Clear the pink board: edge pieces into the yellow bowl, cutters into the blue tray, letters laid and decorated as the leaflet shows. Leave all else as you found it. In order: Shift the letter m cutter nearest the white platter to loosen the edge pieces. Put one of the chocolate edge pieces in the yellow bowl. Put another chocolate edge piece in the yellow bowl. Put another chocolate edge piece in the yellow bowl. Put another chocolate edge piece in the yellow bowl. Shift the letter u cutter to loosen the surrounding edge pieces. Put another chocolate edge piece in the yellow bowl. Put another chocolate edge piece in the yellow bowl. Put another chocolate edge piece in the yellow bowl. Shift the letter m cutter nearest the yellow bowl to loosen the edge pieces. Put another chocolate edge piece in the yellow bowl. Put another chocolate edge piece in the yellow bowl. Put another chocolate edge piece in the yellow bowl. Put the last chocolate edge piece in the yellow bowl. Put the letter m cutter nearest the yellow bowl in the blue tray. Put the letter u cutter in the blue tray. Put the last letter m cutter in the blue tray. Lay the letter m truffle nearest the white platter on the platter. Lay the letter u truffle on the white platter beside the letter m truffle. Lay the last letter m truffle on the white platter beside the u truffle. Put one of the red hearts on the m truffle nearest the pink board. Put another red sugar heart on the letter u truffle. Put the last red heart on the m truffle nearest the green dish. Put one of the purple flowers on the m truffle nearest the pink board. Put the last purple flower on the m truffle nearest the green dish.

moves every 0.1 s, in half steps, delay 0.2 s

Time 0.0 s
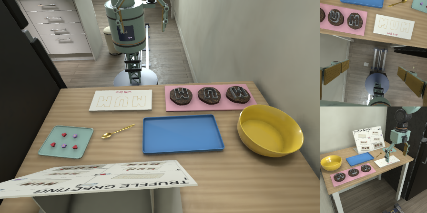C549 R480584440500600500400500495176e456412515

hold
B503500500
B511500500
B523500500
B534500499
B544500499
B551500499
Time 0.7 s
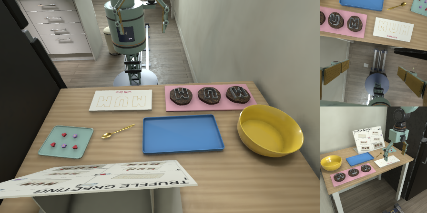C549 R481584431500600499400500495176e457412507

B557500499
B561500499
B563500499
B562500499
B559500500
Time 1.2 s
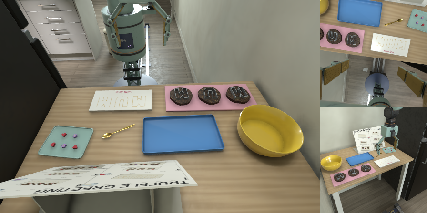C549 R481584400500600500400500496176e458412476

B554500500
B547500499
B538500499
B528500500
B518500500
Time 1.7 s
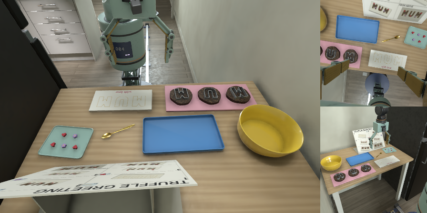C549 R482584373500600500400500496176e459412448

hold
hold
hold
hold
hold
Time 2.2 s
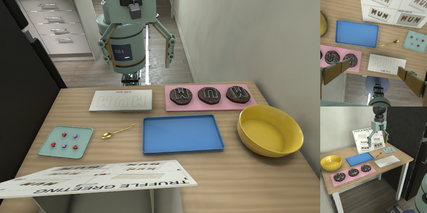C549 R482584369500600500400500496176e459412444

hold
R513510504500514500460
R530522509500530500460
R551538513500546500460
R562548518500560500500
R569552520500566500460
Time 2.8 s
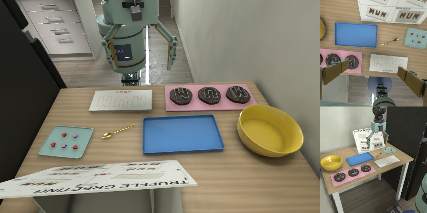C549 R487587369500600500401500511171e463414442

R571552520500566498460
R571550520497566496460
R569552520497566496460
R569550520500566498461
R570550518499566496500
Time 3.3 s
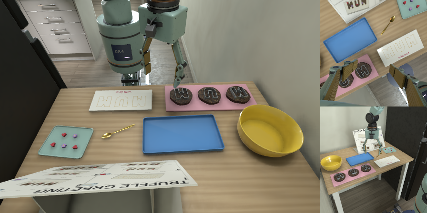C549 R505601375499600500426499567111e478421436

R570552518499566496500
R569550520499566496500
R558542516499554496500
R541530513499540496500
R521516506499522496500
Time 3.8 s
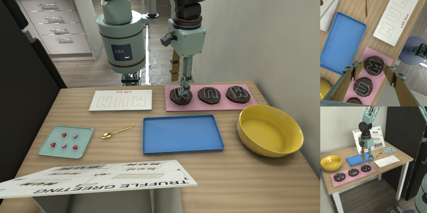C549 R523615380499600500479500598080e493430431

hold
R500500500
hold
hold
R490510504
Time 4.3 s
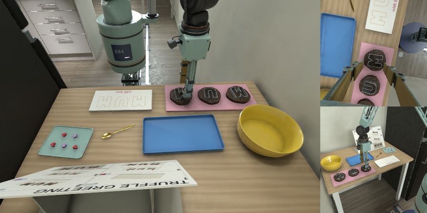C549 R528618381500600500493500600080e495431431

R481524507
R483534505
R492536501
R500532500
R500528502
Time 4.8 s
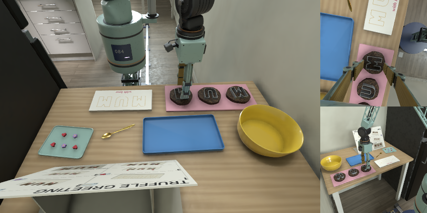C549 R525623382500600500492500600080e495434427

R500518502
hold
hold
R500500500500500500477
R500496500
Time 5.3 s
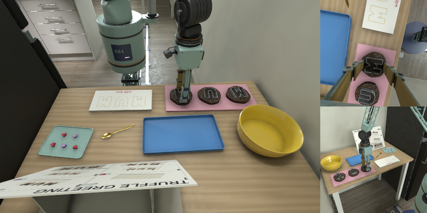C549 R525628382500600500492500600080e497436425

hold
R502496500
R512500500
R523500502
R527500501
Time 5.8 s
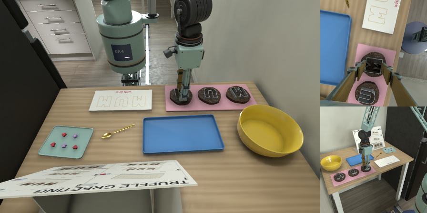C549 R525627382500600500492500600062e497436425

R522500500
R504500499
R486500500
R484500499
R492500499
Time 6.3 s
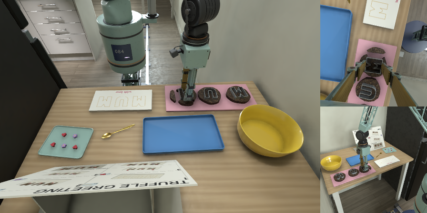C549 R529627383500600500492500600062e499437426

hold
hold
R500500500500500500526
hold
hold
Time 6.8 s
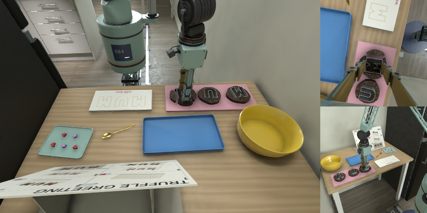C549 R527627383500600500492500600062e498436426

hold
R500498498
R498486498
R496472499
R471468499
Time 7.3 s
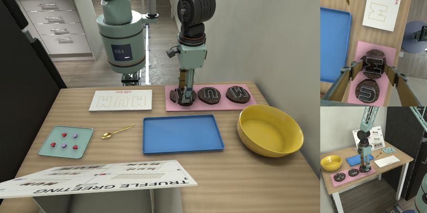C549 R527627382500600500492500600089e498436426

R441480498500498500500
R433490498500496500500
R447496499
R471498499
R487500498
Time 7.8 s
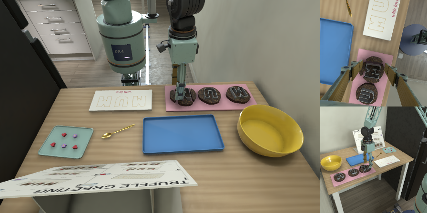C549 R516621382501600500491501600089e488430427

hold
hold
R502518500
R502538500
R502548500
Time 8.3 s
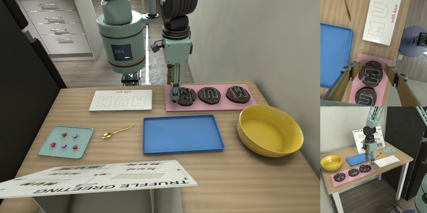C549 R513622382500600500491500600089e488431426

R500540502
R500522502
R500508500
hold
hold
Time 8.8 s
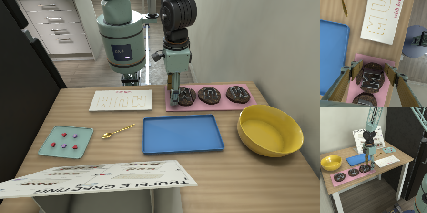C549 R514631382500600500491500600089e491437421

R500500500500500500482
hold
hold
hold
hold
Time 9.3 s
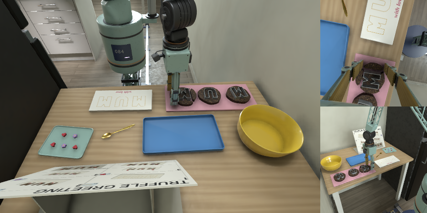C549 R514630382500600500491500600077e491437421

hold
R500498500
R500482500
R500464500
R500448500
R506444497
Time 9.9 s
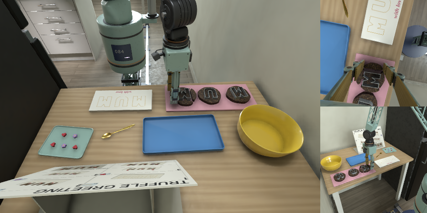C549 R514626382500600500491500600076e490434424

R526448485
R552458471
R578472458
R593484449
R598490446
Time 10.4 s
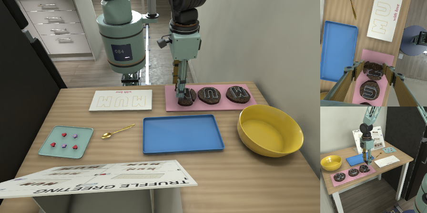C549 R523614376499600500491500600076e491430430

R598490446
R598490446
R598490446
R596490447
R596490447
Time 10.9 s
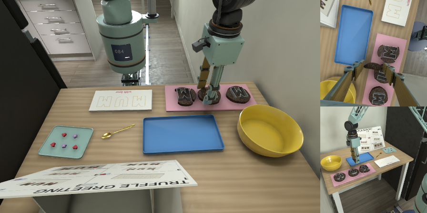C549 R550611362498600501491499600076e504439426

R598494444
R598498444
R598500446
R598500446
R598500446
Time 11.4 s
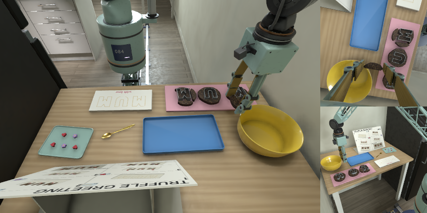C549 R575608348498600502491498600076e517454420

R598502446
R598504446
R592510447
R568538462
R541570477
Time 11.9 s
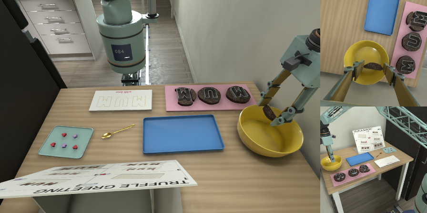C549 R601608334498600502491498600076e531475413

R516590489
R504588497
R500570500
R498548500
R498524500
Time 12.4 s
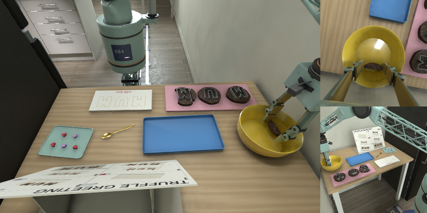C549 R606628331499600500491499600076e536489408

hold
R500500500
hold
hold
hold
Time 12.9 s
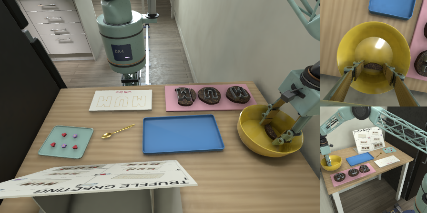C549 R606631331500600500491500600076e536490408

R500500500500500500513
hold
hold
hold
R500490500
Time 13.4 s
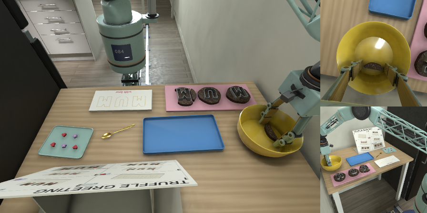C549 R606631331500600500491500600089e536490408

R500476500
R500454500
R500438500
R500428500
R500424500
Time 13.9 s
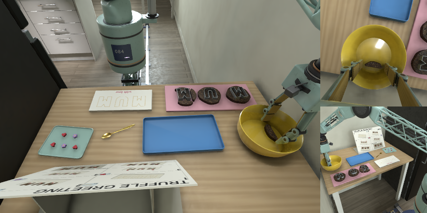C549 R606622331500600500491500600089e535485409

R484436513
R457454534
R434474554
R422492566
R417500569502502502500
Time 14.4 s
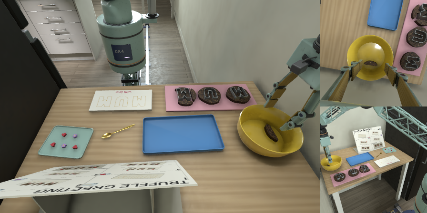C549 R598608337501600499491501600089e528468416

R413502570
R413504570505502503500
R415504572505502503500
R415510570
R415516570503502504500
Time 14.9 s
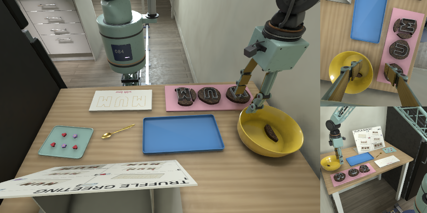C549 R576609356502600498492502600089e516448425

R416526567505504503500
R420532567
R420534567
R420534567503502504500
R429528557
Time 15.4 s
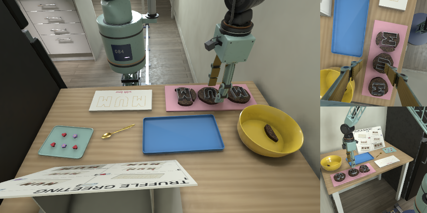C549 R553616374502600499494501600089e507437431

R446522542
R470514526
hold
hold
hold
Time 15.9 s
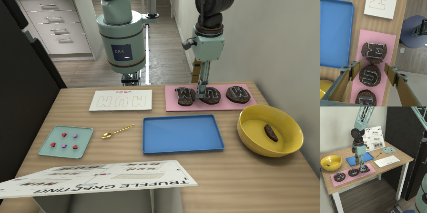C549 R541621384501600499495501600089e503434432

R500502500
R498512500
R500530500
R500542500
R500546500
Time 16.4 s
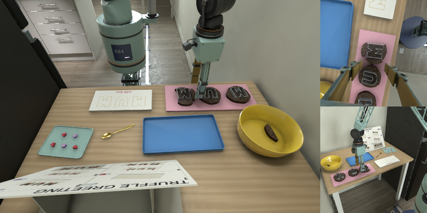C549 R541624384500600500495500600089e505437430

R500534500500502500500
R500516500
hold
hold
hold
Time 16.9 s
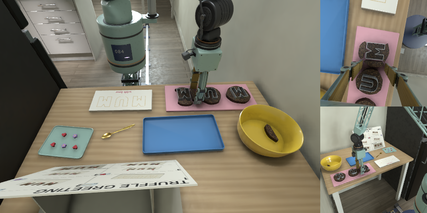C549 R541630384500600500496500600089e508441426

R500500500500500500484
hold
hold
hold
hold
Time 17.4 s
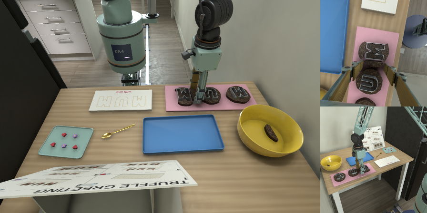C549 R541631384500600500496500600078e508441426

hold
R500490500
R500472500
R500454500
R500446500
R510446486
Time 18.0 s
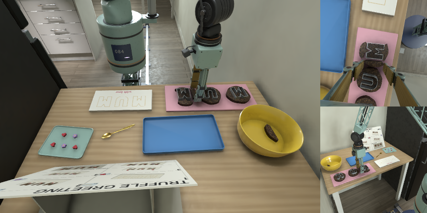C549 R541625384500600500496500600078e506438429

R530448464
R550458440
R566472424
R571480417
R574484412
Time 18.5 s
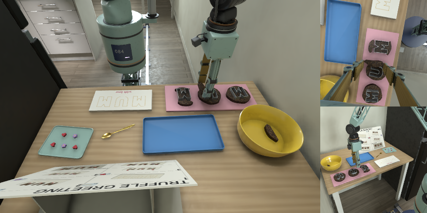C549 R551612373499600501496499600078e505437430

R574486412
R576492412
R576496412
R574498412
R574500412
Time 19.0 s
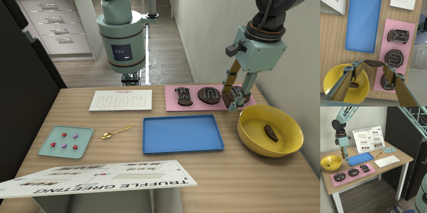C549 R570609350499600502496498600078e514451420

R574500412
R566520424
R545552445
R525580469
R510590488
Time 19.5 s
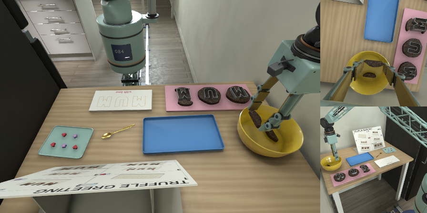C549 R587612330498600502496497600078e524472409

R502582498
R500564500
R498538500
R498518500
hold
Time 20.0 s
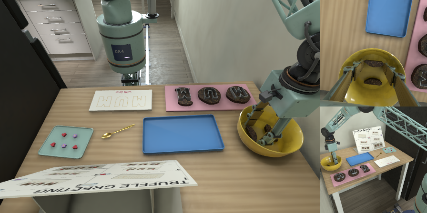C549 R589631328500600500496500600078e527482405

hold
hold
R500502500500500500510
R500500500500500500508
hold
hold
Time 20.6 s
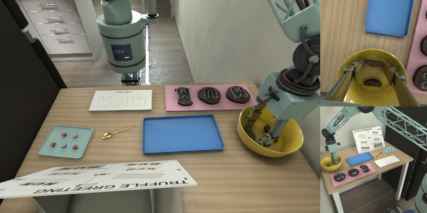C549 R588631328500600500496500600080e527481405

R502492500
R502476500
R500456500
R498438500
R500430500
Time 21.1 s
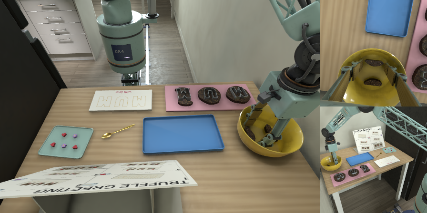C549 R589626328500600500496500600086e526479406

R500426500
R484438511500488502500
R455454530500468502500
R427476549502452500500
R413492558502442500500
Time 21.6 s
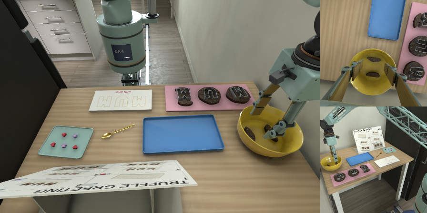C549 R586610330500600499489501599086e521466412

R409504563502440502500
R407506563503438504500
R407512561503438504500
R409518561503438504500
R411526562505438503500
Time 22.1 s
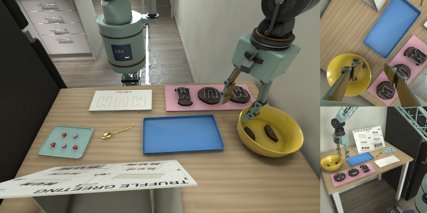C549 R563609345501600498439502579086e507447420

R411530560505438503500
R411534558503440504500
R413534560503440504500
R424528552503448504500
R444522538503462504500
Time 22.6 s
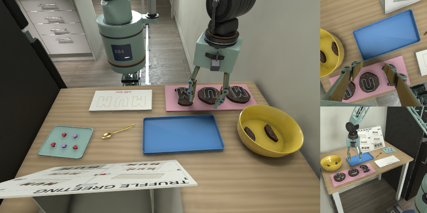C549 R539617362502600499405502532086e497438423

R467514522503476504500
R485506509
hold
hold
R502518500500500502495
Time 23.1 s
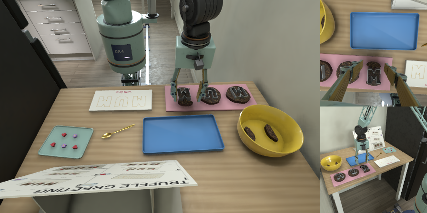C549 R528621369501600499400501507086e494437423

R500536500500500502500
R502546500
R500542500
R500524500
hold
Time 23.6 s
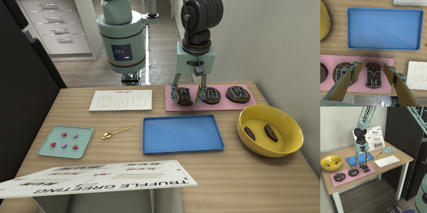C549 R528628369500600500400500507081e498442418

hold
hold
hold
R500500500500500500482
hold
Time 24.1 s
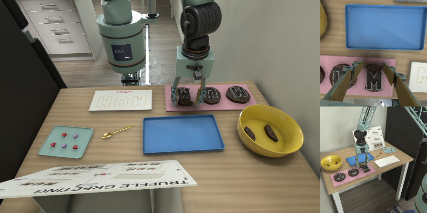C549 R528630369500600500400500507081e498443418

hold
hold
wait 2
R500490500500500500495
R500474500
R500456500
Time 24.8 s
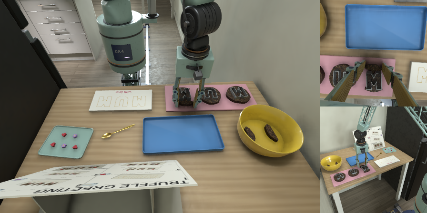C549 R528630369500600500400500507067e498442418

R500446500
R513442492502492500500
R537448477502478502500
R562462459502464502500
R582476447500452502500
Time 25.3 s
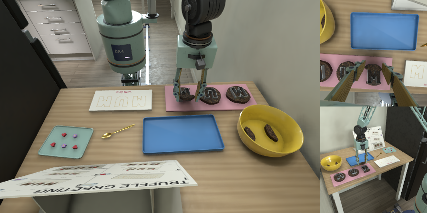C549 R530617367501600499400501502067e495435425

R591484439500446500500
R595486439500444498500
R593486439497444496500
R593488439497444494500
R593492439497444496500
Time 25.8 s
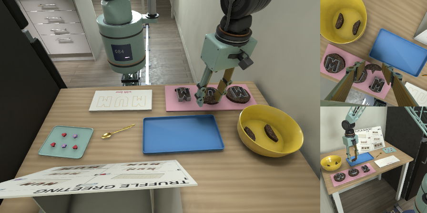C549 R552611353498600502409499458067e506445420

R595496439497444496500
R595498439497444496500
R595498437497444494500
R586514444497448494500
R573536455497456496500
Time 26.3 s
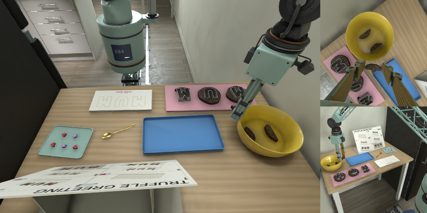C549 R577608337498600502443500418067e518462413

R549560469495472497500
R524578484495488495500
R505576495
R498560500
R498536500498500498500
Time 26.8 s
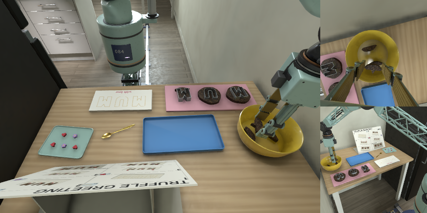C549 R590621329499600501467501405067e527478407

R498516500
hold
hold
R500500500500500500514
hold
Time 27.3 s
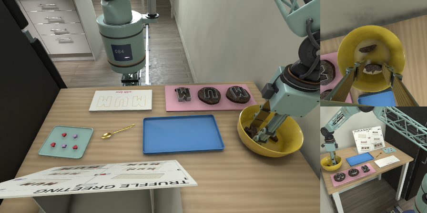C549 R590628329500600500467500405067e527480406

hold
hold
R500496500
R500476500
R500450500
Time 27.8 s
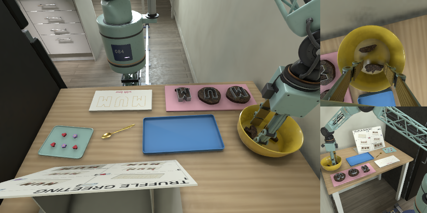C549 R590628329500600500467500405082e527480406

R500424500
R497414505500502500500
R478432524502512502500
R455460546502526502500
R438486564502534502500
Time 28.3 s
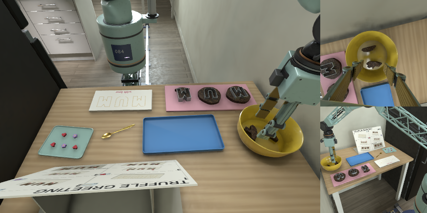C549 R589611329500600499466499406082e523468411

R430498573502538500500
R428504576502538502500
R426506576502540502500
R428508576503540504500
R428510574505540503500
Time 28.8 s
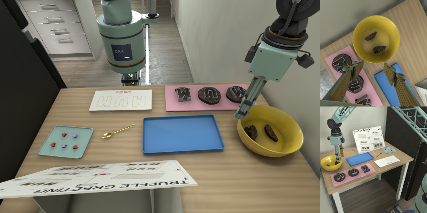C549 R572609347501600499437500422082e513449422

R430516573505538503500
R428520574505538503500
R430522573505538503500
R430522573505540503500
R430522573505540503500
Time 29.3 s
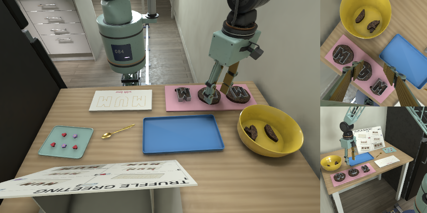C549 R552613367501600499413500450082e505437429

R429522571502538502500
R431522571502538502500
R435520568505536503500
R448516554505528503500
R465512534503518504500
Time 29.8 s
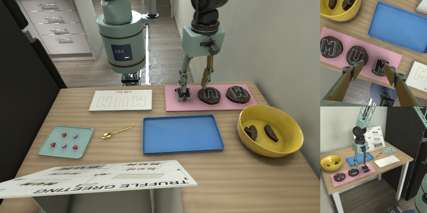C549 R534619386501600499401501485082e498431434

R483506517503508504500
hold
R500500500502500502500
hold
hold
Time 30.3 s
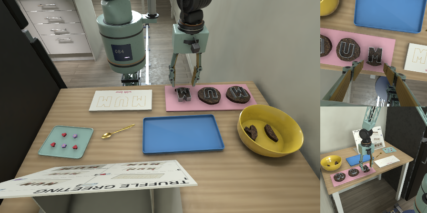C549 R527621393500600499400500497082e497430434

R500518500
R500538500
R500548500
R500540502500498500500
R500522502
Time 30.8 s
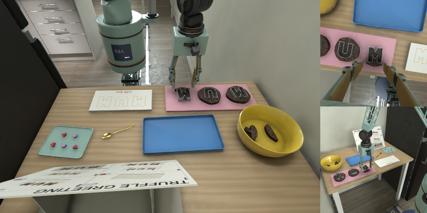C549 R527626393500600500400500497082e500434430

R500508500
hold
hold
R500500500500500500485
hold
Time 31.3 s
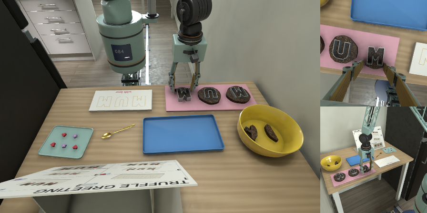C549 R527630393500600500400500496082e502436428

hold
hold
R500498500
R500482500
R500464500
R500448500
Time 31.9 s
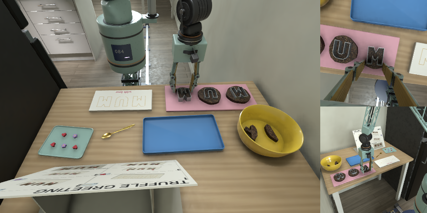C549 R527630393500600500400500496071e501435429

R504444497500498500500
R521448482502490500500
R544456464502480502500
R566472446502470502500
R578484436500466500500
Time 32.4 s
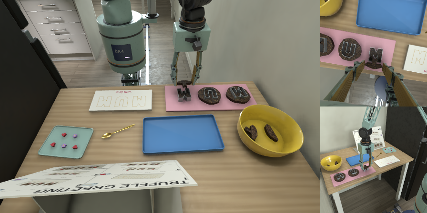C549 R531615389500600500401500488071e497428436

R583492431498462498500
R583492429498462498500
R583490431497462496500
R583490431497462496500
R583490431497462496500
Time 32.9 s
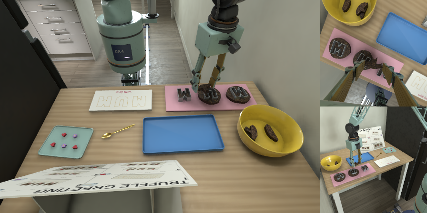C549 R550612373498600502409499459071e506437430

R581492431497462496500
R581494431497462496500
R583498431497462494500
R583500431497462496500
R583502431497462496500
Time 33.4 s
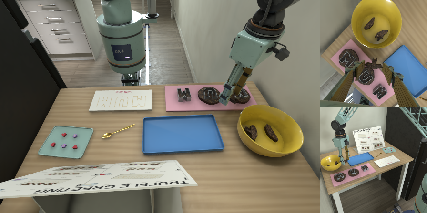C549 R572609355498600502429500430071e517451422

R583502431495462497500
R583502431495462495500
R583500431495462495500
R579506431497464496500
R567528444497470496500
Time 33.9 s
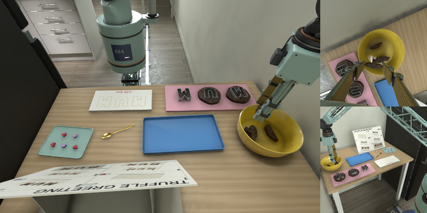C549 R594608337498600502458501409071e528471413

R552554458497478496500
R529574479495488495500
R511580492
R500568500
R498546500
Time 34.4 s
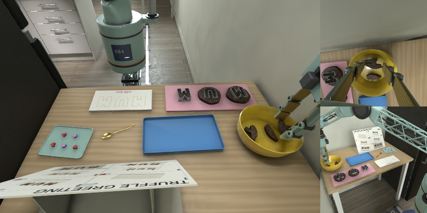C549 R608619326498600502478501402071e536492406

R498522500
R500508500
hold
hold
hold
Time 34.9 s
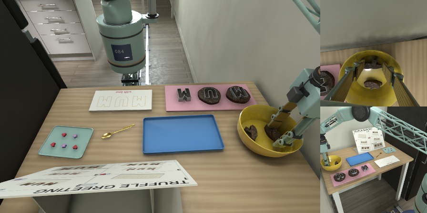C549 R608628326500600500478500402071e536493406

hold
R500500500500500500510
R500500500500500500508
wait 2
R500488500
R500464500
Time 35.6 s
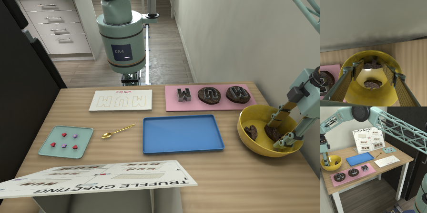C549 R608628326500600500478500402080e536493406

R500434500
R500414500
R487420517
R463446543502496502500
R443472567502494502500
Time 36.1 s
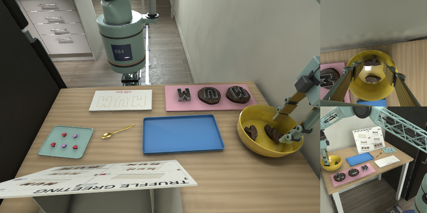C549 R607613326500600499478500402080e533483409

R431490581500494502500
R426500586502492502500
R424502588502492502500
R426502586505492503500
R426502588505492503500
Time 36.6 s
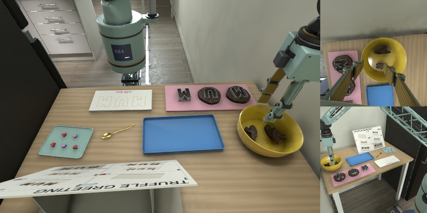C549 R591608345501600499484499401080e523457421

R427508584505494503500
R426514586505494503500
R427520584505492503500
R429528581505492503500
R437526572505494503500
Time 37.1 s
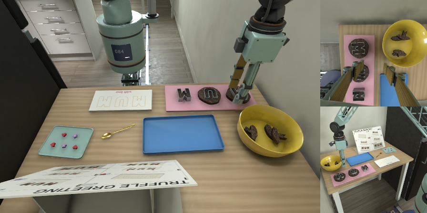C549 R571611368502600498490499400080e514441432

R454522553505496503500
R471512533
R488506512
R498502502503500504500
hold
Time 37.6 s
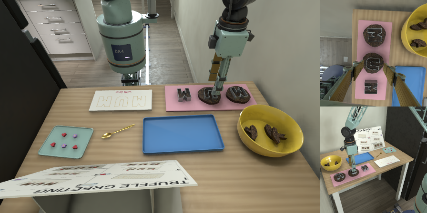C549 R558616383501600499495499400080e511436435

hold
R500512498
R500526498
R502536500
R500538502
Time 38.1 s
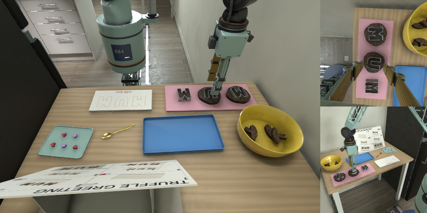C549 R558618383500600500495500400080e512438434

R500534500
R500528498
R500516500
hold
hold
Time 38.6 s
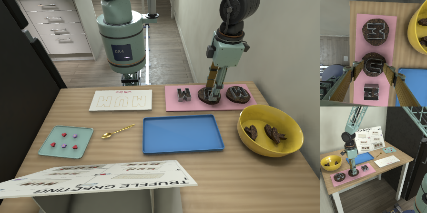C549 R558627383500600500495500400080e516443430

hold
R500500500500500500477
hold
hold
hold
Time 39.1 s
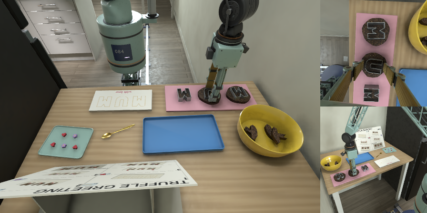C549 R559627383500600500495500400077e516443430

hold
hold
R498500500
R488500500
R478500502
R472500503
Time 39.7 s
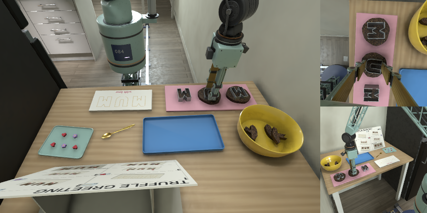C549 R558627383500600500495500400062e515443430

R476500502
R496502499
R516502497
R516500499
hold
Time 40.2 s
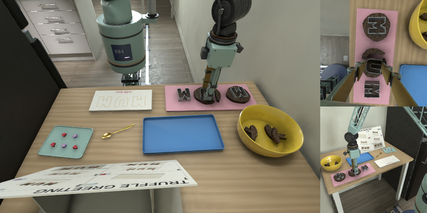C549 R555627383500600500495500400062e514442430

hold
hold
R500500500500500500540
R502500500500500500540
R502500500500500500540
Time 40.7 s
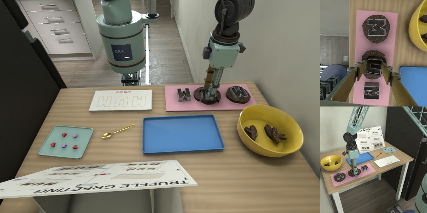C549 R556627383500600500495500400062e514442430

R500500500500500500540
R500500500500500500535
R500500500
hold
hold
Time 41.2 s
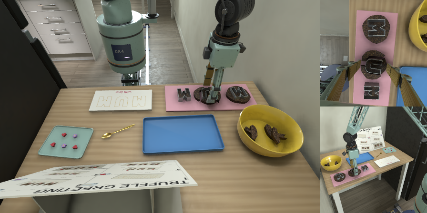C549 R556627383500600500495500400110e514442430

R502490500500498500500
R504474501500494500500
R517468503500480500500
R538478508500458500500
R546490508500450502500
R538496506500458502500
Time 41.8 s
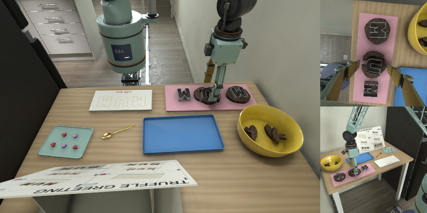C549 R558622383500600500506500400110e514440433

R523496502500474500500
hold
R502500500
hold
hold
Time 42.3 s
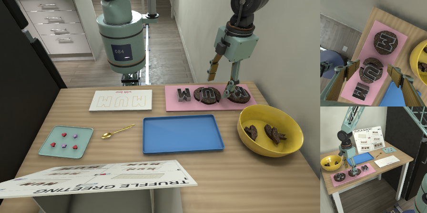C549 R565621385499600500532500405110e517441435

R498520500
R498540500
R500550500
R500544500
R498526500
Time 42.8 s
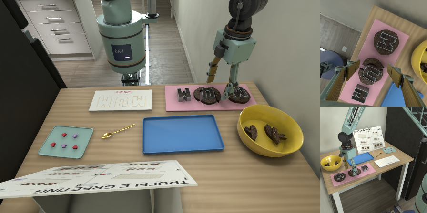C549 R565627385499600500532500405110e520445432

R498510500
hold
hold
R500500500500500500483
hold
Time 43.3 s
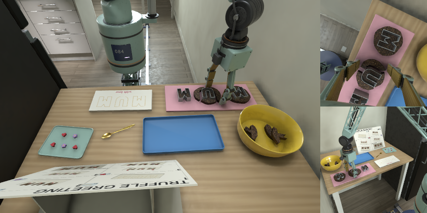C549 R565631385500600500532500405110e521447430

hold
hold
R500498500
R500482500500500500494
R500464500
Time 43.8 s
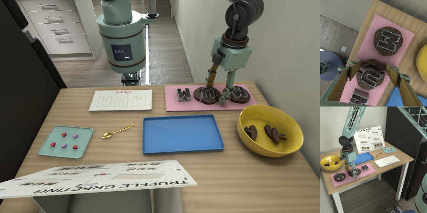C549 R565631385500600500532500405098e521447431

R500448500
R503444495
R512442478502506500500
R523448455502514500500
R535458431502520502500
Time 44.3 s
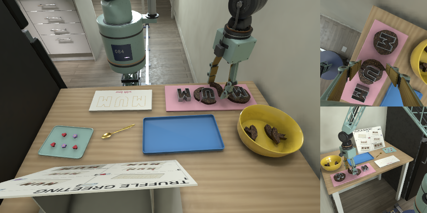C549 R566619384500600500531500405098e516440435

R544466417500522502500
R549478408498524500500
R549486406498524498500
R549494406495524497500
R549498406495526497500
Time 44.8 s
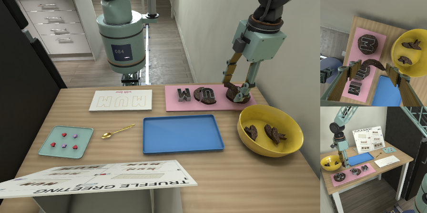C549 R576609364499600502512502401098e518448427

R549500406496526499500
R548502404496524499500
R549508406495524497500
R544520415495522497500
R531548444495514497500
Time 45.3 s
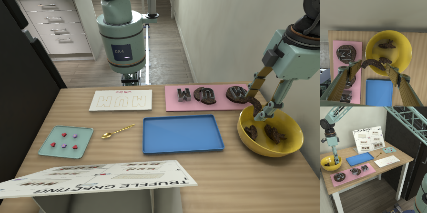C549 R589608339498600502489502401098e525467414

R516576475495506497500
R505586493
R500582500
R500566502
R500546500
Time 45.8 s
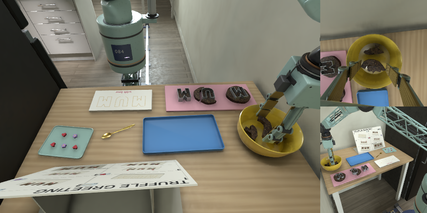C549 R594623329499600501480501402098e529482407

R498520500
R500508500
hold
hold
hold
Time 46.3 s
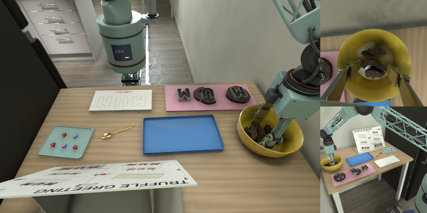C549 R594632329500600500480500402098e530484406

hold
R500502500500500500510
R500502500500500500508
R500500500
hold
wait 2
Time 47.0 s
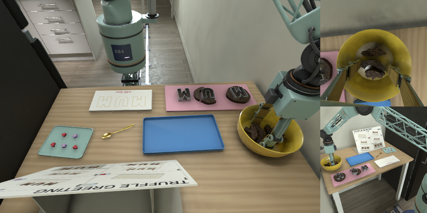C549 R594632329500600500480500402106e530484406

R500492500
R500474500
R500454500
R500436500
R500426500
R500422500
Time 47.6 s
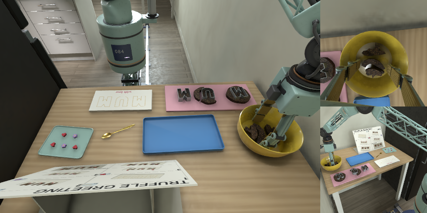C549 R594625329500600500480500402106e528479408

R487434517500502502500
R463454545502506502500
R445474569502508500500
R433492581502508502500
R428502586502508502500
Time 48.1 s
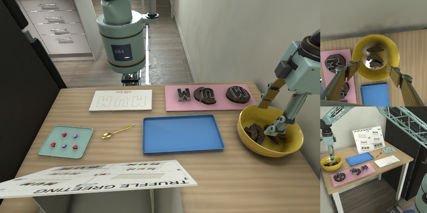C549 R589609335500600500478500403106e522463415

R428504588502508502500
R426506588503508504500
R428514588505510503500
R430524585505510503500
R429530583505508503500
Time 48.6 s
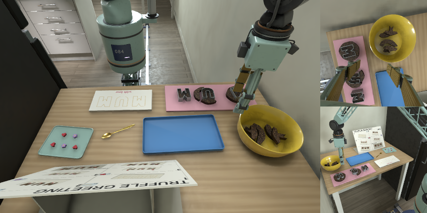C549 R570610358501600498470499405106e513444427

R433536583505508503500
R433538581505508503500
R441532571505508503500
R457522554503506504500
R473514533
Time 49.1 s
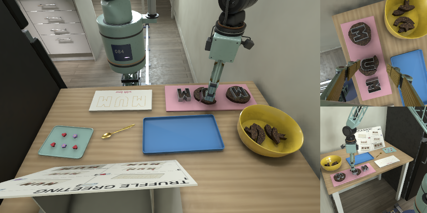C549 R552618380501600499462499407106e508436433

hold
R498502500504500501500
hold
hold
hold
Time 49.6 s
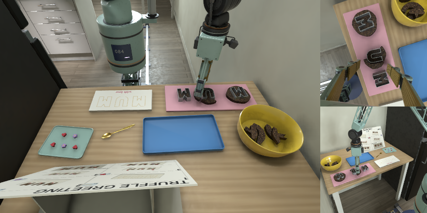C549 R547621386500600500461500408106e507436433

R498520500
R498540500
R500550500
R498542502
R498526502
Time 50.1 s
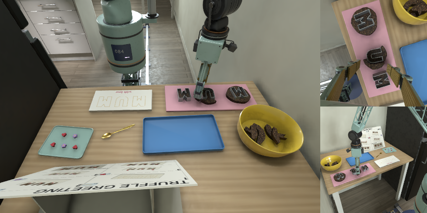C549 R547626386500600501461500408106e510440430

R500510500
hold
hold
R500500500500500500483
hold
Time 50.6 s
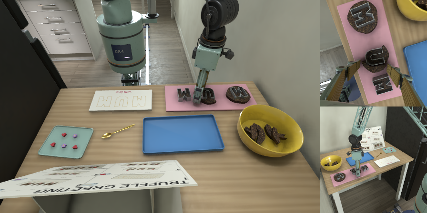C549 R547631386500600500461500408106e511442428

hold
hold
hold
hold
R500496500500500500494
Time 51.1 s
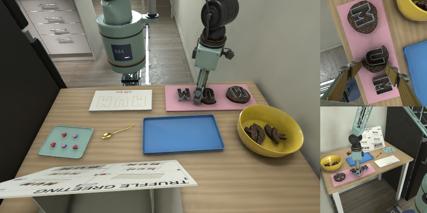C549 R547631386500600500461500408094e511442428

R500482500
R500464500
R500448500
R502442498
R517446481500502502500
R536452459500506502500
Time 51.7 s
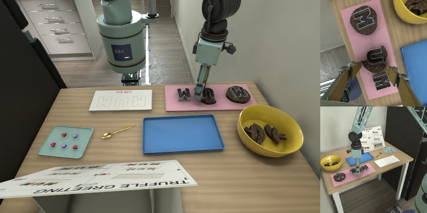C549 R547623386500600500461500408094e507436433

R552466438502508502500
R562476424500508500500
R565484420500510498500
R567484419498510498500
R567486419496510499500
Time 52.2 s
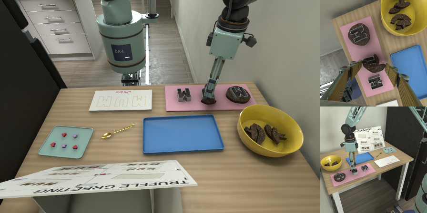C549 R558612372499600502455501411094e510440430

R569490419495510497500
R567496419495510497500
R567500419497510496500
R569500419495510497500
R569500417495510497500
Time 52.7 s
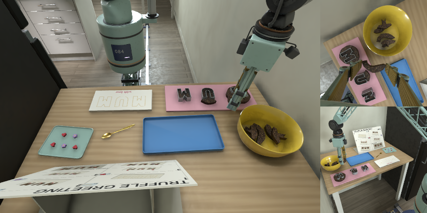C549 R576609351499600502447501415094e518454420

R567500419495510497500
R565508422495510497500
R552532438
R535558457495504497500
R519578478
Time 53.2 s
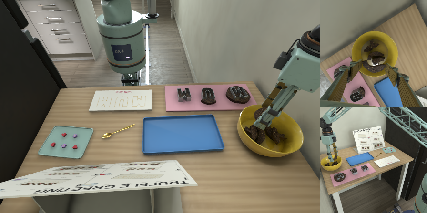C549 R593609330498600502439501421094e527475409

R507578493
R500566500
R500544500
R500522500
hold
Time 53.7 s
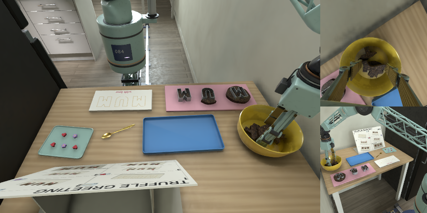C549 R596626326499600500438500421094e530485405

hold
hold
R500502500500500500510
R500504500500500500508
R500502500
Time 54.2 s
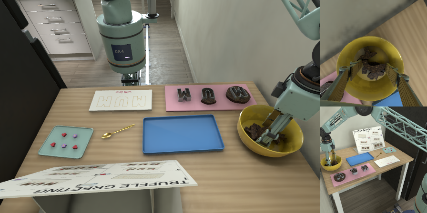C549 R596628326500600500438500421094e530485405

hold
R500494500
R500474500
R500448500
R500422500
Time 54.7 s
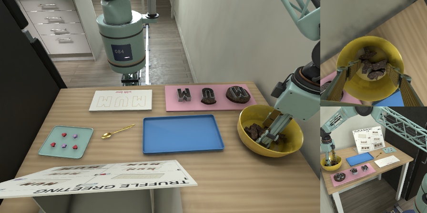C549 R596628326500600500438500421102e530484406

R497414505502502502500
R480430524502514502500
R459458546500528500500
R442484565500538500500
R437496572502542502500
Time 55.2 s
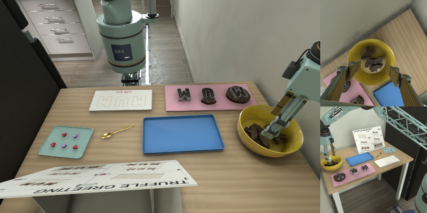C549 R593609330500600500433500426102e525469412

R434504575502544502500
R434504575505544503500
R434502575505544503500
R436508574505544503500
R436518574505544503500
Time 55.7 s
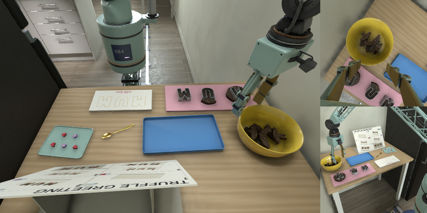C549 R576609349501600499409500458102e515450422

R439528570503544504500
R444542563503542504500
R447544558504538501500
R459538546504530501500
R473526531502520502500
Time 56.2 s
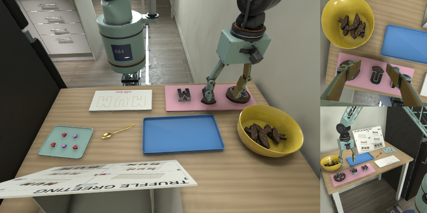C549 R560616368501600499400501498102e510442428

R488512514503510504500
hold
R500502500502500502500
hold
R500500500
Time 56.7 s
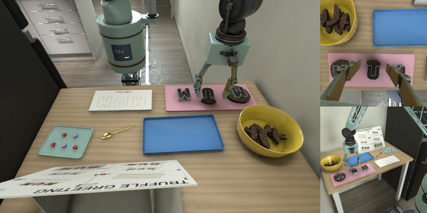C549 R555621373500600500401500511102e510442428

R500502500500500500479
R500518500
R500536500
R500546500
R500540500
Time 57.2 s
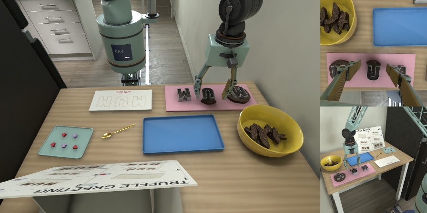C549 R555625373500600500401500511092e512444426

R500524500
hold
hold
hold
hold
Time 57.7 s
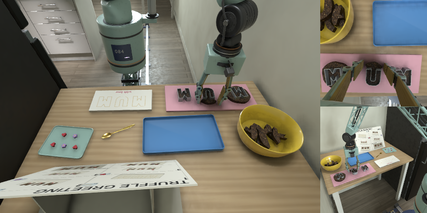C549 R555630373500600500401500511081e514448424

R500500500500500500482
hold
hold
hold
hold
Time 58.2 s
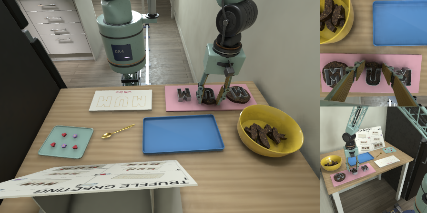C549 R555630373500600500401500511068e514448424

hold
R500490500
R500472500
R500454500
R500444500
R512442490502490502500
R532442474502470502500
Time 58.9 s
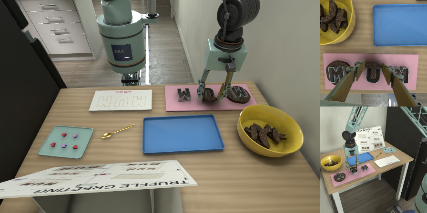C549 R555624373500600500401500511068e511442427

R555452454502450502500
R573460441500436500500
R584474433500428498500
R587488430500426498500
R589498428498426498500
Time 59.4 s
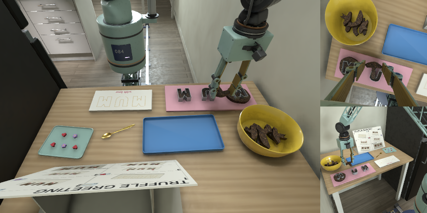C549 R568610363499600501404499471068e514446426

R591502427497426496500
R589502428497426494500
R589500428497426494500
R587504430497426494500
R587514430495428495500
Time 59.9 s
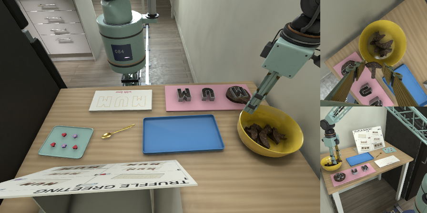C549 R591608344498600502445501417068e526465417

R568536446495444495500
R537568469495470497500
R512578490
R504564497
R500538500497500496500
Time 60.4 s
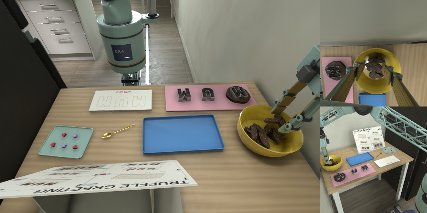C549 R607617331498600502489501401068e536486409

hold
hold
R500500500
hold
hold
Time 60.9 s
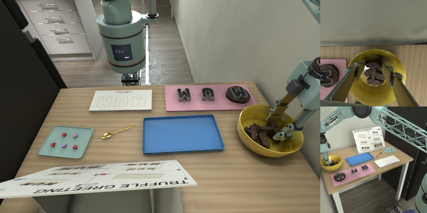C549 R607624331500600500489500401068e536487409

R500500500500500500512
hold
hold
hold
hold
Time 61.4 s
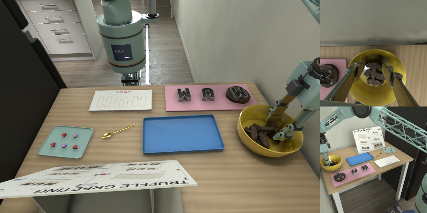C549 R607624331500600500489500401078e536487409

hold
R500496500
R500482500
R500462500
R500440500
R499430506
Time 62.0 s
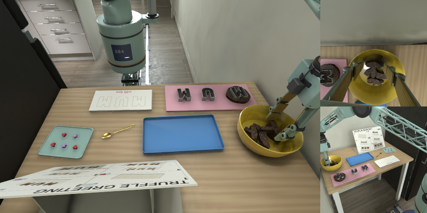C549 R607620331500600500489500401080e535485410

R491442532500496500500
R482464562500492500500
R476484585500490502500
R474496594502490502500
R473504598502488502500
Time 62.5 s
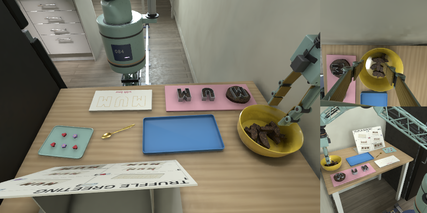C549 R604608342501600499494499400080e531468419

R471504599502488502500
R473506598505490503500
R474510598505490503500
R475520592505488503500
R476530585502488502500
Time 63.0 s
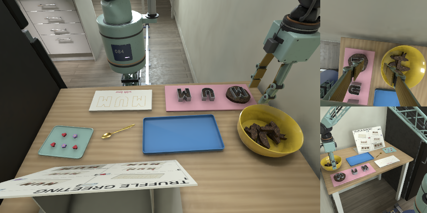C549 R596610368501600499504499400080e528452432

R483532564504492501500
R487524543505496503500
R495512519
R499504506502498502500
hold
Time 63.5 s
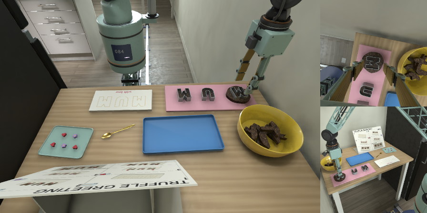C549 R592616383500600499510499401080e529448438

R500500498502500500500
R500500500
hold
hold
hold
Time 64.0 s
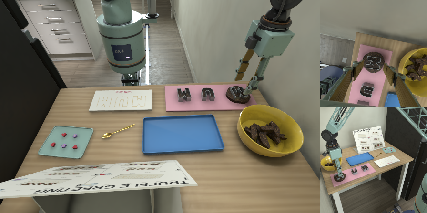C549 R592616383500600500511500401080e529448438

R500512500
R500526500
R500538500
R500538500
R502534500
R500528500
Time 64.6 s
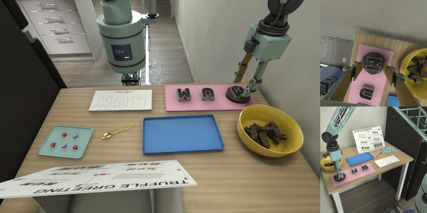C549 R592622383500600500511501401080e532452436

R500516500
R500506500
hold
hold
R500500500500500500477
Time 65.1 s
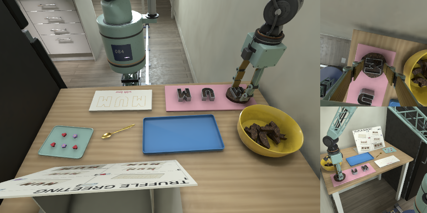C549 R592627383500600500511500401080e533454435

hold
hold
hold
hold
hold
R498500500
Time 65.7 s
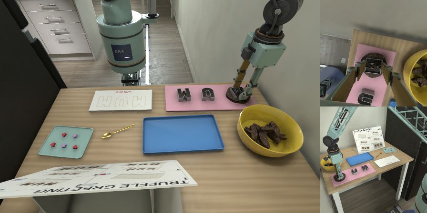C549 R592627383500600500511500401062e533454435

R487500498500500500494
R477500498
R473500497
R477502498
R496502499
R514502502
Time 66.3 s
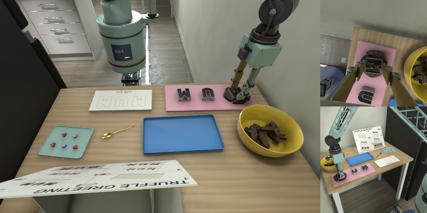C549 R588627383501600500511500401062e530452434

R518500501
hold
hold
hold
R500500500500500500527
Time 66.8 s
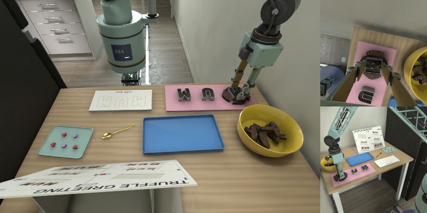C549 R590627383500600500511500401062e532453434

hold
hold
hold
hold
hold
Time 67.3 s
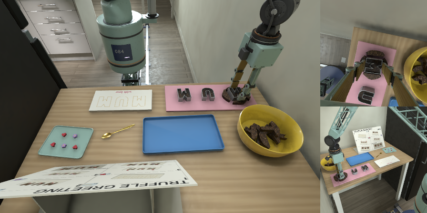C549 R590627383500600500511500401083e531453434

R502492500
R504476501
R523468502
R556476504500498500500
R570490506
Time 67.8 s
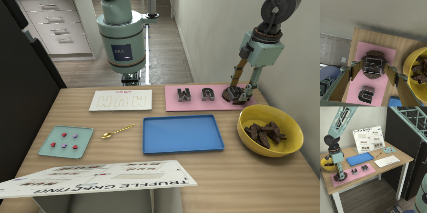C549 R590624383500600500511500401089e531451436

R558496506
R533498502
R514500502
hold
hold
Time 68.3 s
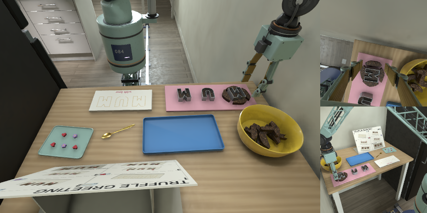C549 R603621384499600500512501401089e537456438

R500500500
R500510500
R500528500
R498544500
R498546500
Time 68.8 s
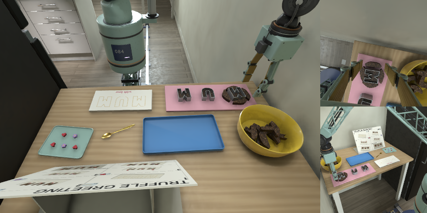C549 R604622384500600500512500401089e538457437

R498534500
R500516500
hold
hold
hold
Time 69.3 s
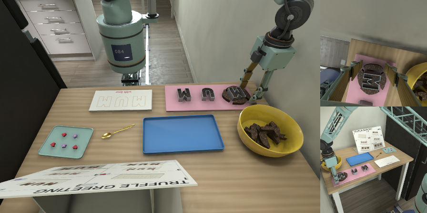C549 R603631384500600500512501401090e540461435

R500500500500498500483
hold
R500500500500500500500
hold
R500496500
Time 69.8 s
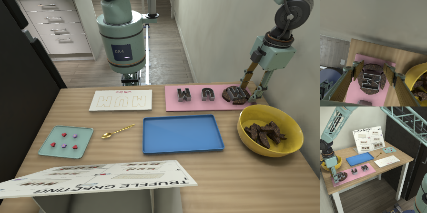C549 R603631384500600500512500401078e540461435

R500482500
R500464500500500500494
R500448500
R499440496
R493438473500504502500
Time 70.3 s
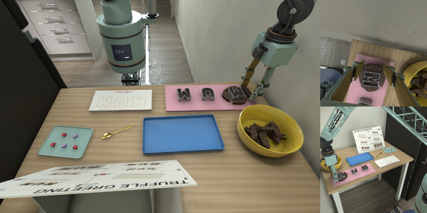C549 R603624384500600500512500401077e537456437

R485436448500508502500
R476452421502512500500
R473468401502514500500
R471486391500516500500
R469496390498516500500
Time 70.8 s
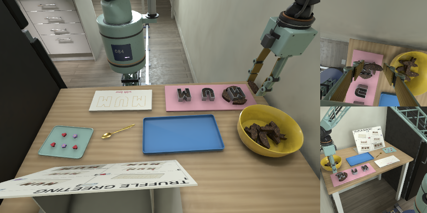C549 R599609369500600501504501400077e530453432

R466500388496514501500
R468500388496514501500
R469506392498514500500
R471518402496514499500
R480550434496510499500
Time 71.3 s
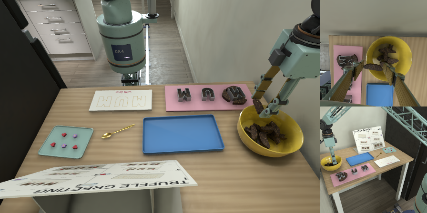C549 R591608340499600502490502400077e525465415

R493576471
R499574492
R500552500
R500524502
hold
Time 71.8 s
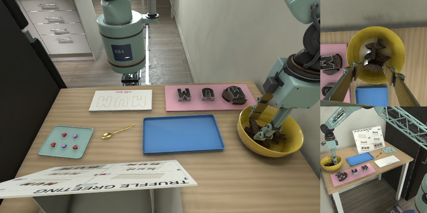C549 R588623331500600501486501401077e526476408

hold
hold
R500502500500500500512
hold
hold
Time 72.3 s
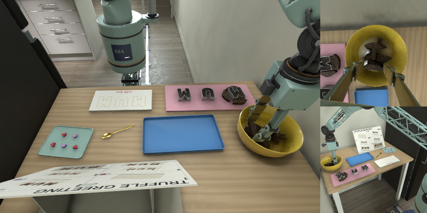C549 R588624331500600500486500401077e526476408

hold
R500498500
R500482500
R500462500
R500440500
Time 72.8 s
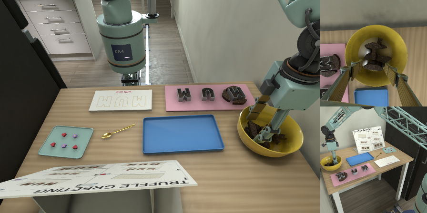C549 R588623331500600500486500401090e525475408

R499430506
R491440532502496500500
R484462562502492502500
R480486585500490502500
R478498595500490502500
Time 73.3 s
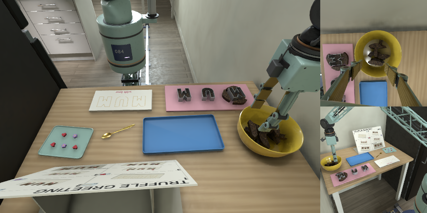C549 R586608337501600500489500401089e522462415

R475504600502488502500
R474506598502488502500
R476514598504488501500
R478522595505488503500
R480540585505488503500
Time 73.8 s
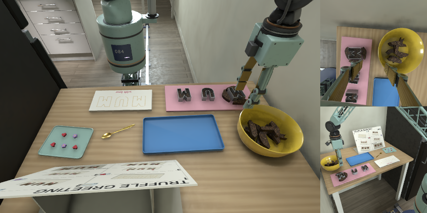C549 R580610363501600498500498400089e519447429

R483550574504490501500
R485546553504492501500
R490532536502494502500
R495516519
hold
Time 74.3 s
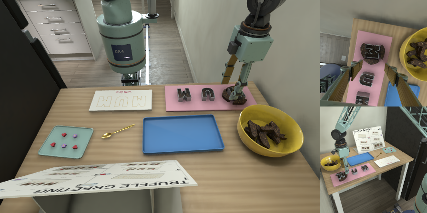C549 R576620381500600499508499400089e522445434

hold
hold
R500520500
R500538502
R502548502
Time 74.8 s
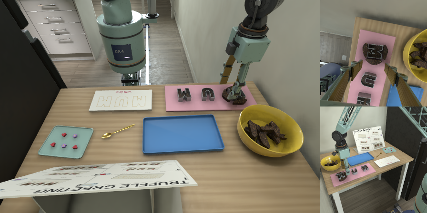C549 R575622381500600500508500400089e523446434

R502540500
R500524500
hold
hold
hold
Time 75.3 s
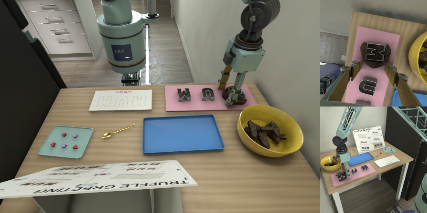C549 R576631382499600500508500400090e526451430

R500500500500500500483
R500500500
hold
hold
hold
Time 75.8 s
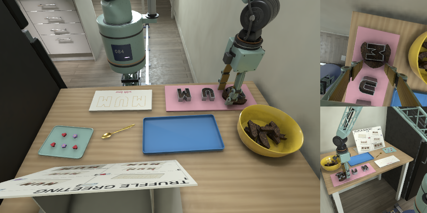C549 R576630382500600500508500400077e526451431

hold
R500498500500500500495
R500482500
R500462500
R500448500
R501444496
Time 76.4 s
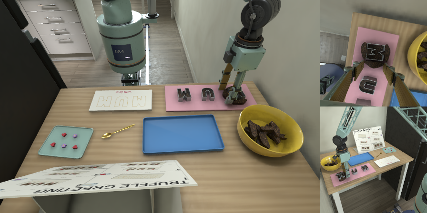C549 R576627382500600500508500400076e524448432

R504440475
R507440450
R513452425
R518466407
R518482395
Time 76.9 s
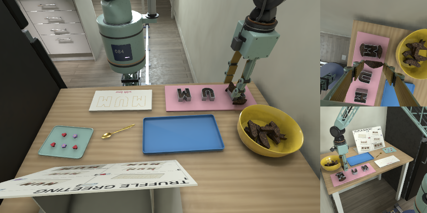C549 R577611372500600500509500400076e519444432

R520494393
R519500391
R520502393
R518502393
R517508398
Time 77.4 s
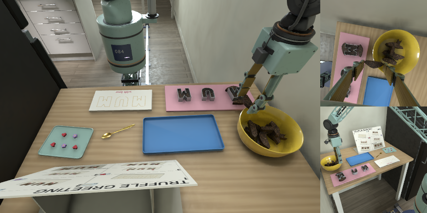C549 R582608345499600502509502400076e520458418

R513534425
R509562456
R505564481
R501546494
R498522500
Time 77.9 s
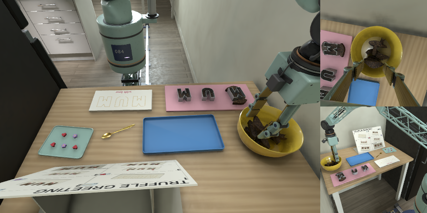C549 R585618328499600501508502400076e523474407

R500510502
hold
hold
hold
hold
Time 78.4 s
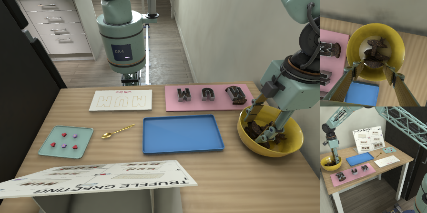C549 R585621328500600500508500400076e523474407

R500500500500500500510
R500500500500500500508
hold
hold
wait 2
R500494500
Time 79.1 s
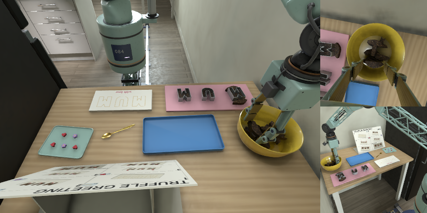C549 R585621328500600500508500400085e523474407

R500482500
R500464500
R500448500
R501446516502514500500
R506458546502538500500
R510478571500558500500
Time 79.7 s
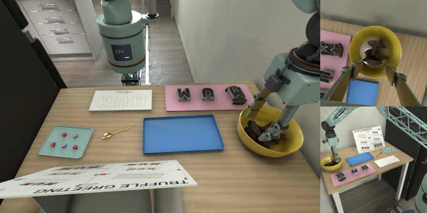C549 R585612328500600500507500400085e521469410

R513492583500568502500
R511502585502572502500
R513506587502572502500
R511504587502572502500
R513510585502572502500
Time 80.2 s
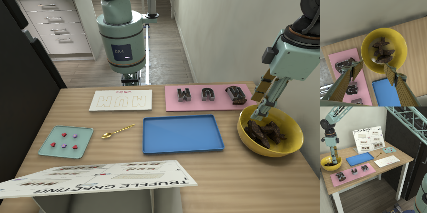C549 R588609348500600499451500413085e523456422

R509526574502572502500
R508546559504570499500
R505552540504560499500
R503546526502546500500
R502528514502528500500
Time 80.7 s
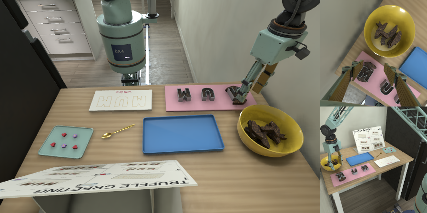C549 R591616367500600499408500462085e528454430

R499512504
R498502500
hold
hold
R500518500
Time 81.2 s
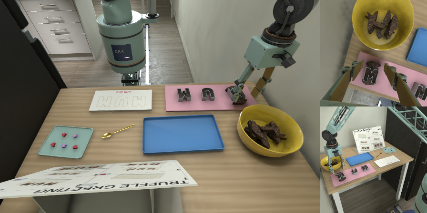C549 R591621370500600500402500478085e529455429

R500536500
R502548500
R502542500
R500524500
R500508500
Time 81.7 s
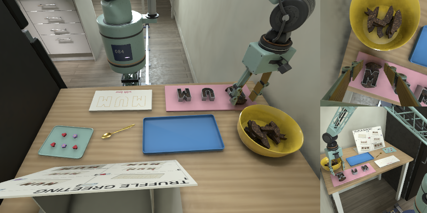C549 R591628370500600501402500478085e532460427

hold
R500500500
R500500500500500500481
hold
hold
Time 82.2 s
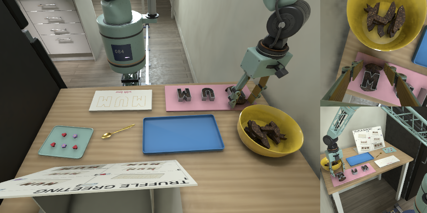C549 R591630370500600500402500478085e532461426

hold
hold
hold
R498496500
R500482500
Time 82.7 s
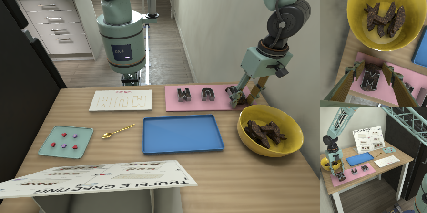C549 R591630370500600500402500478071e532461426

R500464500
R500448500
R499440496
R503430481
R509426458
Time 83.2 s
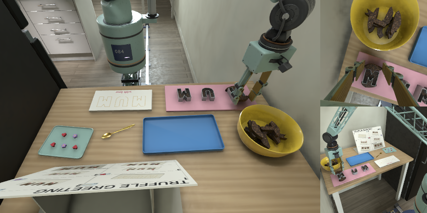C549 R591622370500600500402500478070e529455429

R514448427
R519478401
R521498389
R520500385
R520500385
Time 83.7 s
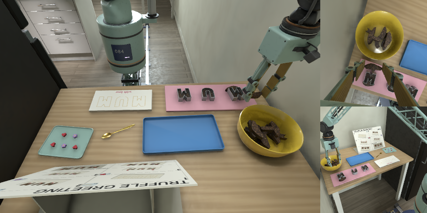C549 R594609353499600502402499478070e527461421

R522504384
R521510389
R519520397
R512550431
R507578468
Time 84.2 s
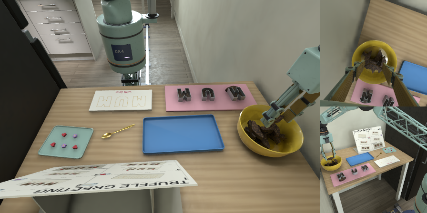C549 R599609323499600503402499478070e530486405

R503576491
R502552498
R500526500
hold
hold
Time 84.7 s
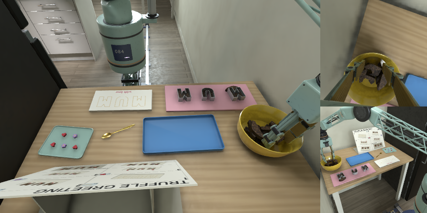C549 R601624317500600501402500478070e532495401

hold
R500502500500500500511
hold
hold
hold
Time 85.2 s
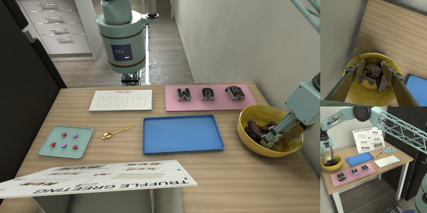C549 R601624317500600500402500478071e532495401

R500496500
R500482500
R500462500
R500442500
R499432504
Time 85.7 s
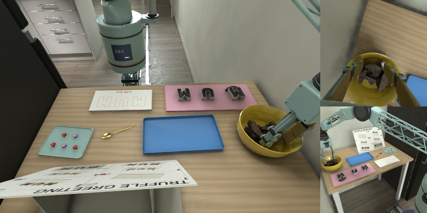C549 R601622317500600500402500478082e531493402

R496440533
R489460567
R487484590500502502500
R485496598
R483502602502502502500
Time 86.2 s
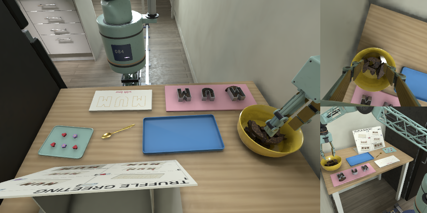C549 R599608326501600499402501478082e528475411

R482500605
R484502604504502501500
R483504602
R483504602505502503500
R483506602
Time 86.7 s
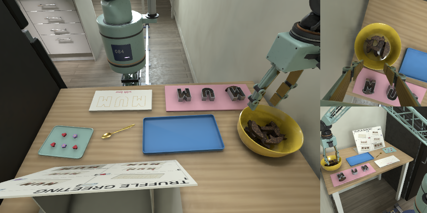C549 R595609354501600499402501480082e526456426

R485518600505502503500
R484530596
R486542592504502501500
R487544586
R489536565
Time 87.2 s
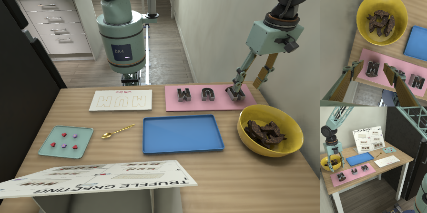C549 R590614380500600499402500482082e527446438

R493526544
R496512521
hold
hold
hold
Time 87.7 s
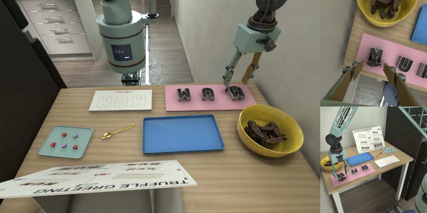C549 R588621393500600499402500482082e529446441

R500520500
R500538500
R500548500
R500540500
R500524500
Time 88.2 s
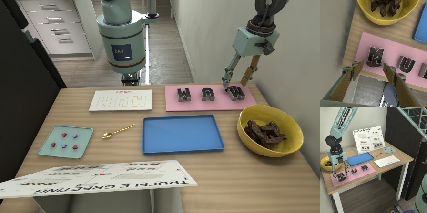C549 R588626393500600501402500482082e532450439

hold
hold
hold
R500500500500500500482
hold
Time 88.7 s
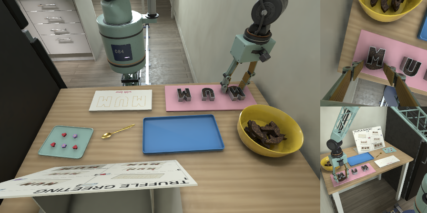C549 R588630393500600501402500482082e533452438

R500500500
hold
hold
hold
R500498500
R500482500
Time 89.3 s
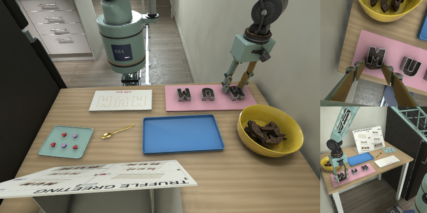C549 R588630393500600501402500482068e533452438

R500464500
R500448500
R501444496
R506444477
R514448451
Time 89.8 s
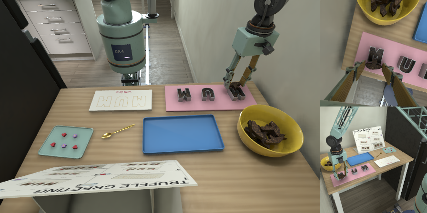C549 R588620393501600500402501482068e529446441

R521460423
R525470408
R527482400
R527488398
R527494398
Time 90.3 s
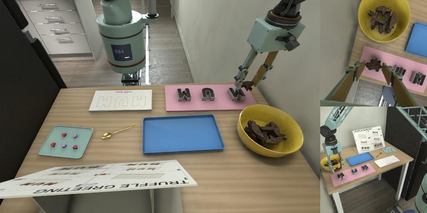C549 R594610373499600502402500482068e527450433

R529498398
R528502396
R527502398
R527504398
R526510402
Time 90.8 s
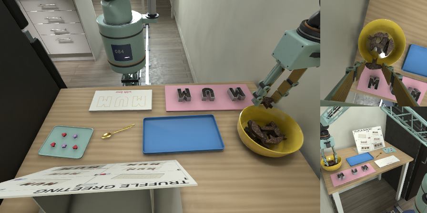C549 R601608347499600503402499482068e531467419

R520536428
R511562459
R505562483
R501544496
R500522500
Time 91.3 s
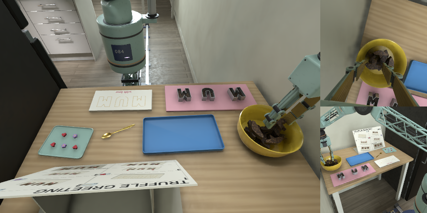C549 R605618331499600502402500482068e534484409

R500510502
hold
R500500500
R500502500500500500510
R500502500500500500508
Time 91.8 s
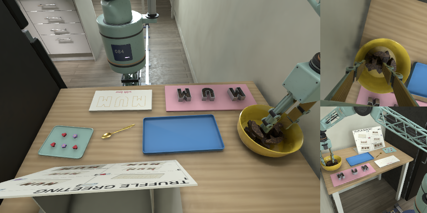C549 R605620331500600500402500482068e534484409

hold
hold
R500498500
R500488500
R500474500
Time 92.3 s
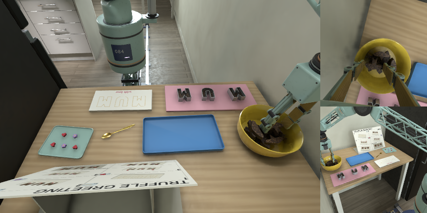C549 R605621331500600500402500482077e534484409

R500456500
R499446504
R489452532500502500500
R481466564500504502500
R475484588
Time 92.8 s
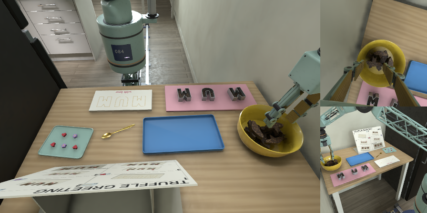C549 R604610333500600500402500483077e532476413

R473496598500502502500
R469502603502504502500
R469502603502504502500
R469508599
R471516599505504503500
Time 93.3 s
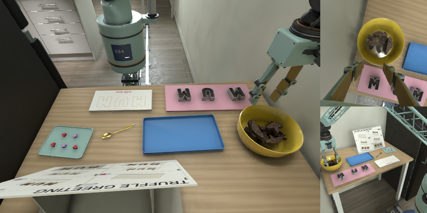C549 R597609359501600498401501486077e528455428

R475536590505504503500
R479552575504504501500
R483552554
R488536537
R495518517
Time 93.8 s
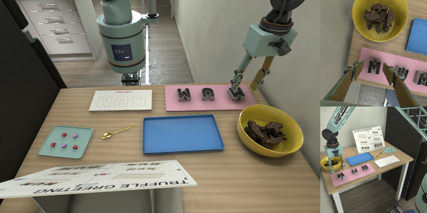C549 R590619381501600499401501489077e528449436

hold
R500500500
hold
hold
hold
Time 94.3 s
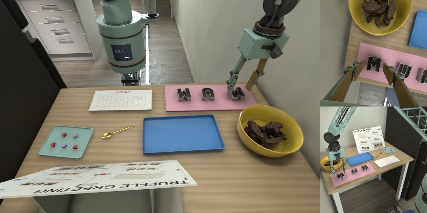C549 R590621383500600500401500489077e529450436

R500516500500500500494
R500532500
R500540500500502500500
R500532500
R500518500
hold
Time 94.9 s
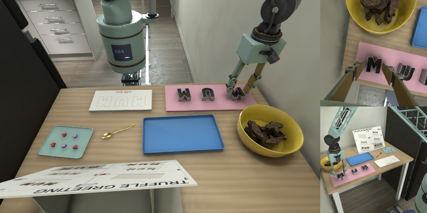C549 R590627383500600500401500490071e532454434

hold
hold
hold
hold
R500500500500500500481
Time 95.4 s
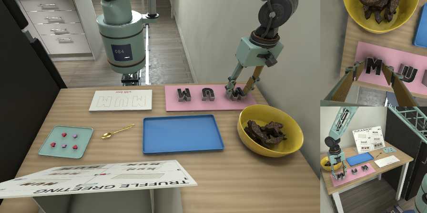C549 R590629383500600500401500490071e532454434

hold
hold
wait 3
R500498500
R500488500
R500474500
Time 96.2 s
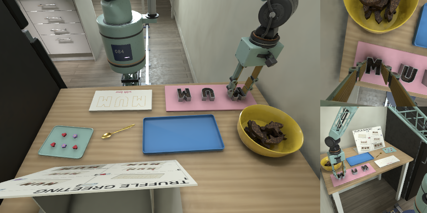C549 R590629383500600500401500490056e532454434

R500464500
R495462497
R480466481
R461472460
R441486441502502502500
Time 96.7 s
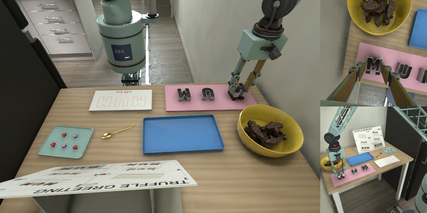C549 R588620382500600499401500490056e528449436

R429494431
R424500424500504500500
R422500424
R422500424
R424500426496502503500
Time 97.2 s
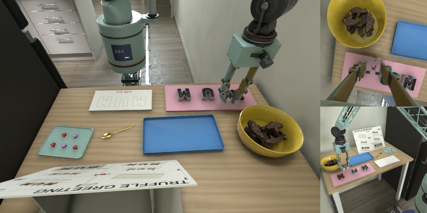C549 R569618363501600502400501492056e516448424

R422498424
R422500426498504502500
R422502426
R429508429498502502500
R449532450
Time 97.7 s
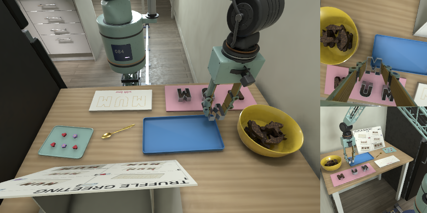C549 R549618343501600501400501494056e503451413

R473558472
R490560492
R498542498
R501518504
R502506502
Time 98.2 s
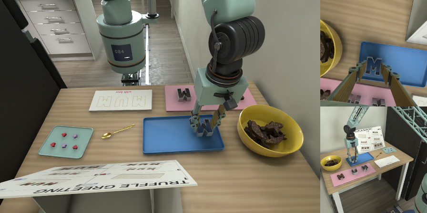C549 R541629336500600501400500495056e501458405

hold
hold
hold
hold
R500500500500502500515
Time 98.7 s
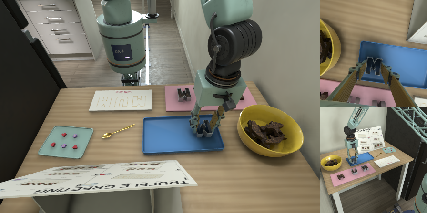C549 R541630336500600500400500495056e502458405

hold
hold
hold
hold
hold
R500490500
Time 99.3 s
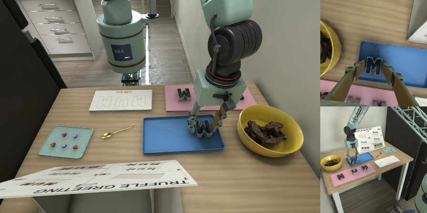C549 R541630336500600500400500495071e502458405

R500468500
R505456517
R514460546500502500500
R525474575500504500500
R531488594500506500500
R532496602500506502500
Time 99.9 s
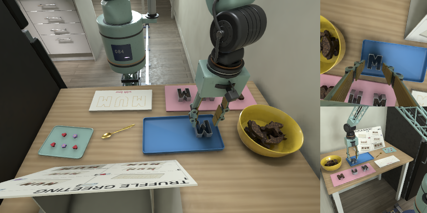C549 R543622342500600500400500497071e502450413

R532500604502508502500
R532498604
R532500600504506499500
R527500587504506499500
R519500564504504499500
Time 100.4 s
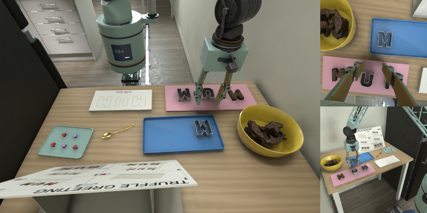C549 R552621370500600499400500502071e509441428

R513500538504502499500
R505500515
hold
hold
hold
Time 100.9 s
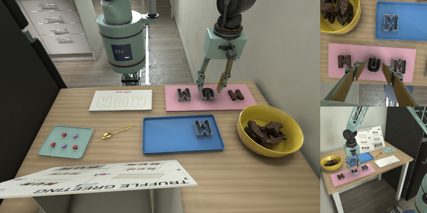C549 R556621382500600499400500505071e512439432

R500516500
R500530500
R500538500
R498532502
R500520500
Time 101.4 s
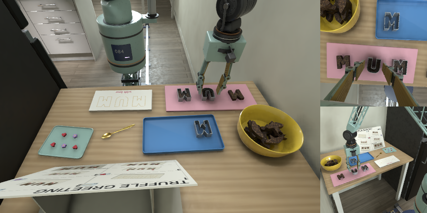C549 R556625382500600500400500505071e514442430

hold
R500498500
hold
hold
hold
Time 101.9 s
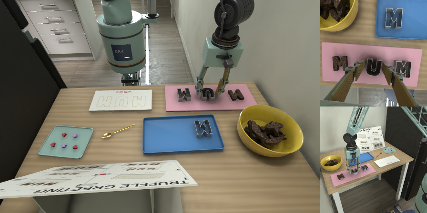C549 R556629382500600500400500505071e514444429

R500500500500500500479
hold
hold
hold
hold
hold
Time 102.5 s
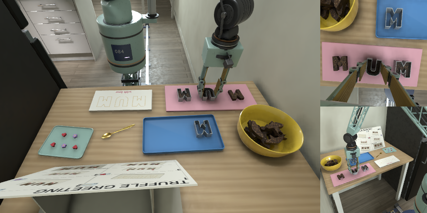C549 R556629382500600500400500505054e514444429

R500492500500500500495
R500480500
R500468500
R500464500
R492466487
R473468464500498502500
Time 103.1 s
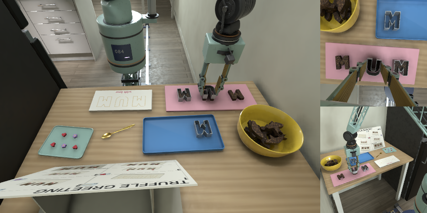C549 R556623382500600500400500505054e512440431

R455478439502496502500
R441490421502494500500
R435500410500494500500
R433502408498496500500
R434500410496496501500
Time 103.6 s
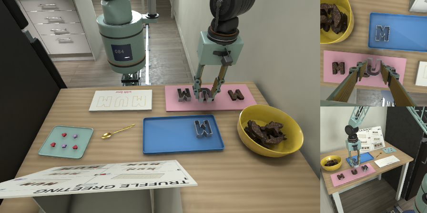C549 R543618365500600502400500501054e502440423

R434500410496496503500
R434500410496494503500
R433502408496494503500
R442516423496496501500
R463546450496498501500
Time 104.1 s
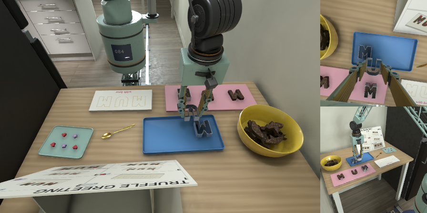C549 R526618341500600502400500496054e490446410

R483562473
R494554491
R500532500
hold
hold
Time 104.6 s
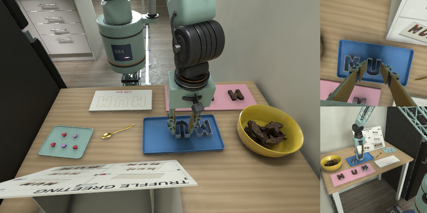C549 R520630334500600501400500495054e489455402

hold
hold
R500502500500500500517
hold
R500500500
hold
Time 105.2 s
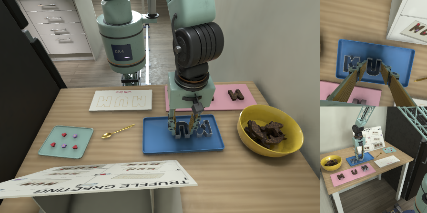C549 R520630334500600500400500495054e489454402

hold
hold
R500488500
R500468500
R503456518
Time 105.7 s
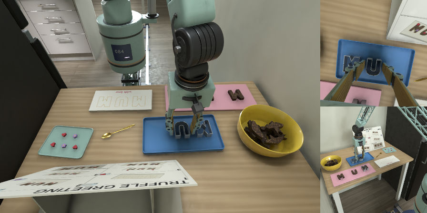C549 R520629334500600500400500495071e489454402

R509460551
R513474583
R516488601
R517498607
R517498609
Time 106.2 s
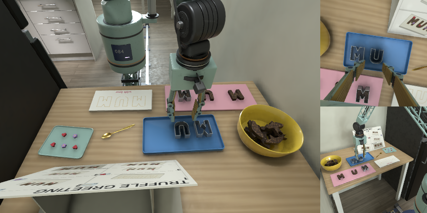C549 R523621349500600499400500495071e490443413

R517498609
R517500607504498501500
R514500593
R510500569
R505500542
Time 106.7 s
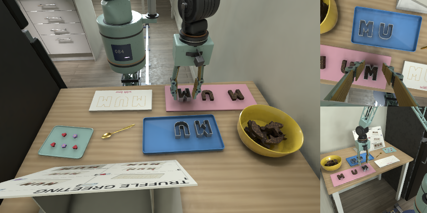C549 R527621377500600498400500495071e495434427

hold
R500500502
hold
hold
R500516500
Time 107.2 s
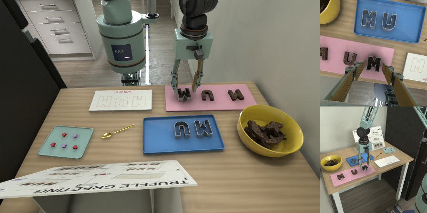C549 R528621382500600500400500495071e496433429

R500532500
R500540500
R500532500
R500518500
R500506500
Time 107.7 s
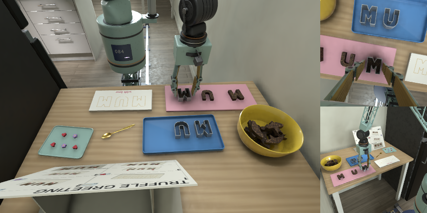C549 R528628382499600501400499495071e499437425

hold
hold
R500500500500500500481
hold
hold
hold
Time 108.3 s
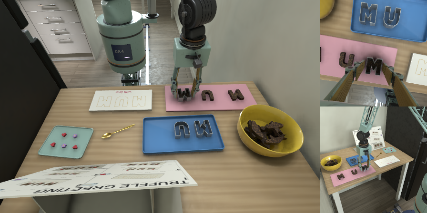C549 R528629382500600500400500495066e499438425

hold
hold
R500498500500500500495
R500488500
R500474500
R500464502
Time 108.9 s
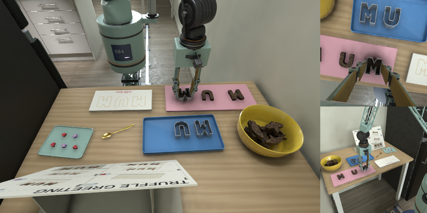C549 R528628382500600500400500495056e499437425

R497462496
R486468476
R471472450
R457484428
R450494413
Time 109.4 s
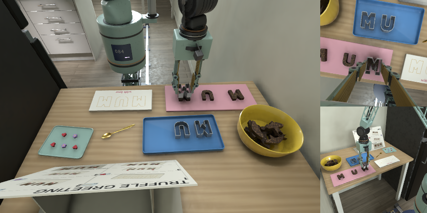C549 R525619378500600500400500494056e493432428

R447502406
R445502406
R445502406
R445500406
R445500406
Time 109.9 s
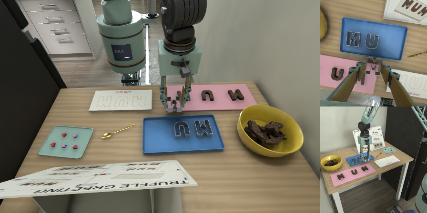C549 R511618353500600502400500495056e482438415

R448508412
R462534436
R480560465
R494560487
R500542498
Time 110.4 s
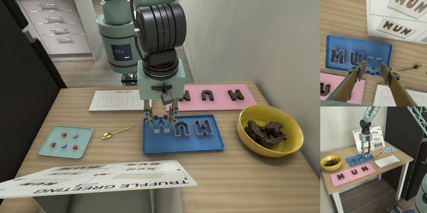C549 R499624334500600503400500495056e475448402

R501520504
hold
hold
R502500500
hold
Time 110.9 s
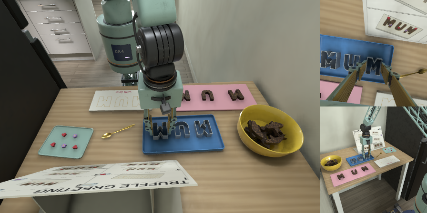C549 R499630334500600500400500495056e477451400

R500500500
R500500500500500500515
R500500500
hold
hold
hold
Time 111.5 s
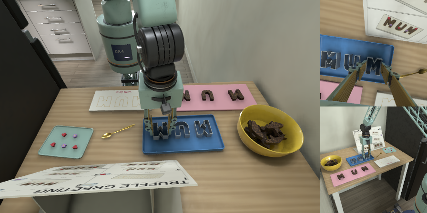C549 R499630334499600500400499495065e477451400

hold
R500490500
R500472500
R509458515
R521458539
R537470562
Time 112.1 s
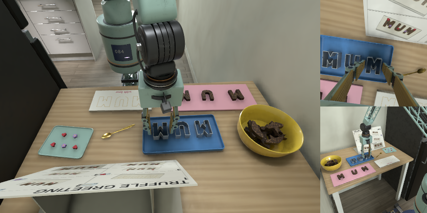C549 R499626334500600500400500495071e476447403

R546486579
R552498586
R552500590502500500500
R554498588
R552500590
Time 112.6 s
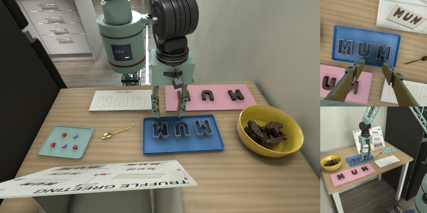C549 R510621353499600499400499495071e484438416

R552500588
R552500586
R544500576
R532502555
R520500531
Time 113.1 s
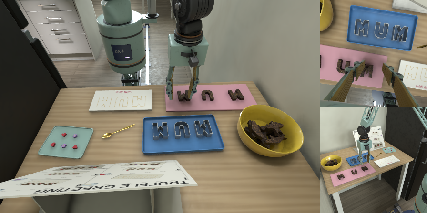C549 R524621377499600499400499495071e495433428

R508500513
hold
hold
hold
R500518500502500500496
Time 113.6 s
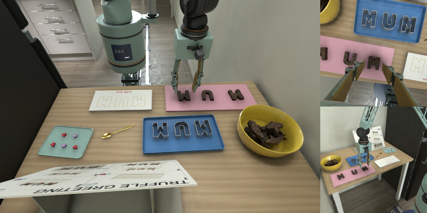C549 R528621383499600500400499495071e497433429

R500536500
R500546498
R498540500
R500524500
hold
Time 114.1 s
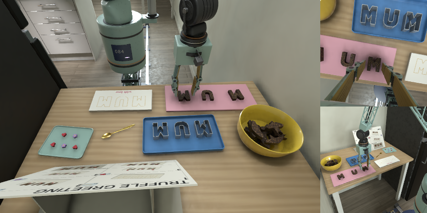C549 R528628382499600501400499495067e500438424

hold
hold
R500500500498500500481
hold
hold
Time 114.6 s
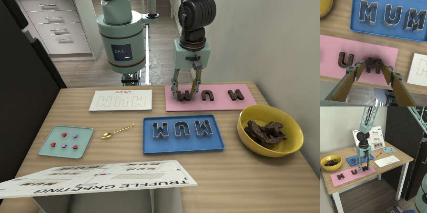C549 R528630383500600501400500495067e500439424

hold
R500498500
R500482500500500500495
R494464499
R465460498
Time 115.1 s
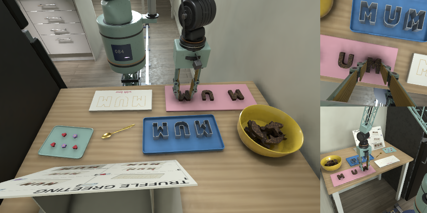C549 R528629383499600500400499495052e500438425

R432468494502502500500
R407478492
R399484491
R395490492500502502500
R395490490
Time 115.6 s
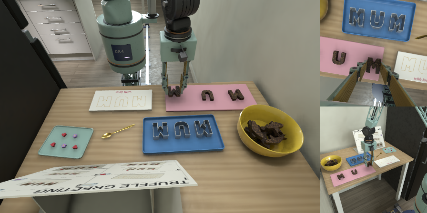C549 R510621381501600500400501495052e485430426

R393492492
R395496492
R395500492501502504500
R395500492
R395504492
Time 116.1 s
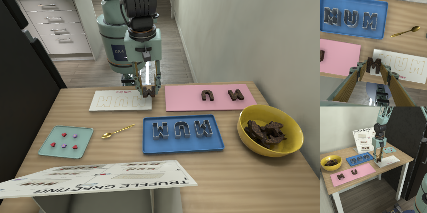C549 R481619379502600500400502497052e466426423

R395506490499502506500
R395510490
R395512492
R395514492501502504500
R401512493
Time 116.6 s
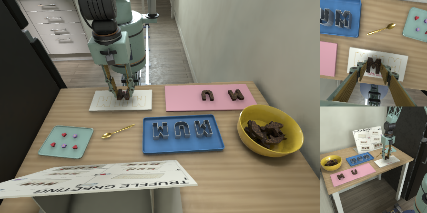C549 R453621376502600500400502498052e447427419

R422510493
R449508497
R473504499
hold
hold
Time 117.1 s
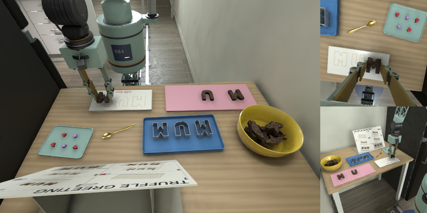C549 R435623375501600501400501499052e435428416

hold
R500510500
R500520502
R498524502
R498520502
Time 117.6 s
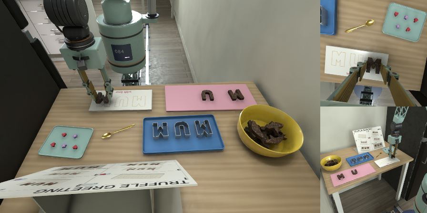C549 R435626375500600501400500499052e436430414

R498514500
R500510500
hold
hold
hold
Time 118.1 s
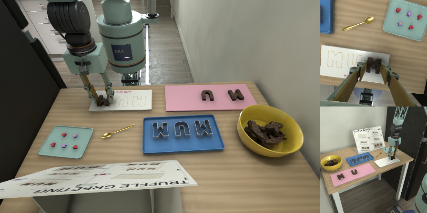C549 R435629375500600500400500499052e435432411

R500500500500500500513
R500500500
hold
hold
hold
hold
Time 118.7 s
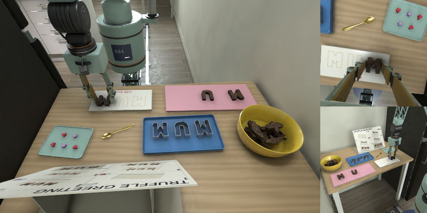C549 R435629375500600500400500499065e435432411

R500496500
R502480500
R508462501
R543464503
R580478504
R604494504500502500500
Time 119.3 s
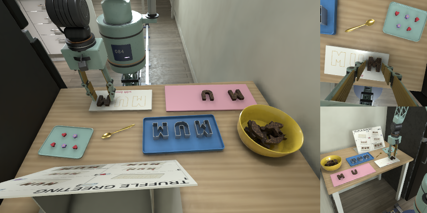C549 R439623375500600500400500499065e438428417

R609498505
R609498505
R611498507502502498500
R609500507
R611500505
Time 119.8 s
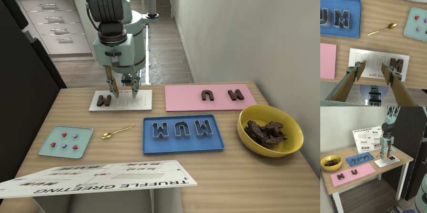C549 R467622377498600500400498501065e459428419

R611500505
R611500507501502496500
R611502507
R609500507
R611498505
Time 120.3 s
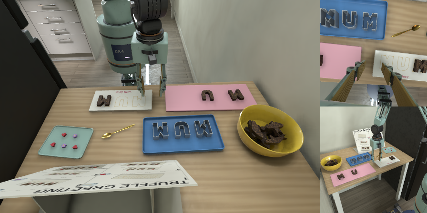C549 R496622379498600500400498502065e478430423

R611500505499502494500
R611500505
R611500505501502496500
R611500507
R611502507
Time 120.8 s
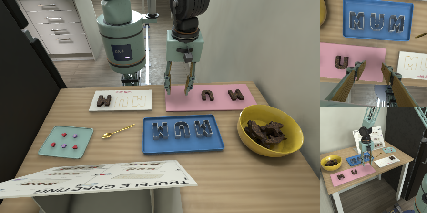C549 R525621380498600500400498504065e496433428

R609500507499502496500
R602500504
R582500504
R557500502
R531502501
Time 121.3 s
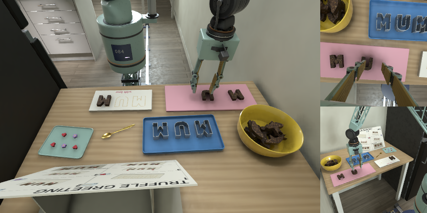C549 R552621382497600500400497505065e511439432

hold
hold
hold
R500518500
R500536498500498498500
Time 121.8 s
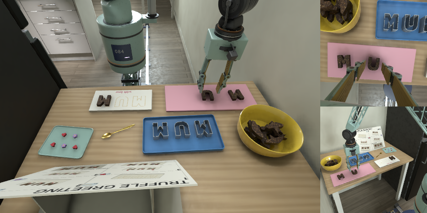C549 R556621382499600500400499505065e512439432

R500546498
R498538500
R500524500
hold
R500498500500498500500
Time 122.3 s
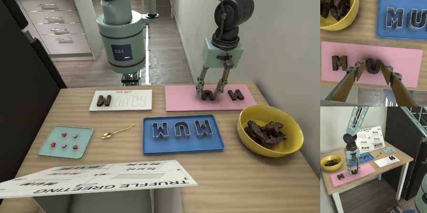C549 R556630382500600500400500504065e515445428

hold
R500500500500500500500
hold
hold
R500500500500500500481
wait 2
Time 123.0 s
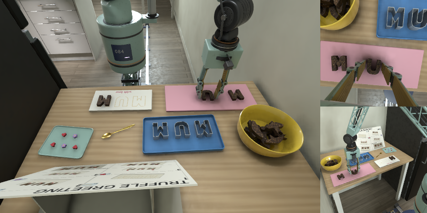C549 R556630382500600500400500503065e515445428

hold
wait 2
R500490500500500500495
R500470500
R477458498
R438462497
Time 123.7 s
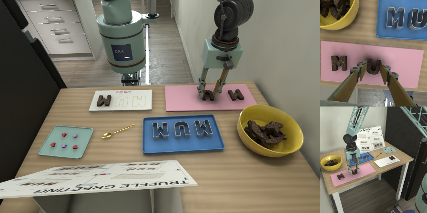C549 R556629382500600500400500503050e514443429

R407476492
R391482493502498500500
R387488491
R387490491
R389492491
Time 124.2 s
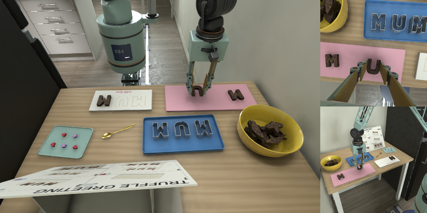C549 R535621380502600500400502502050e497434428

R387494493501498506500
R387496493
R389500491501498504500
R387502491501498504500
R387506491
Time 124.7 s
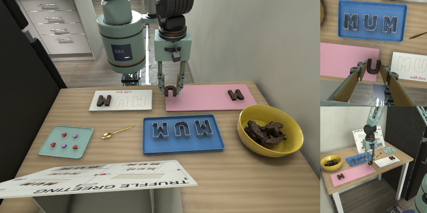C549 R505619378502600500400502501050e479429425

R387510493
R387512491499498506500
R387514491
R389512491
R403512493501500504500
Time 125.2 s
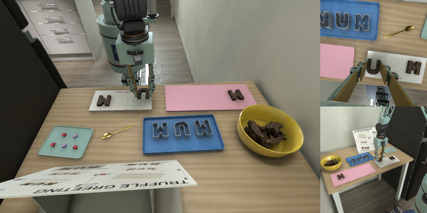C549 R475621376502600500400502500050e460428419

R428508494
R457506497
R482502499
hold
hold
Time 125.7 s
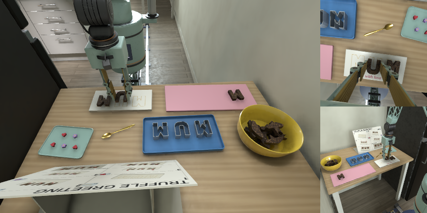C549 R455623374501600501400501500050e449429416

hold
R500502500500498500500
R500506500
R500514498
R500520498
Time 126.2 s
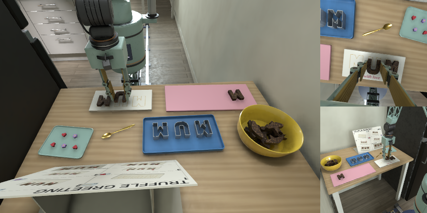C549 R455624374500600500400500499050e450429416

R500522498
R500518500
R500512500
R500506500
hold
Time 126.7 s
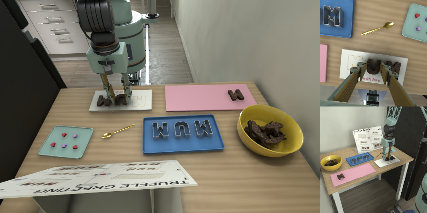C549 R455629374500600501400500499050e450433412

hold
hold
R500500500500500500513
hold
hold
hold
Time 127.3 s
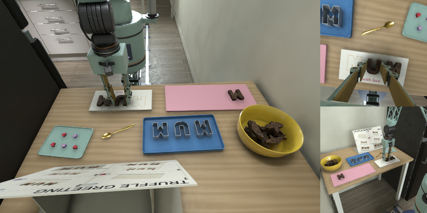C549 R455629374500600500400500499052e450433411

hold
hold
R500488500
R502468500
R525460502
R566472505500498500500
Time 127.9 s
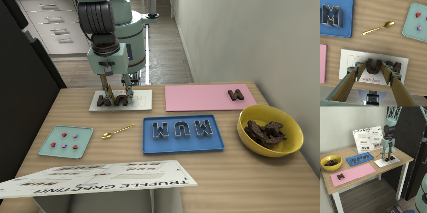C549 R455627374500600500400500499063e450431414

R598488505
R609496507500498500500
R609500507
R611500509502498498500
R611500507502496498500
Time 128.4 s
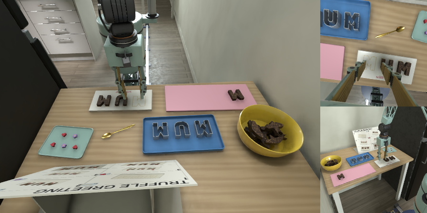C549 R476622375499600500400499498063e466429420

R611500507
R611500507
R611500507501498496500
R611500507
R611502507499496494500
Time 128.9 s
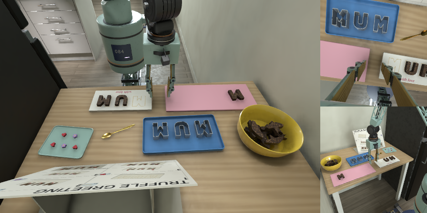C549 R505622377498600500400498496063e486432424

R611500509
R611500507
R613500507501498496500
R611502507
R611500507501498496500
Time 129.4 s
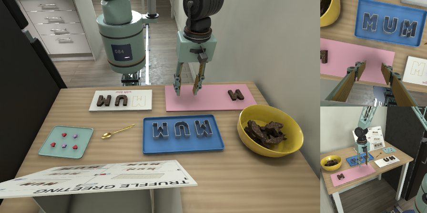C549 R535621379498600500400498494063e503436429

R611500507499498496500
R611502507499496496500
R611500507
R609500505
R607502506499498496500
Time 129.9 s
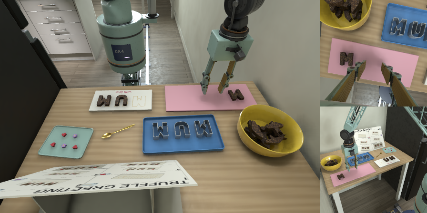C549 R565621381498600500400498491063e519443433

R594502506
R570500506
R543500503
hold
R504502499
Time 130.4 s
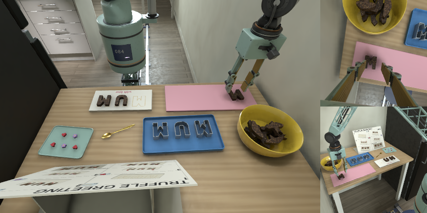C549 R588621383498600500401498490063e530450436

hold
hold
R500518498500500498504
R500536498
R500546500
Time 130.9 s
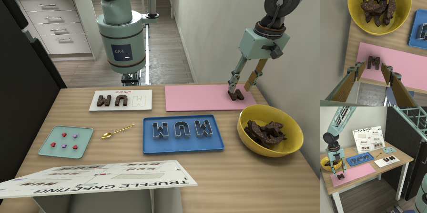C549 R590621383499600500400499490063e530451436

R502538502500502500500
R500522502
hold
R500498500500500498500
hold
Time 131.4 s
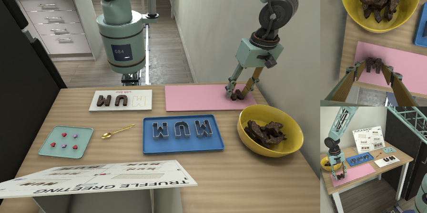C549 R590630383499600500400499491067e533456433

hold
hold
R500500500500500500481
hold
hold
hold
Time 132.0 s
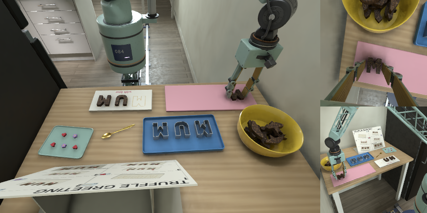C549 R590630383500600500400500491062e533455433

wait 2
R500498500500500500495
R500482498
R494464499
R463460498
R432470496
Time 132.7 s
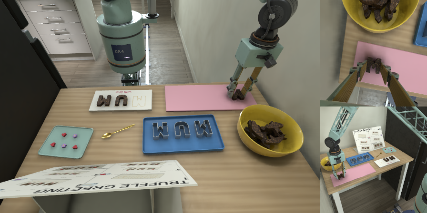C549 R590628383500600500400500491052e531453434

R408480494502502500500
R397486494
R395490492501502504500
R395490492501504504500
R395492494
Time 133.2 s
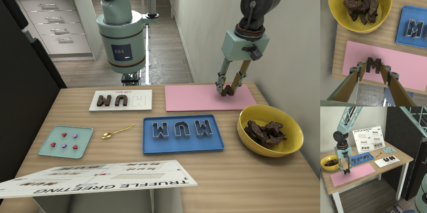C549 R569621382502600500400502492052e516442433

R395494494
R395494494503502504500
R395496494
R395498494501502506500
R395502492
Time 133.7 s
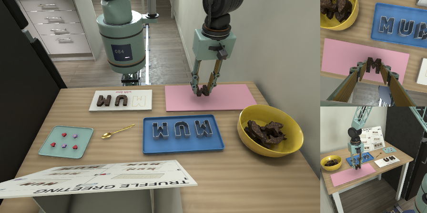C549 R541619380502600500400502494052e500434430

R395502492501502504500
R395504492501504504500
R395508494
R395510494501502504500
R395510494
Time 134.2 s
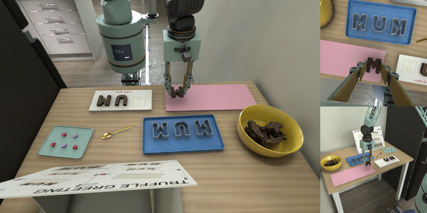C549 R513620378502600500400502497052e484430425

R395510492499502504500
R397510492
R403510493501502504500
R424508495501502504500
R449506497
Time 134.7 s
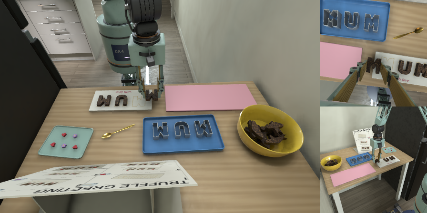C549 R485623376502600500400502498052e467430419

R475502498
hold
hold
hold
R500508498
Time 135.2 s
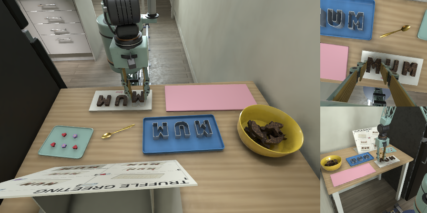C549 R475624376500600500400500499052e464430418

R498518500
R498522500
R498520500
R500516500
R500510500
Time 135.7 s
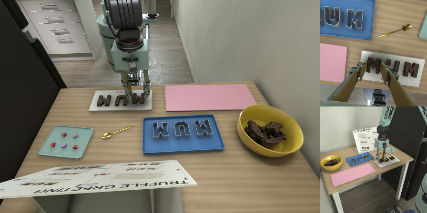C549 R475627375500600501400500499052e464432415

R500504502
hold
R500500500
R500500500500502500500
hold
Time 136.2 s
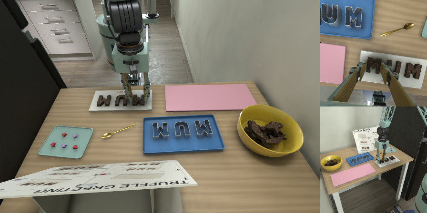C549 R475629376500600500400500499052e465433414

hold
R500500500500500500513
hold
hold
hold
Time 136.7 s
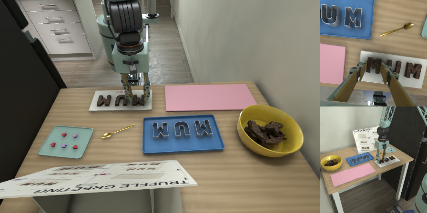C549 R475629376500600500400500500057e465433414

R500496500
R500480500
R495464495
R475466472
R450480448502504500500
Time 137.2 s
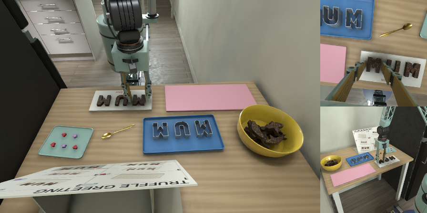C549 R475625375500600500400500500065e463431417

R435494430502506500500
R430500427500506500500
R430504427
R428504427498504502500
R428502425498506502500
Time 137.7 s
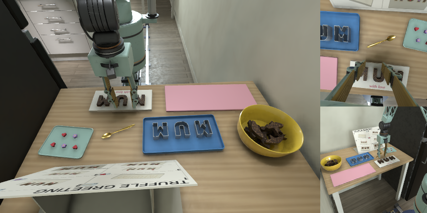C549 R459623358501600501400501503065e451433411

R428504425496506503500
R428504425496506503500
R430504425496506503500
R430504425496506503500
R430504427496506503500
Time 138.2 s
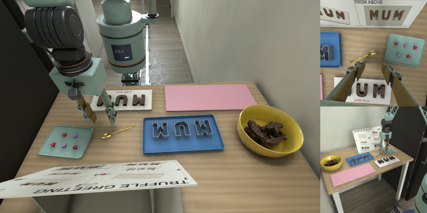C549 R440623338501600502400501508065e438441403

R431504429
R435504432496504503500
R450504446496504503500
R465502463496504503500
R482500481
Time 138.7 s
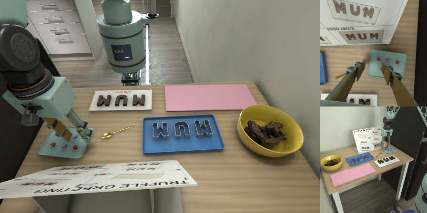C549 R423624320502600502401501513065e427449395

hold
hold
hold
hold
hold
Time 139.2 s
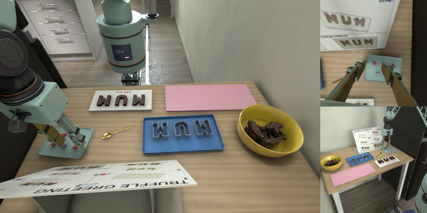C549 R420624318500600500401500514065e426450394

R500500502
hold
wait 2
R500502500500500500464
hold
R500500500
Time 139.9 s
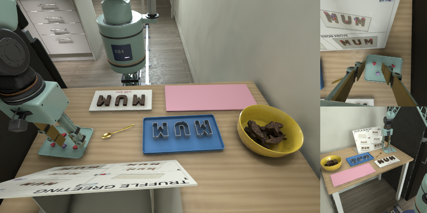C549 R421624318500600500401500514065e426450395

hold
hold
hold
R498510500
R496526503500504500500
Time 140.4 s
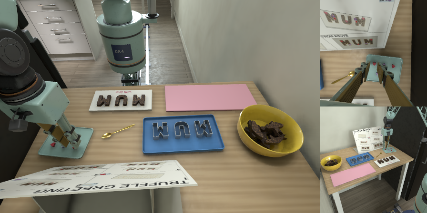C549 R421624318500600500401500514029e426450395

R496538501500506500500
R498538500
R500526500
R500514502
hold
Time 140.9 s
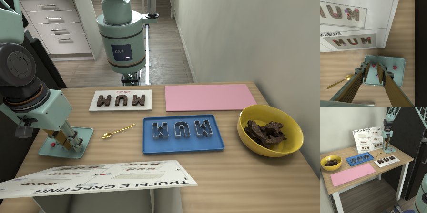C549 R420632318500600500401500516029e426455391

hold
hold
R500500500500500500485
hold
hold
hold
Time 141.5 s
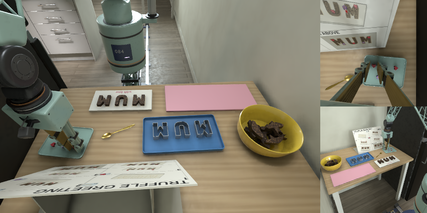C549 R420632318500600500401500516025e426455391

hold
hold
R500490500
R500470500
R507452505
R519446513500498500500
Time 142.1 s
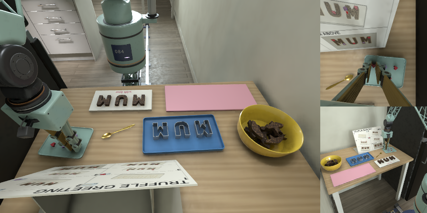C549 R420630318500600500401500516016e426453392

R538454532502496500500
R562468554502494500500
R579482567502494500500
R583484571502494502500
R583486571502494500500
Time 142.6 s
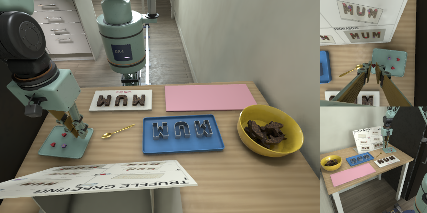C549 R432619329500600499401500513016e434441402

R583490571502492500500
R582496573504492497500
R584500573504494497500
R584504573504494497500
R586508572504492497500
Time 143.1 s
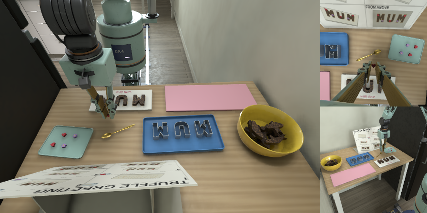C549 R454617348499600499400499507016e448433412

R583512571504492497500
R581512569504494497500
R572510561504494497500
R553508546
R531506527504498497500
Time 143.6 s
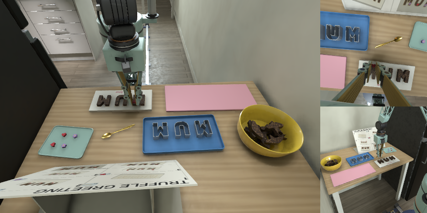C549 R476620367499600499400499500016e463429418

R512504512504498497500
hold
hold
R500500498
hold
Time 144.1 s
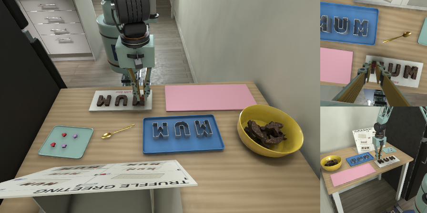C549 R480621371499600500400499499016e466429419

hold
R500500498
hold
hold
hold
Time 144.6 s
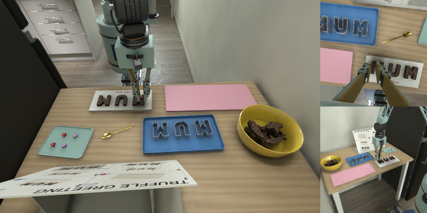C549 R480621370500600500400500499016e466430419

R502508500
R502518498
R500522498
R500520498
R500514500
R500510500
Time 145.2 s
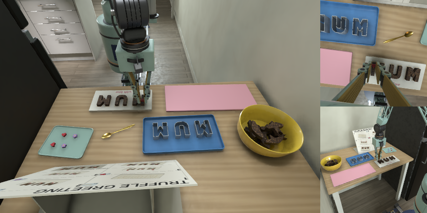C549 R480624370500600501400500499016e467432416

R500504500
hold
R500500500
hold
hold
hold
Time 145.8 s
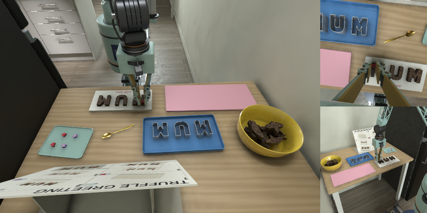C549 R480626370500600500400500499016e467433415

R500500500500500500511
hold
hold
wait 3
R500488500
R500468500500502500500
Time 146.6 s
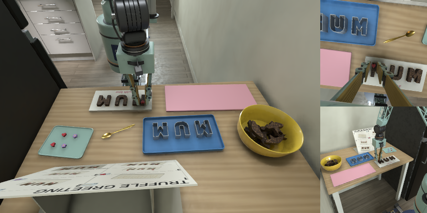C549 R480626370500600500400500499027e467433415

R478462490500512500500
R442476472500528500500
R415494456500542500500
R406502451500548500500
R404506452500550500500
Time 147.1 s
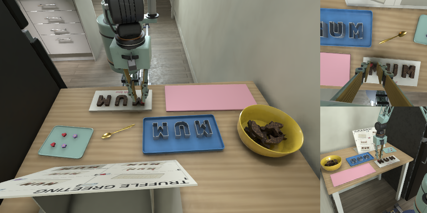C549 R472620366500600500401500513027e458430417

R400508452500550502500
R403508454500548502500
R404508452499548504500
R402506450499548504500
R402506452499548504500
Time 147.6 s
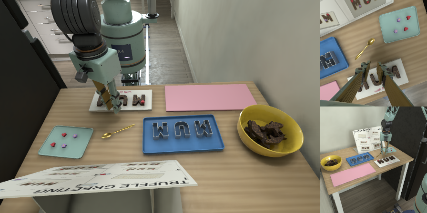C549 R447621353502600501417501556027e441434409

R400508452499550504500
R402508452499550504500
R404508452497548505500
R407508453497546505500
R420506459499540504500
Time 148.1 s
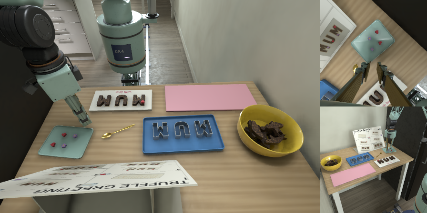C549 R421623340501600502450499587027e424441403

R438504470498530502500
R462504482496518503500
R484500493497508505500
hold
hold
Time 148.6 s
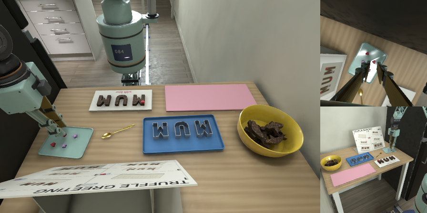C549 R404624332501600501477500597027e415445400

hold
hold
R500516500500498500500
R500534500
R500542500500496500500
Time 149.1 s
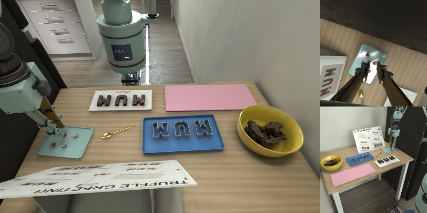C549 R404624332500600500477500597027e416445400

R500536502
R500520500
hold
hold
hold
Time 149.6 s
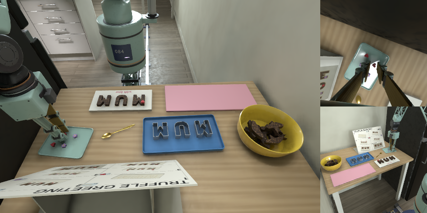C549 R404632332500600500475500597027e415450396

hold
hold
hold
R498500502
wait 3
R500500500500500500486
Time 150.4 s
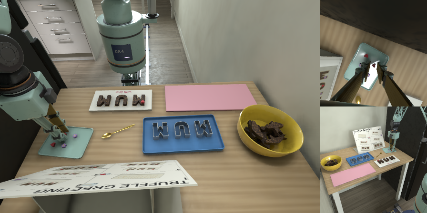C549 R404632332500600500475500597027e415449396

hold
hold
hold
R500498500
R502480500
R502460502500498500500
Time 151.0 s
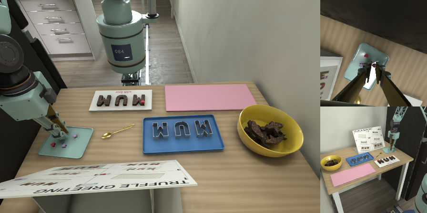C549 R404632332500600500475500597015e415449396

R510448508500484500500
R519450517500468500500
R532464531502448500500
R542478541502432500500
R548490544502424500500
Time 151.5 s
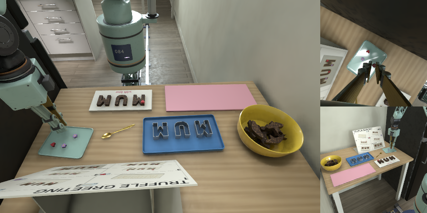C549 R408621336500600500453500588015e419440404

R551490546502422500500
R549490546502422500500
R546490545502422498500
R547492547504424497500
R548494544504424499500
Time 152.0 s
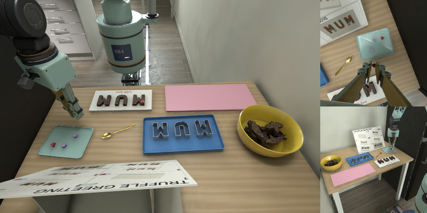C549 R421618348499600499406500535015e427433411

R549496546502422500500
R547498547502422498500
R547500547502424498500
R548502544504424499500
R548506544504422499500
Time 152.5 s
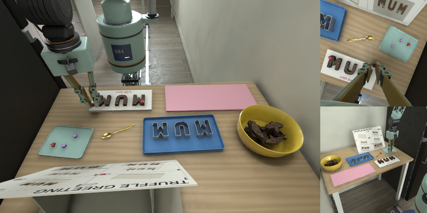C549 R434617361499600499407499464015e435428416

R548506544502422498500
R549508546502422498500
R549508546502424498500
R546508545502424498500
R544508545502428500500
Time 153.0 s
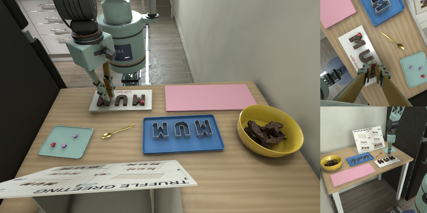C549 R447619373499600499456499410015e444426420

R537506536502442500500
R525506524504460497500
R510502512504480497500
hold
hold
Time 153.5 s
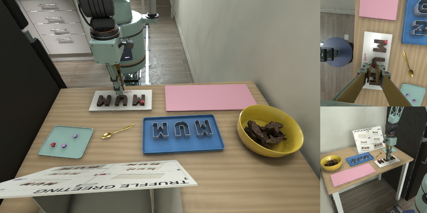C549 R455620381499600500501500400015e450425421

hold
R500510500500500498500
R500520500500498498500
R500524498500498500500
R500520500500498500500
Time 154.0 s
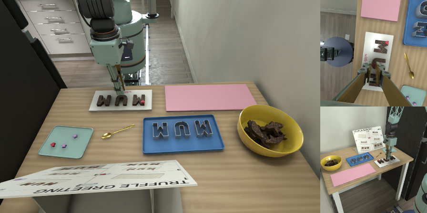C549 R455622381500600500501500400015e450426419

R500514500500498500500
R500510500
hold
hold
hold
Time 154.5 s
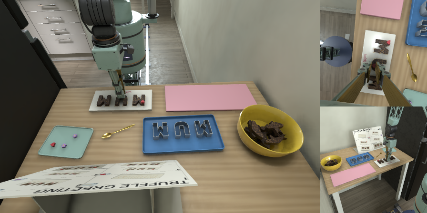C549 R455626381500600500502500400015e450429416

R500500500500500500511
hold
hold
hold
hold
hold
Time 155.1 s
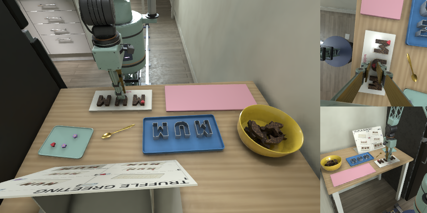C549 R455626381500600500502500400026e450429416

R500490500
R498470500
R485464484
R460474456
R438492434
R428502425
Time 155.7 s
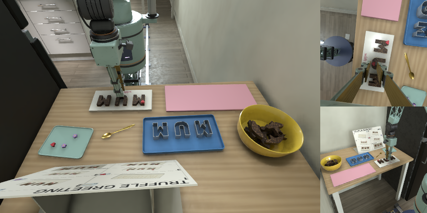C549 R453620379500600500503500400026e447426420

R428506423498498502500
R425508422498498502500
R426508424
R425508422
R428508423
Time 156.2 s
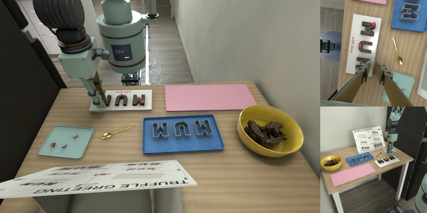C549 R434621358501600502504502400026e433432411

R426508424
R426508424
R428506423496498503500
R428508423
R430508425
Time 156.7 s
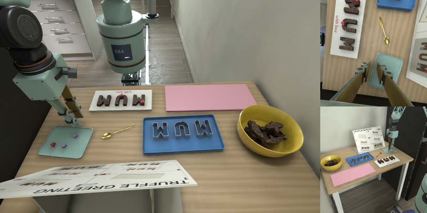C549 R415622338501600502504502400026e421442402

R438508436
R455506453
R473502472
R490502488
hold
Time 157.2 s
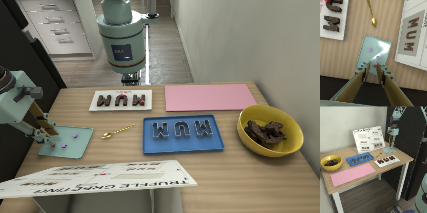C549 R399624322501600502504502400026e412450396

hold
hold
R498516502
R497534505
R498542502
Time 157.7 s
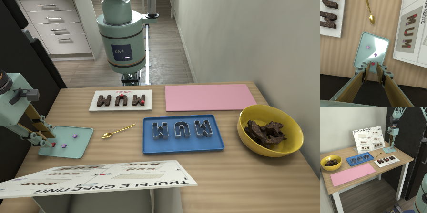C549 R399624321500600500505500400026e413451396

R500534502
R500520502
hold
hold
hold
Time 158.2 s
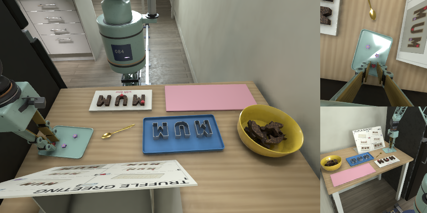C549 R398632322500600501505501400026e412455392

R500500500500500500488
hold
hold
hold
R500496500
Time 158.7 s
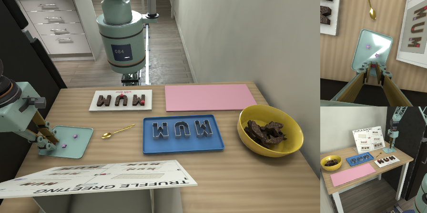C549 R398632322500600501505501400016e412455393

R500480500
R502462502
R508448509500510500500
R516448522500522500500
R531458547500544500500
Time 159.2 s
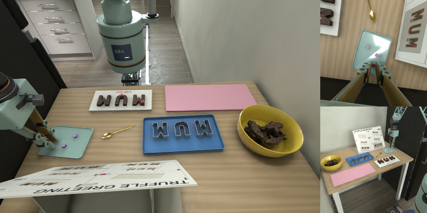C549 R399627322500600500504500400016e413450396

R544472567500564500500
R552482578502574500500
R555484580504576499500
R552490578504574499500
R553496580504574499500
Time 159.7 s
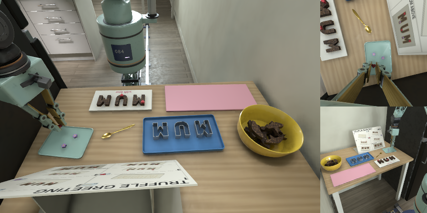C549 R409618337500600499454499411016e420437408

R553504580504574497500
R554508578504574497500
R552512578504574497500
R549514573504570497500
R539512558504554497500
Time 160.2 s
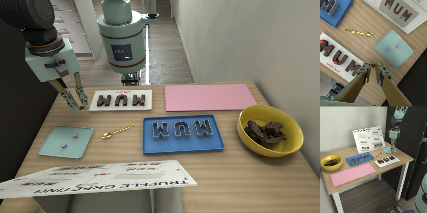C549 R423618359499600499407499462016e429429415

R527508540504536497500
R512504520504520499500
hold
hold
R500500500502498498500
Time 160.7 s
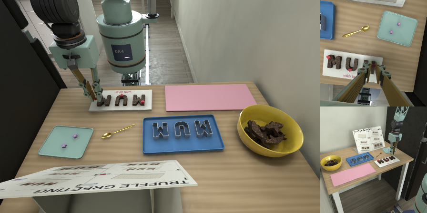C549 R431620370499600499400499500016e433427417

hold
hold
R500510498
R500520498500502500500
R500524498
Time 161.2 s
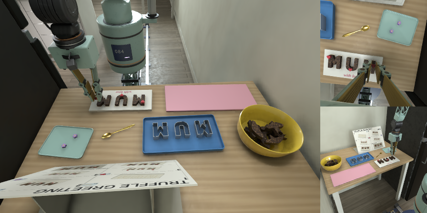C549 R431620370500600500400500499016e432428416

R500520500500502500500
R500514498
R500510498
hold
hold
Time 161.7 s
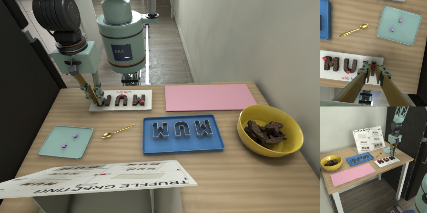C549 R430626370500600500400500500016e432431412

hold
R500500500500500500511
hold
hold
hold
R500488500
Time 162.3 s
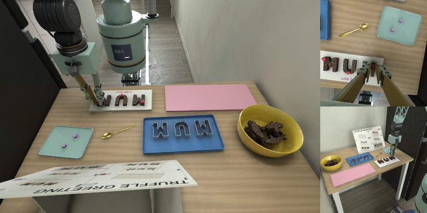C549 R430626370500600500400500500027e432431412

R500466498
R492462475500494500500
R474480433500486500500
R463504403502478500500
R459514393502476500500
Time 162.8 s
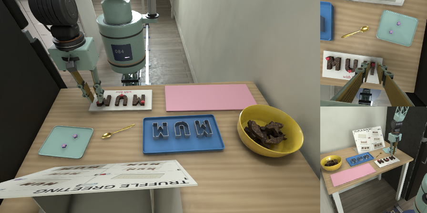C549 R429620366500600500400500497027e431429415

R459514393498476500500
R457516396496476501500
R464514409496480501500
R473510430496484503500
R484506456494490503500
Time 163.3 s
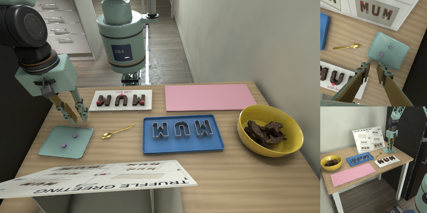C549 R418623338501600502403501476027e424442402

R493502483
hold
R500500502496500501500
hold
hold
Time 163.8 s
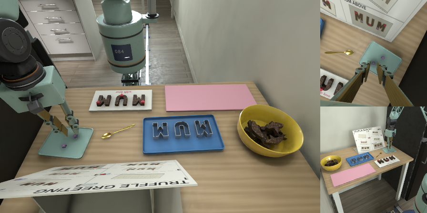C549 R416624331500600501405500470027e423444400

R500516500500494500500
R500534500500490500500
R500542498500492500500
R500536500
R500520500
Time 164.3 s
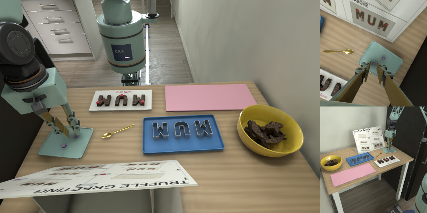C549 R416629331500600501406500465027e423448396

hold
hold
hold
R500502500500500500485
hold
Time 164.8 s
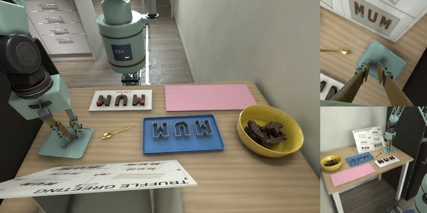C549 R416632330500600500406500465027e423449395

R500500500
hold
R500496500
R500482500
R502464502
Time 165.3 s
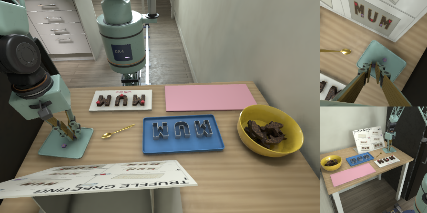C549 R416632330500600500406500465014e423449395

R507450507
R519446515
R541460537
R565474558
R577484568502502500500
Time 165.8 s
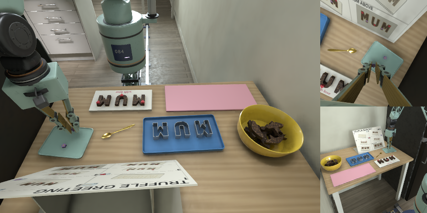C549 R420621335500600500406500465014e426440403

R577484570
R577488570502502500500
R578492572
R579498569504502497500
R577502570504502497500
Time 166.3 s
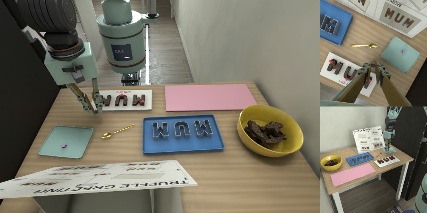C549 R441617353499600499406498466014e440430413

R577506570504502497500
R577510570504502497500
R577512568504502497500
R572512565
R555510549
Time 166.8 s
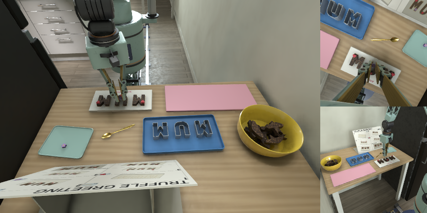C549 R461619372499600499405498468014e454426420

R538508534
R519504517504502497500
hold
R500502500
hold
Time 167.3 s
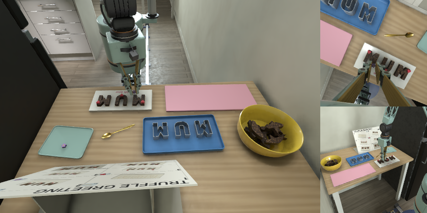C549 R470620380499600500405499469014e460426422

hold
hold
R500508500500500498500
R500518500
R500522498500502500500
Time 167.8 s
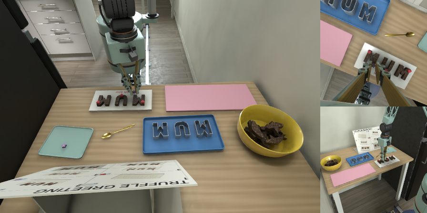C549 R470621380500600500405500469014e460427421

R500520498
R500514500500502500500
R500510500
R500504500
hold
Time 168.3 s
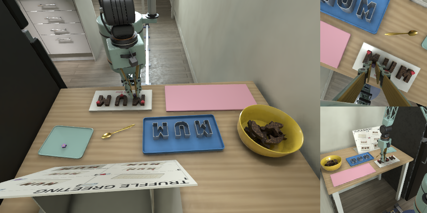C549 R470626380500600501404500471014e461430417

hold
R500500500500500500511
hold
hold
hold
hold
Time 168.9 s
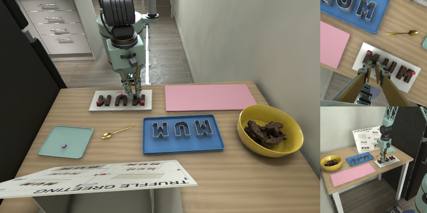C549 R470626380500600500404500470025e461430417

hold
R500496500
R498478500
R493462495
R469468471500498500500
R443486443500496500500
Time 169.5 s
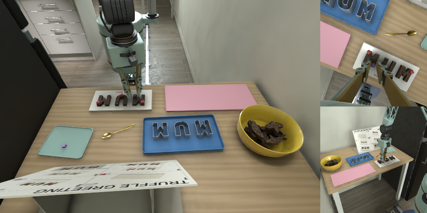C549 R470621379500600500404500470026e459427420

R426500426500496500500
R424504426500496500500
R422508424500494502500
R419508423498494502500
R422506424496494503500
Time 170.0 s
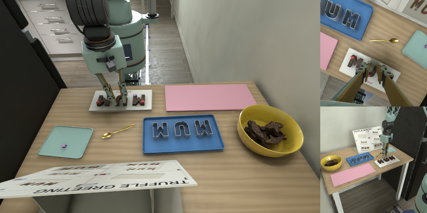C549 R451620362501600501406502466026e446431414

R422508426496496503500
R422508424496496503500
R421508422496496503500
R422508424497496505500
R422508424497494505500
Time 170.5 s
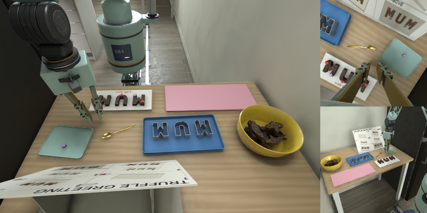C549 R431622341502600501408502462026e432439405

R424508424496494503500
R427508430496496503500
R443508443496496503500
R461504462
R480502479
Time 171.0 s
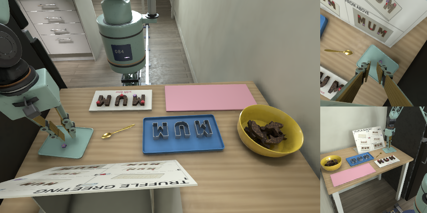C549 R412624323501600502409502458026e420448396

R493502493
hold
hold
R500516502
R500534502500502500500
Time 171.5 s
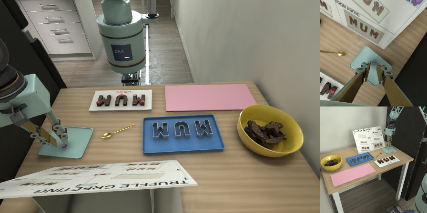C549 R409624320500600500409501458026e419449396

R500542500500504500500
R498534500498504500500
R500520500
R500508500
hold
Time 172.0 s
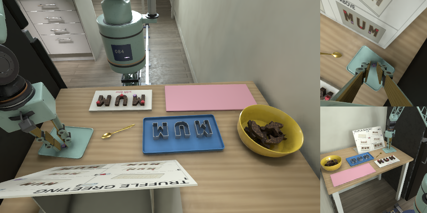C549 R409632320500600500409500460026e419454392

hold
R500500500500500500487
hold
hold
hold
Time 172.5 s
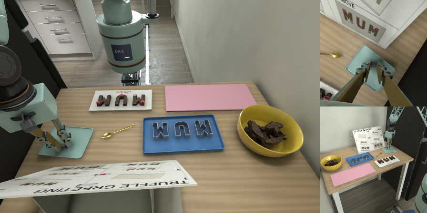C549 R409632320500600500409500460015e419454392

R500496500
R500480500
R500462502500502500500
R506448513500506500500
R515448528500510500500
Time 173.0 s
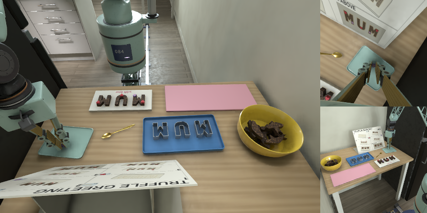C549 R409628321500600500408500460015e419451394

R530458558502518500500
R543474582502528500500
R551482595502532500500
R553484596502532500500
R551490597504534499500
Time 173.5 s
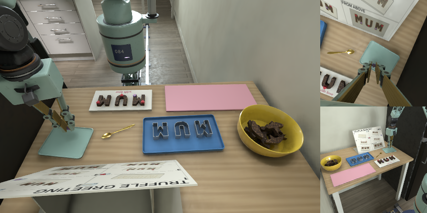C549 R418618337500600499402500479015e425438406

R552496599504534499500
R552502599504534499500
R551508597504532497500
R549512595506532497500
R546514591506530497500
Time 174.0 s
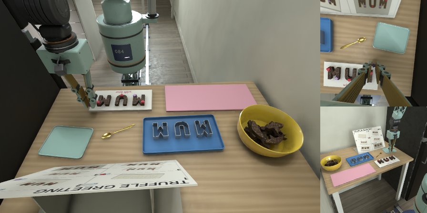C549 R431618363499600498401499510015e433427417

R539512572504524499500
R527510550504518499500
R512506524
hold
R500500500504500497500
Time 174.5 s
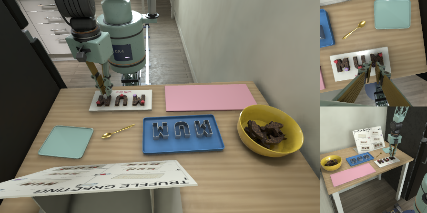C549 R440620380499600499405499530015e440425421

hold
hold
R500510498
R500520498
R500524498
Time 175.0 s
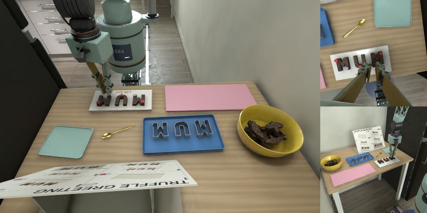C549 R440621380500600500404500530015e439425420

R500520500
R500514500
R500510500
hold
hold
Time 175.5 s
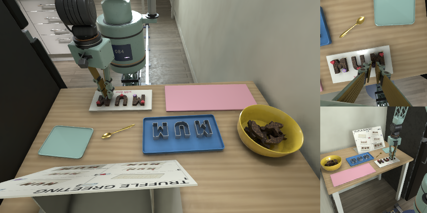C549 R440626380500600500405500530015e439429415

hold
R500500500500500500511
hold
hold
hold
R500490500
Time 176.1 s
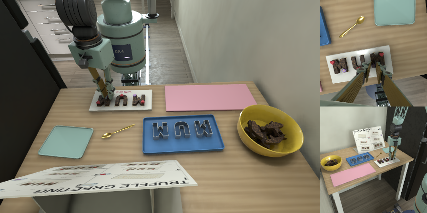C549 R440626380500600500404500530026e439429415

R500470500
R500456500
R500454500
R500466500
R500484500
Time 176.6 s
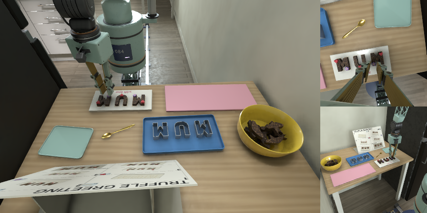C549 R440618380500600500404500530026e439423422

hold
hold
hold
R496486489500500500540
R492470475500500500540
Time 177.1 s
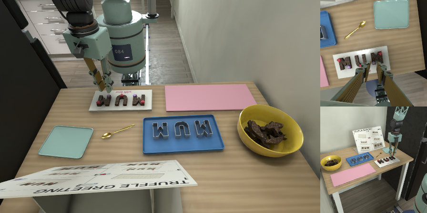C549 R440616380500600500404500530026e439422424

R487452462500500500540
R485444452500500500540
R487450460500500500540
R491466471500500500538
R495484485
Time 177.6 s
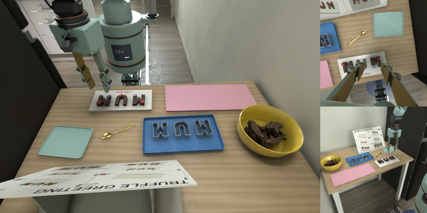C549 R437604370500600500404500530076e436418430

R499494494
hold
hold
hold
hold
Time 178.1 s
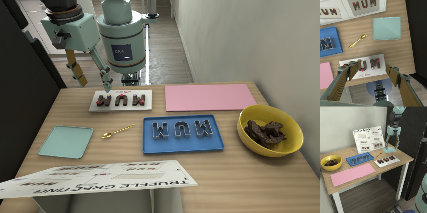C549 R436602368500600500404500530100e436418431

hold
hold
hold
hold
hold
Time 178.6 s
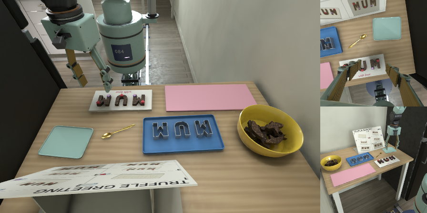C549 R436602368500600500404500530100e436418431

hold
hold
hold
hold
hold
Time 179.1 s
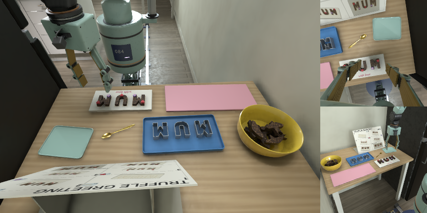C549 R436602368500600500404500530100e436418431

done
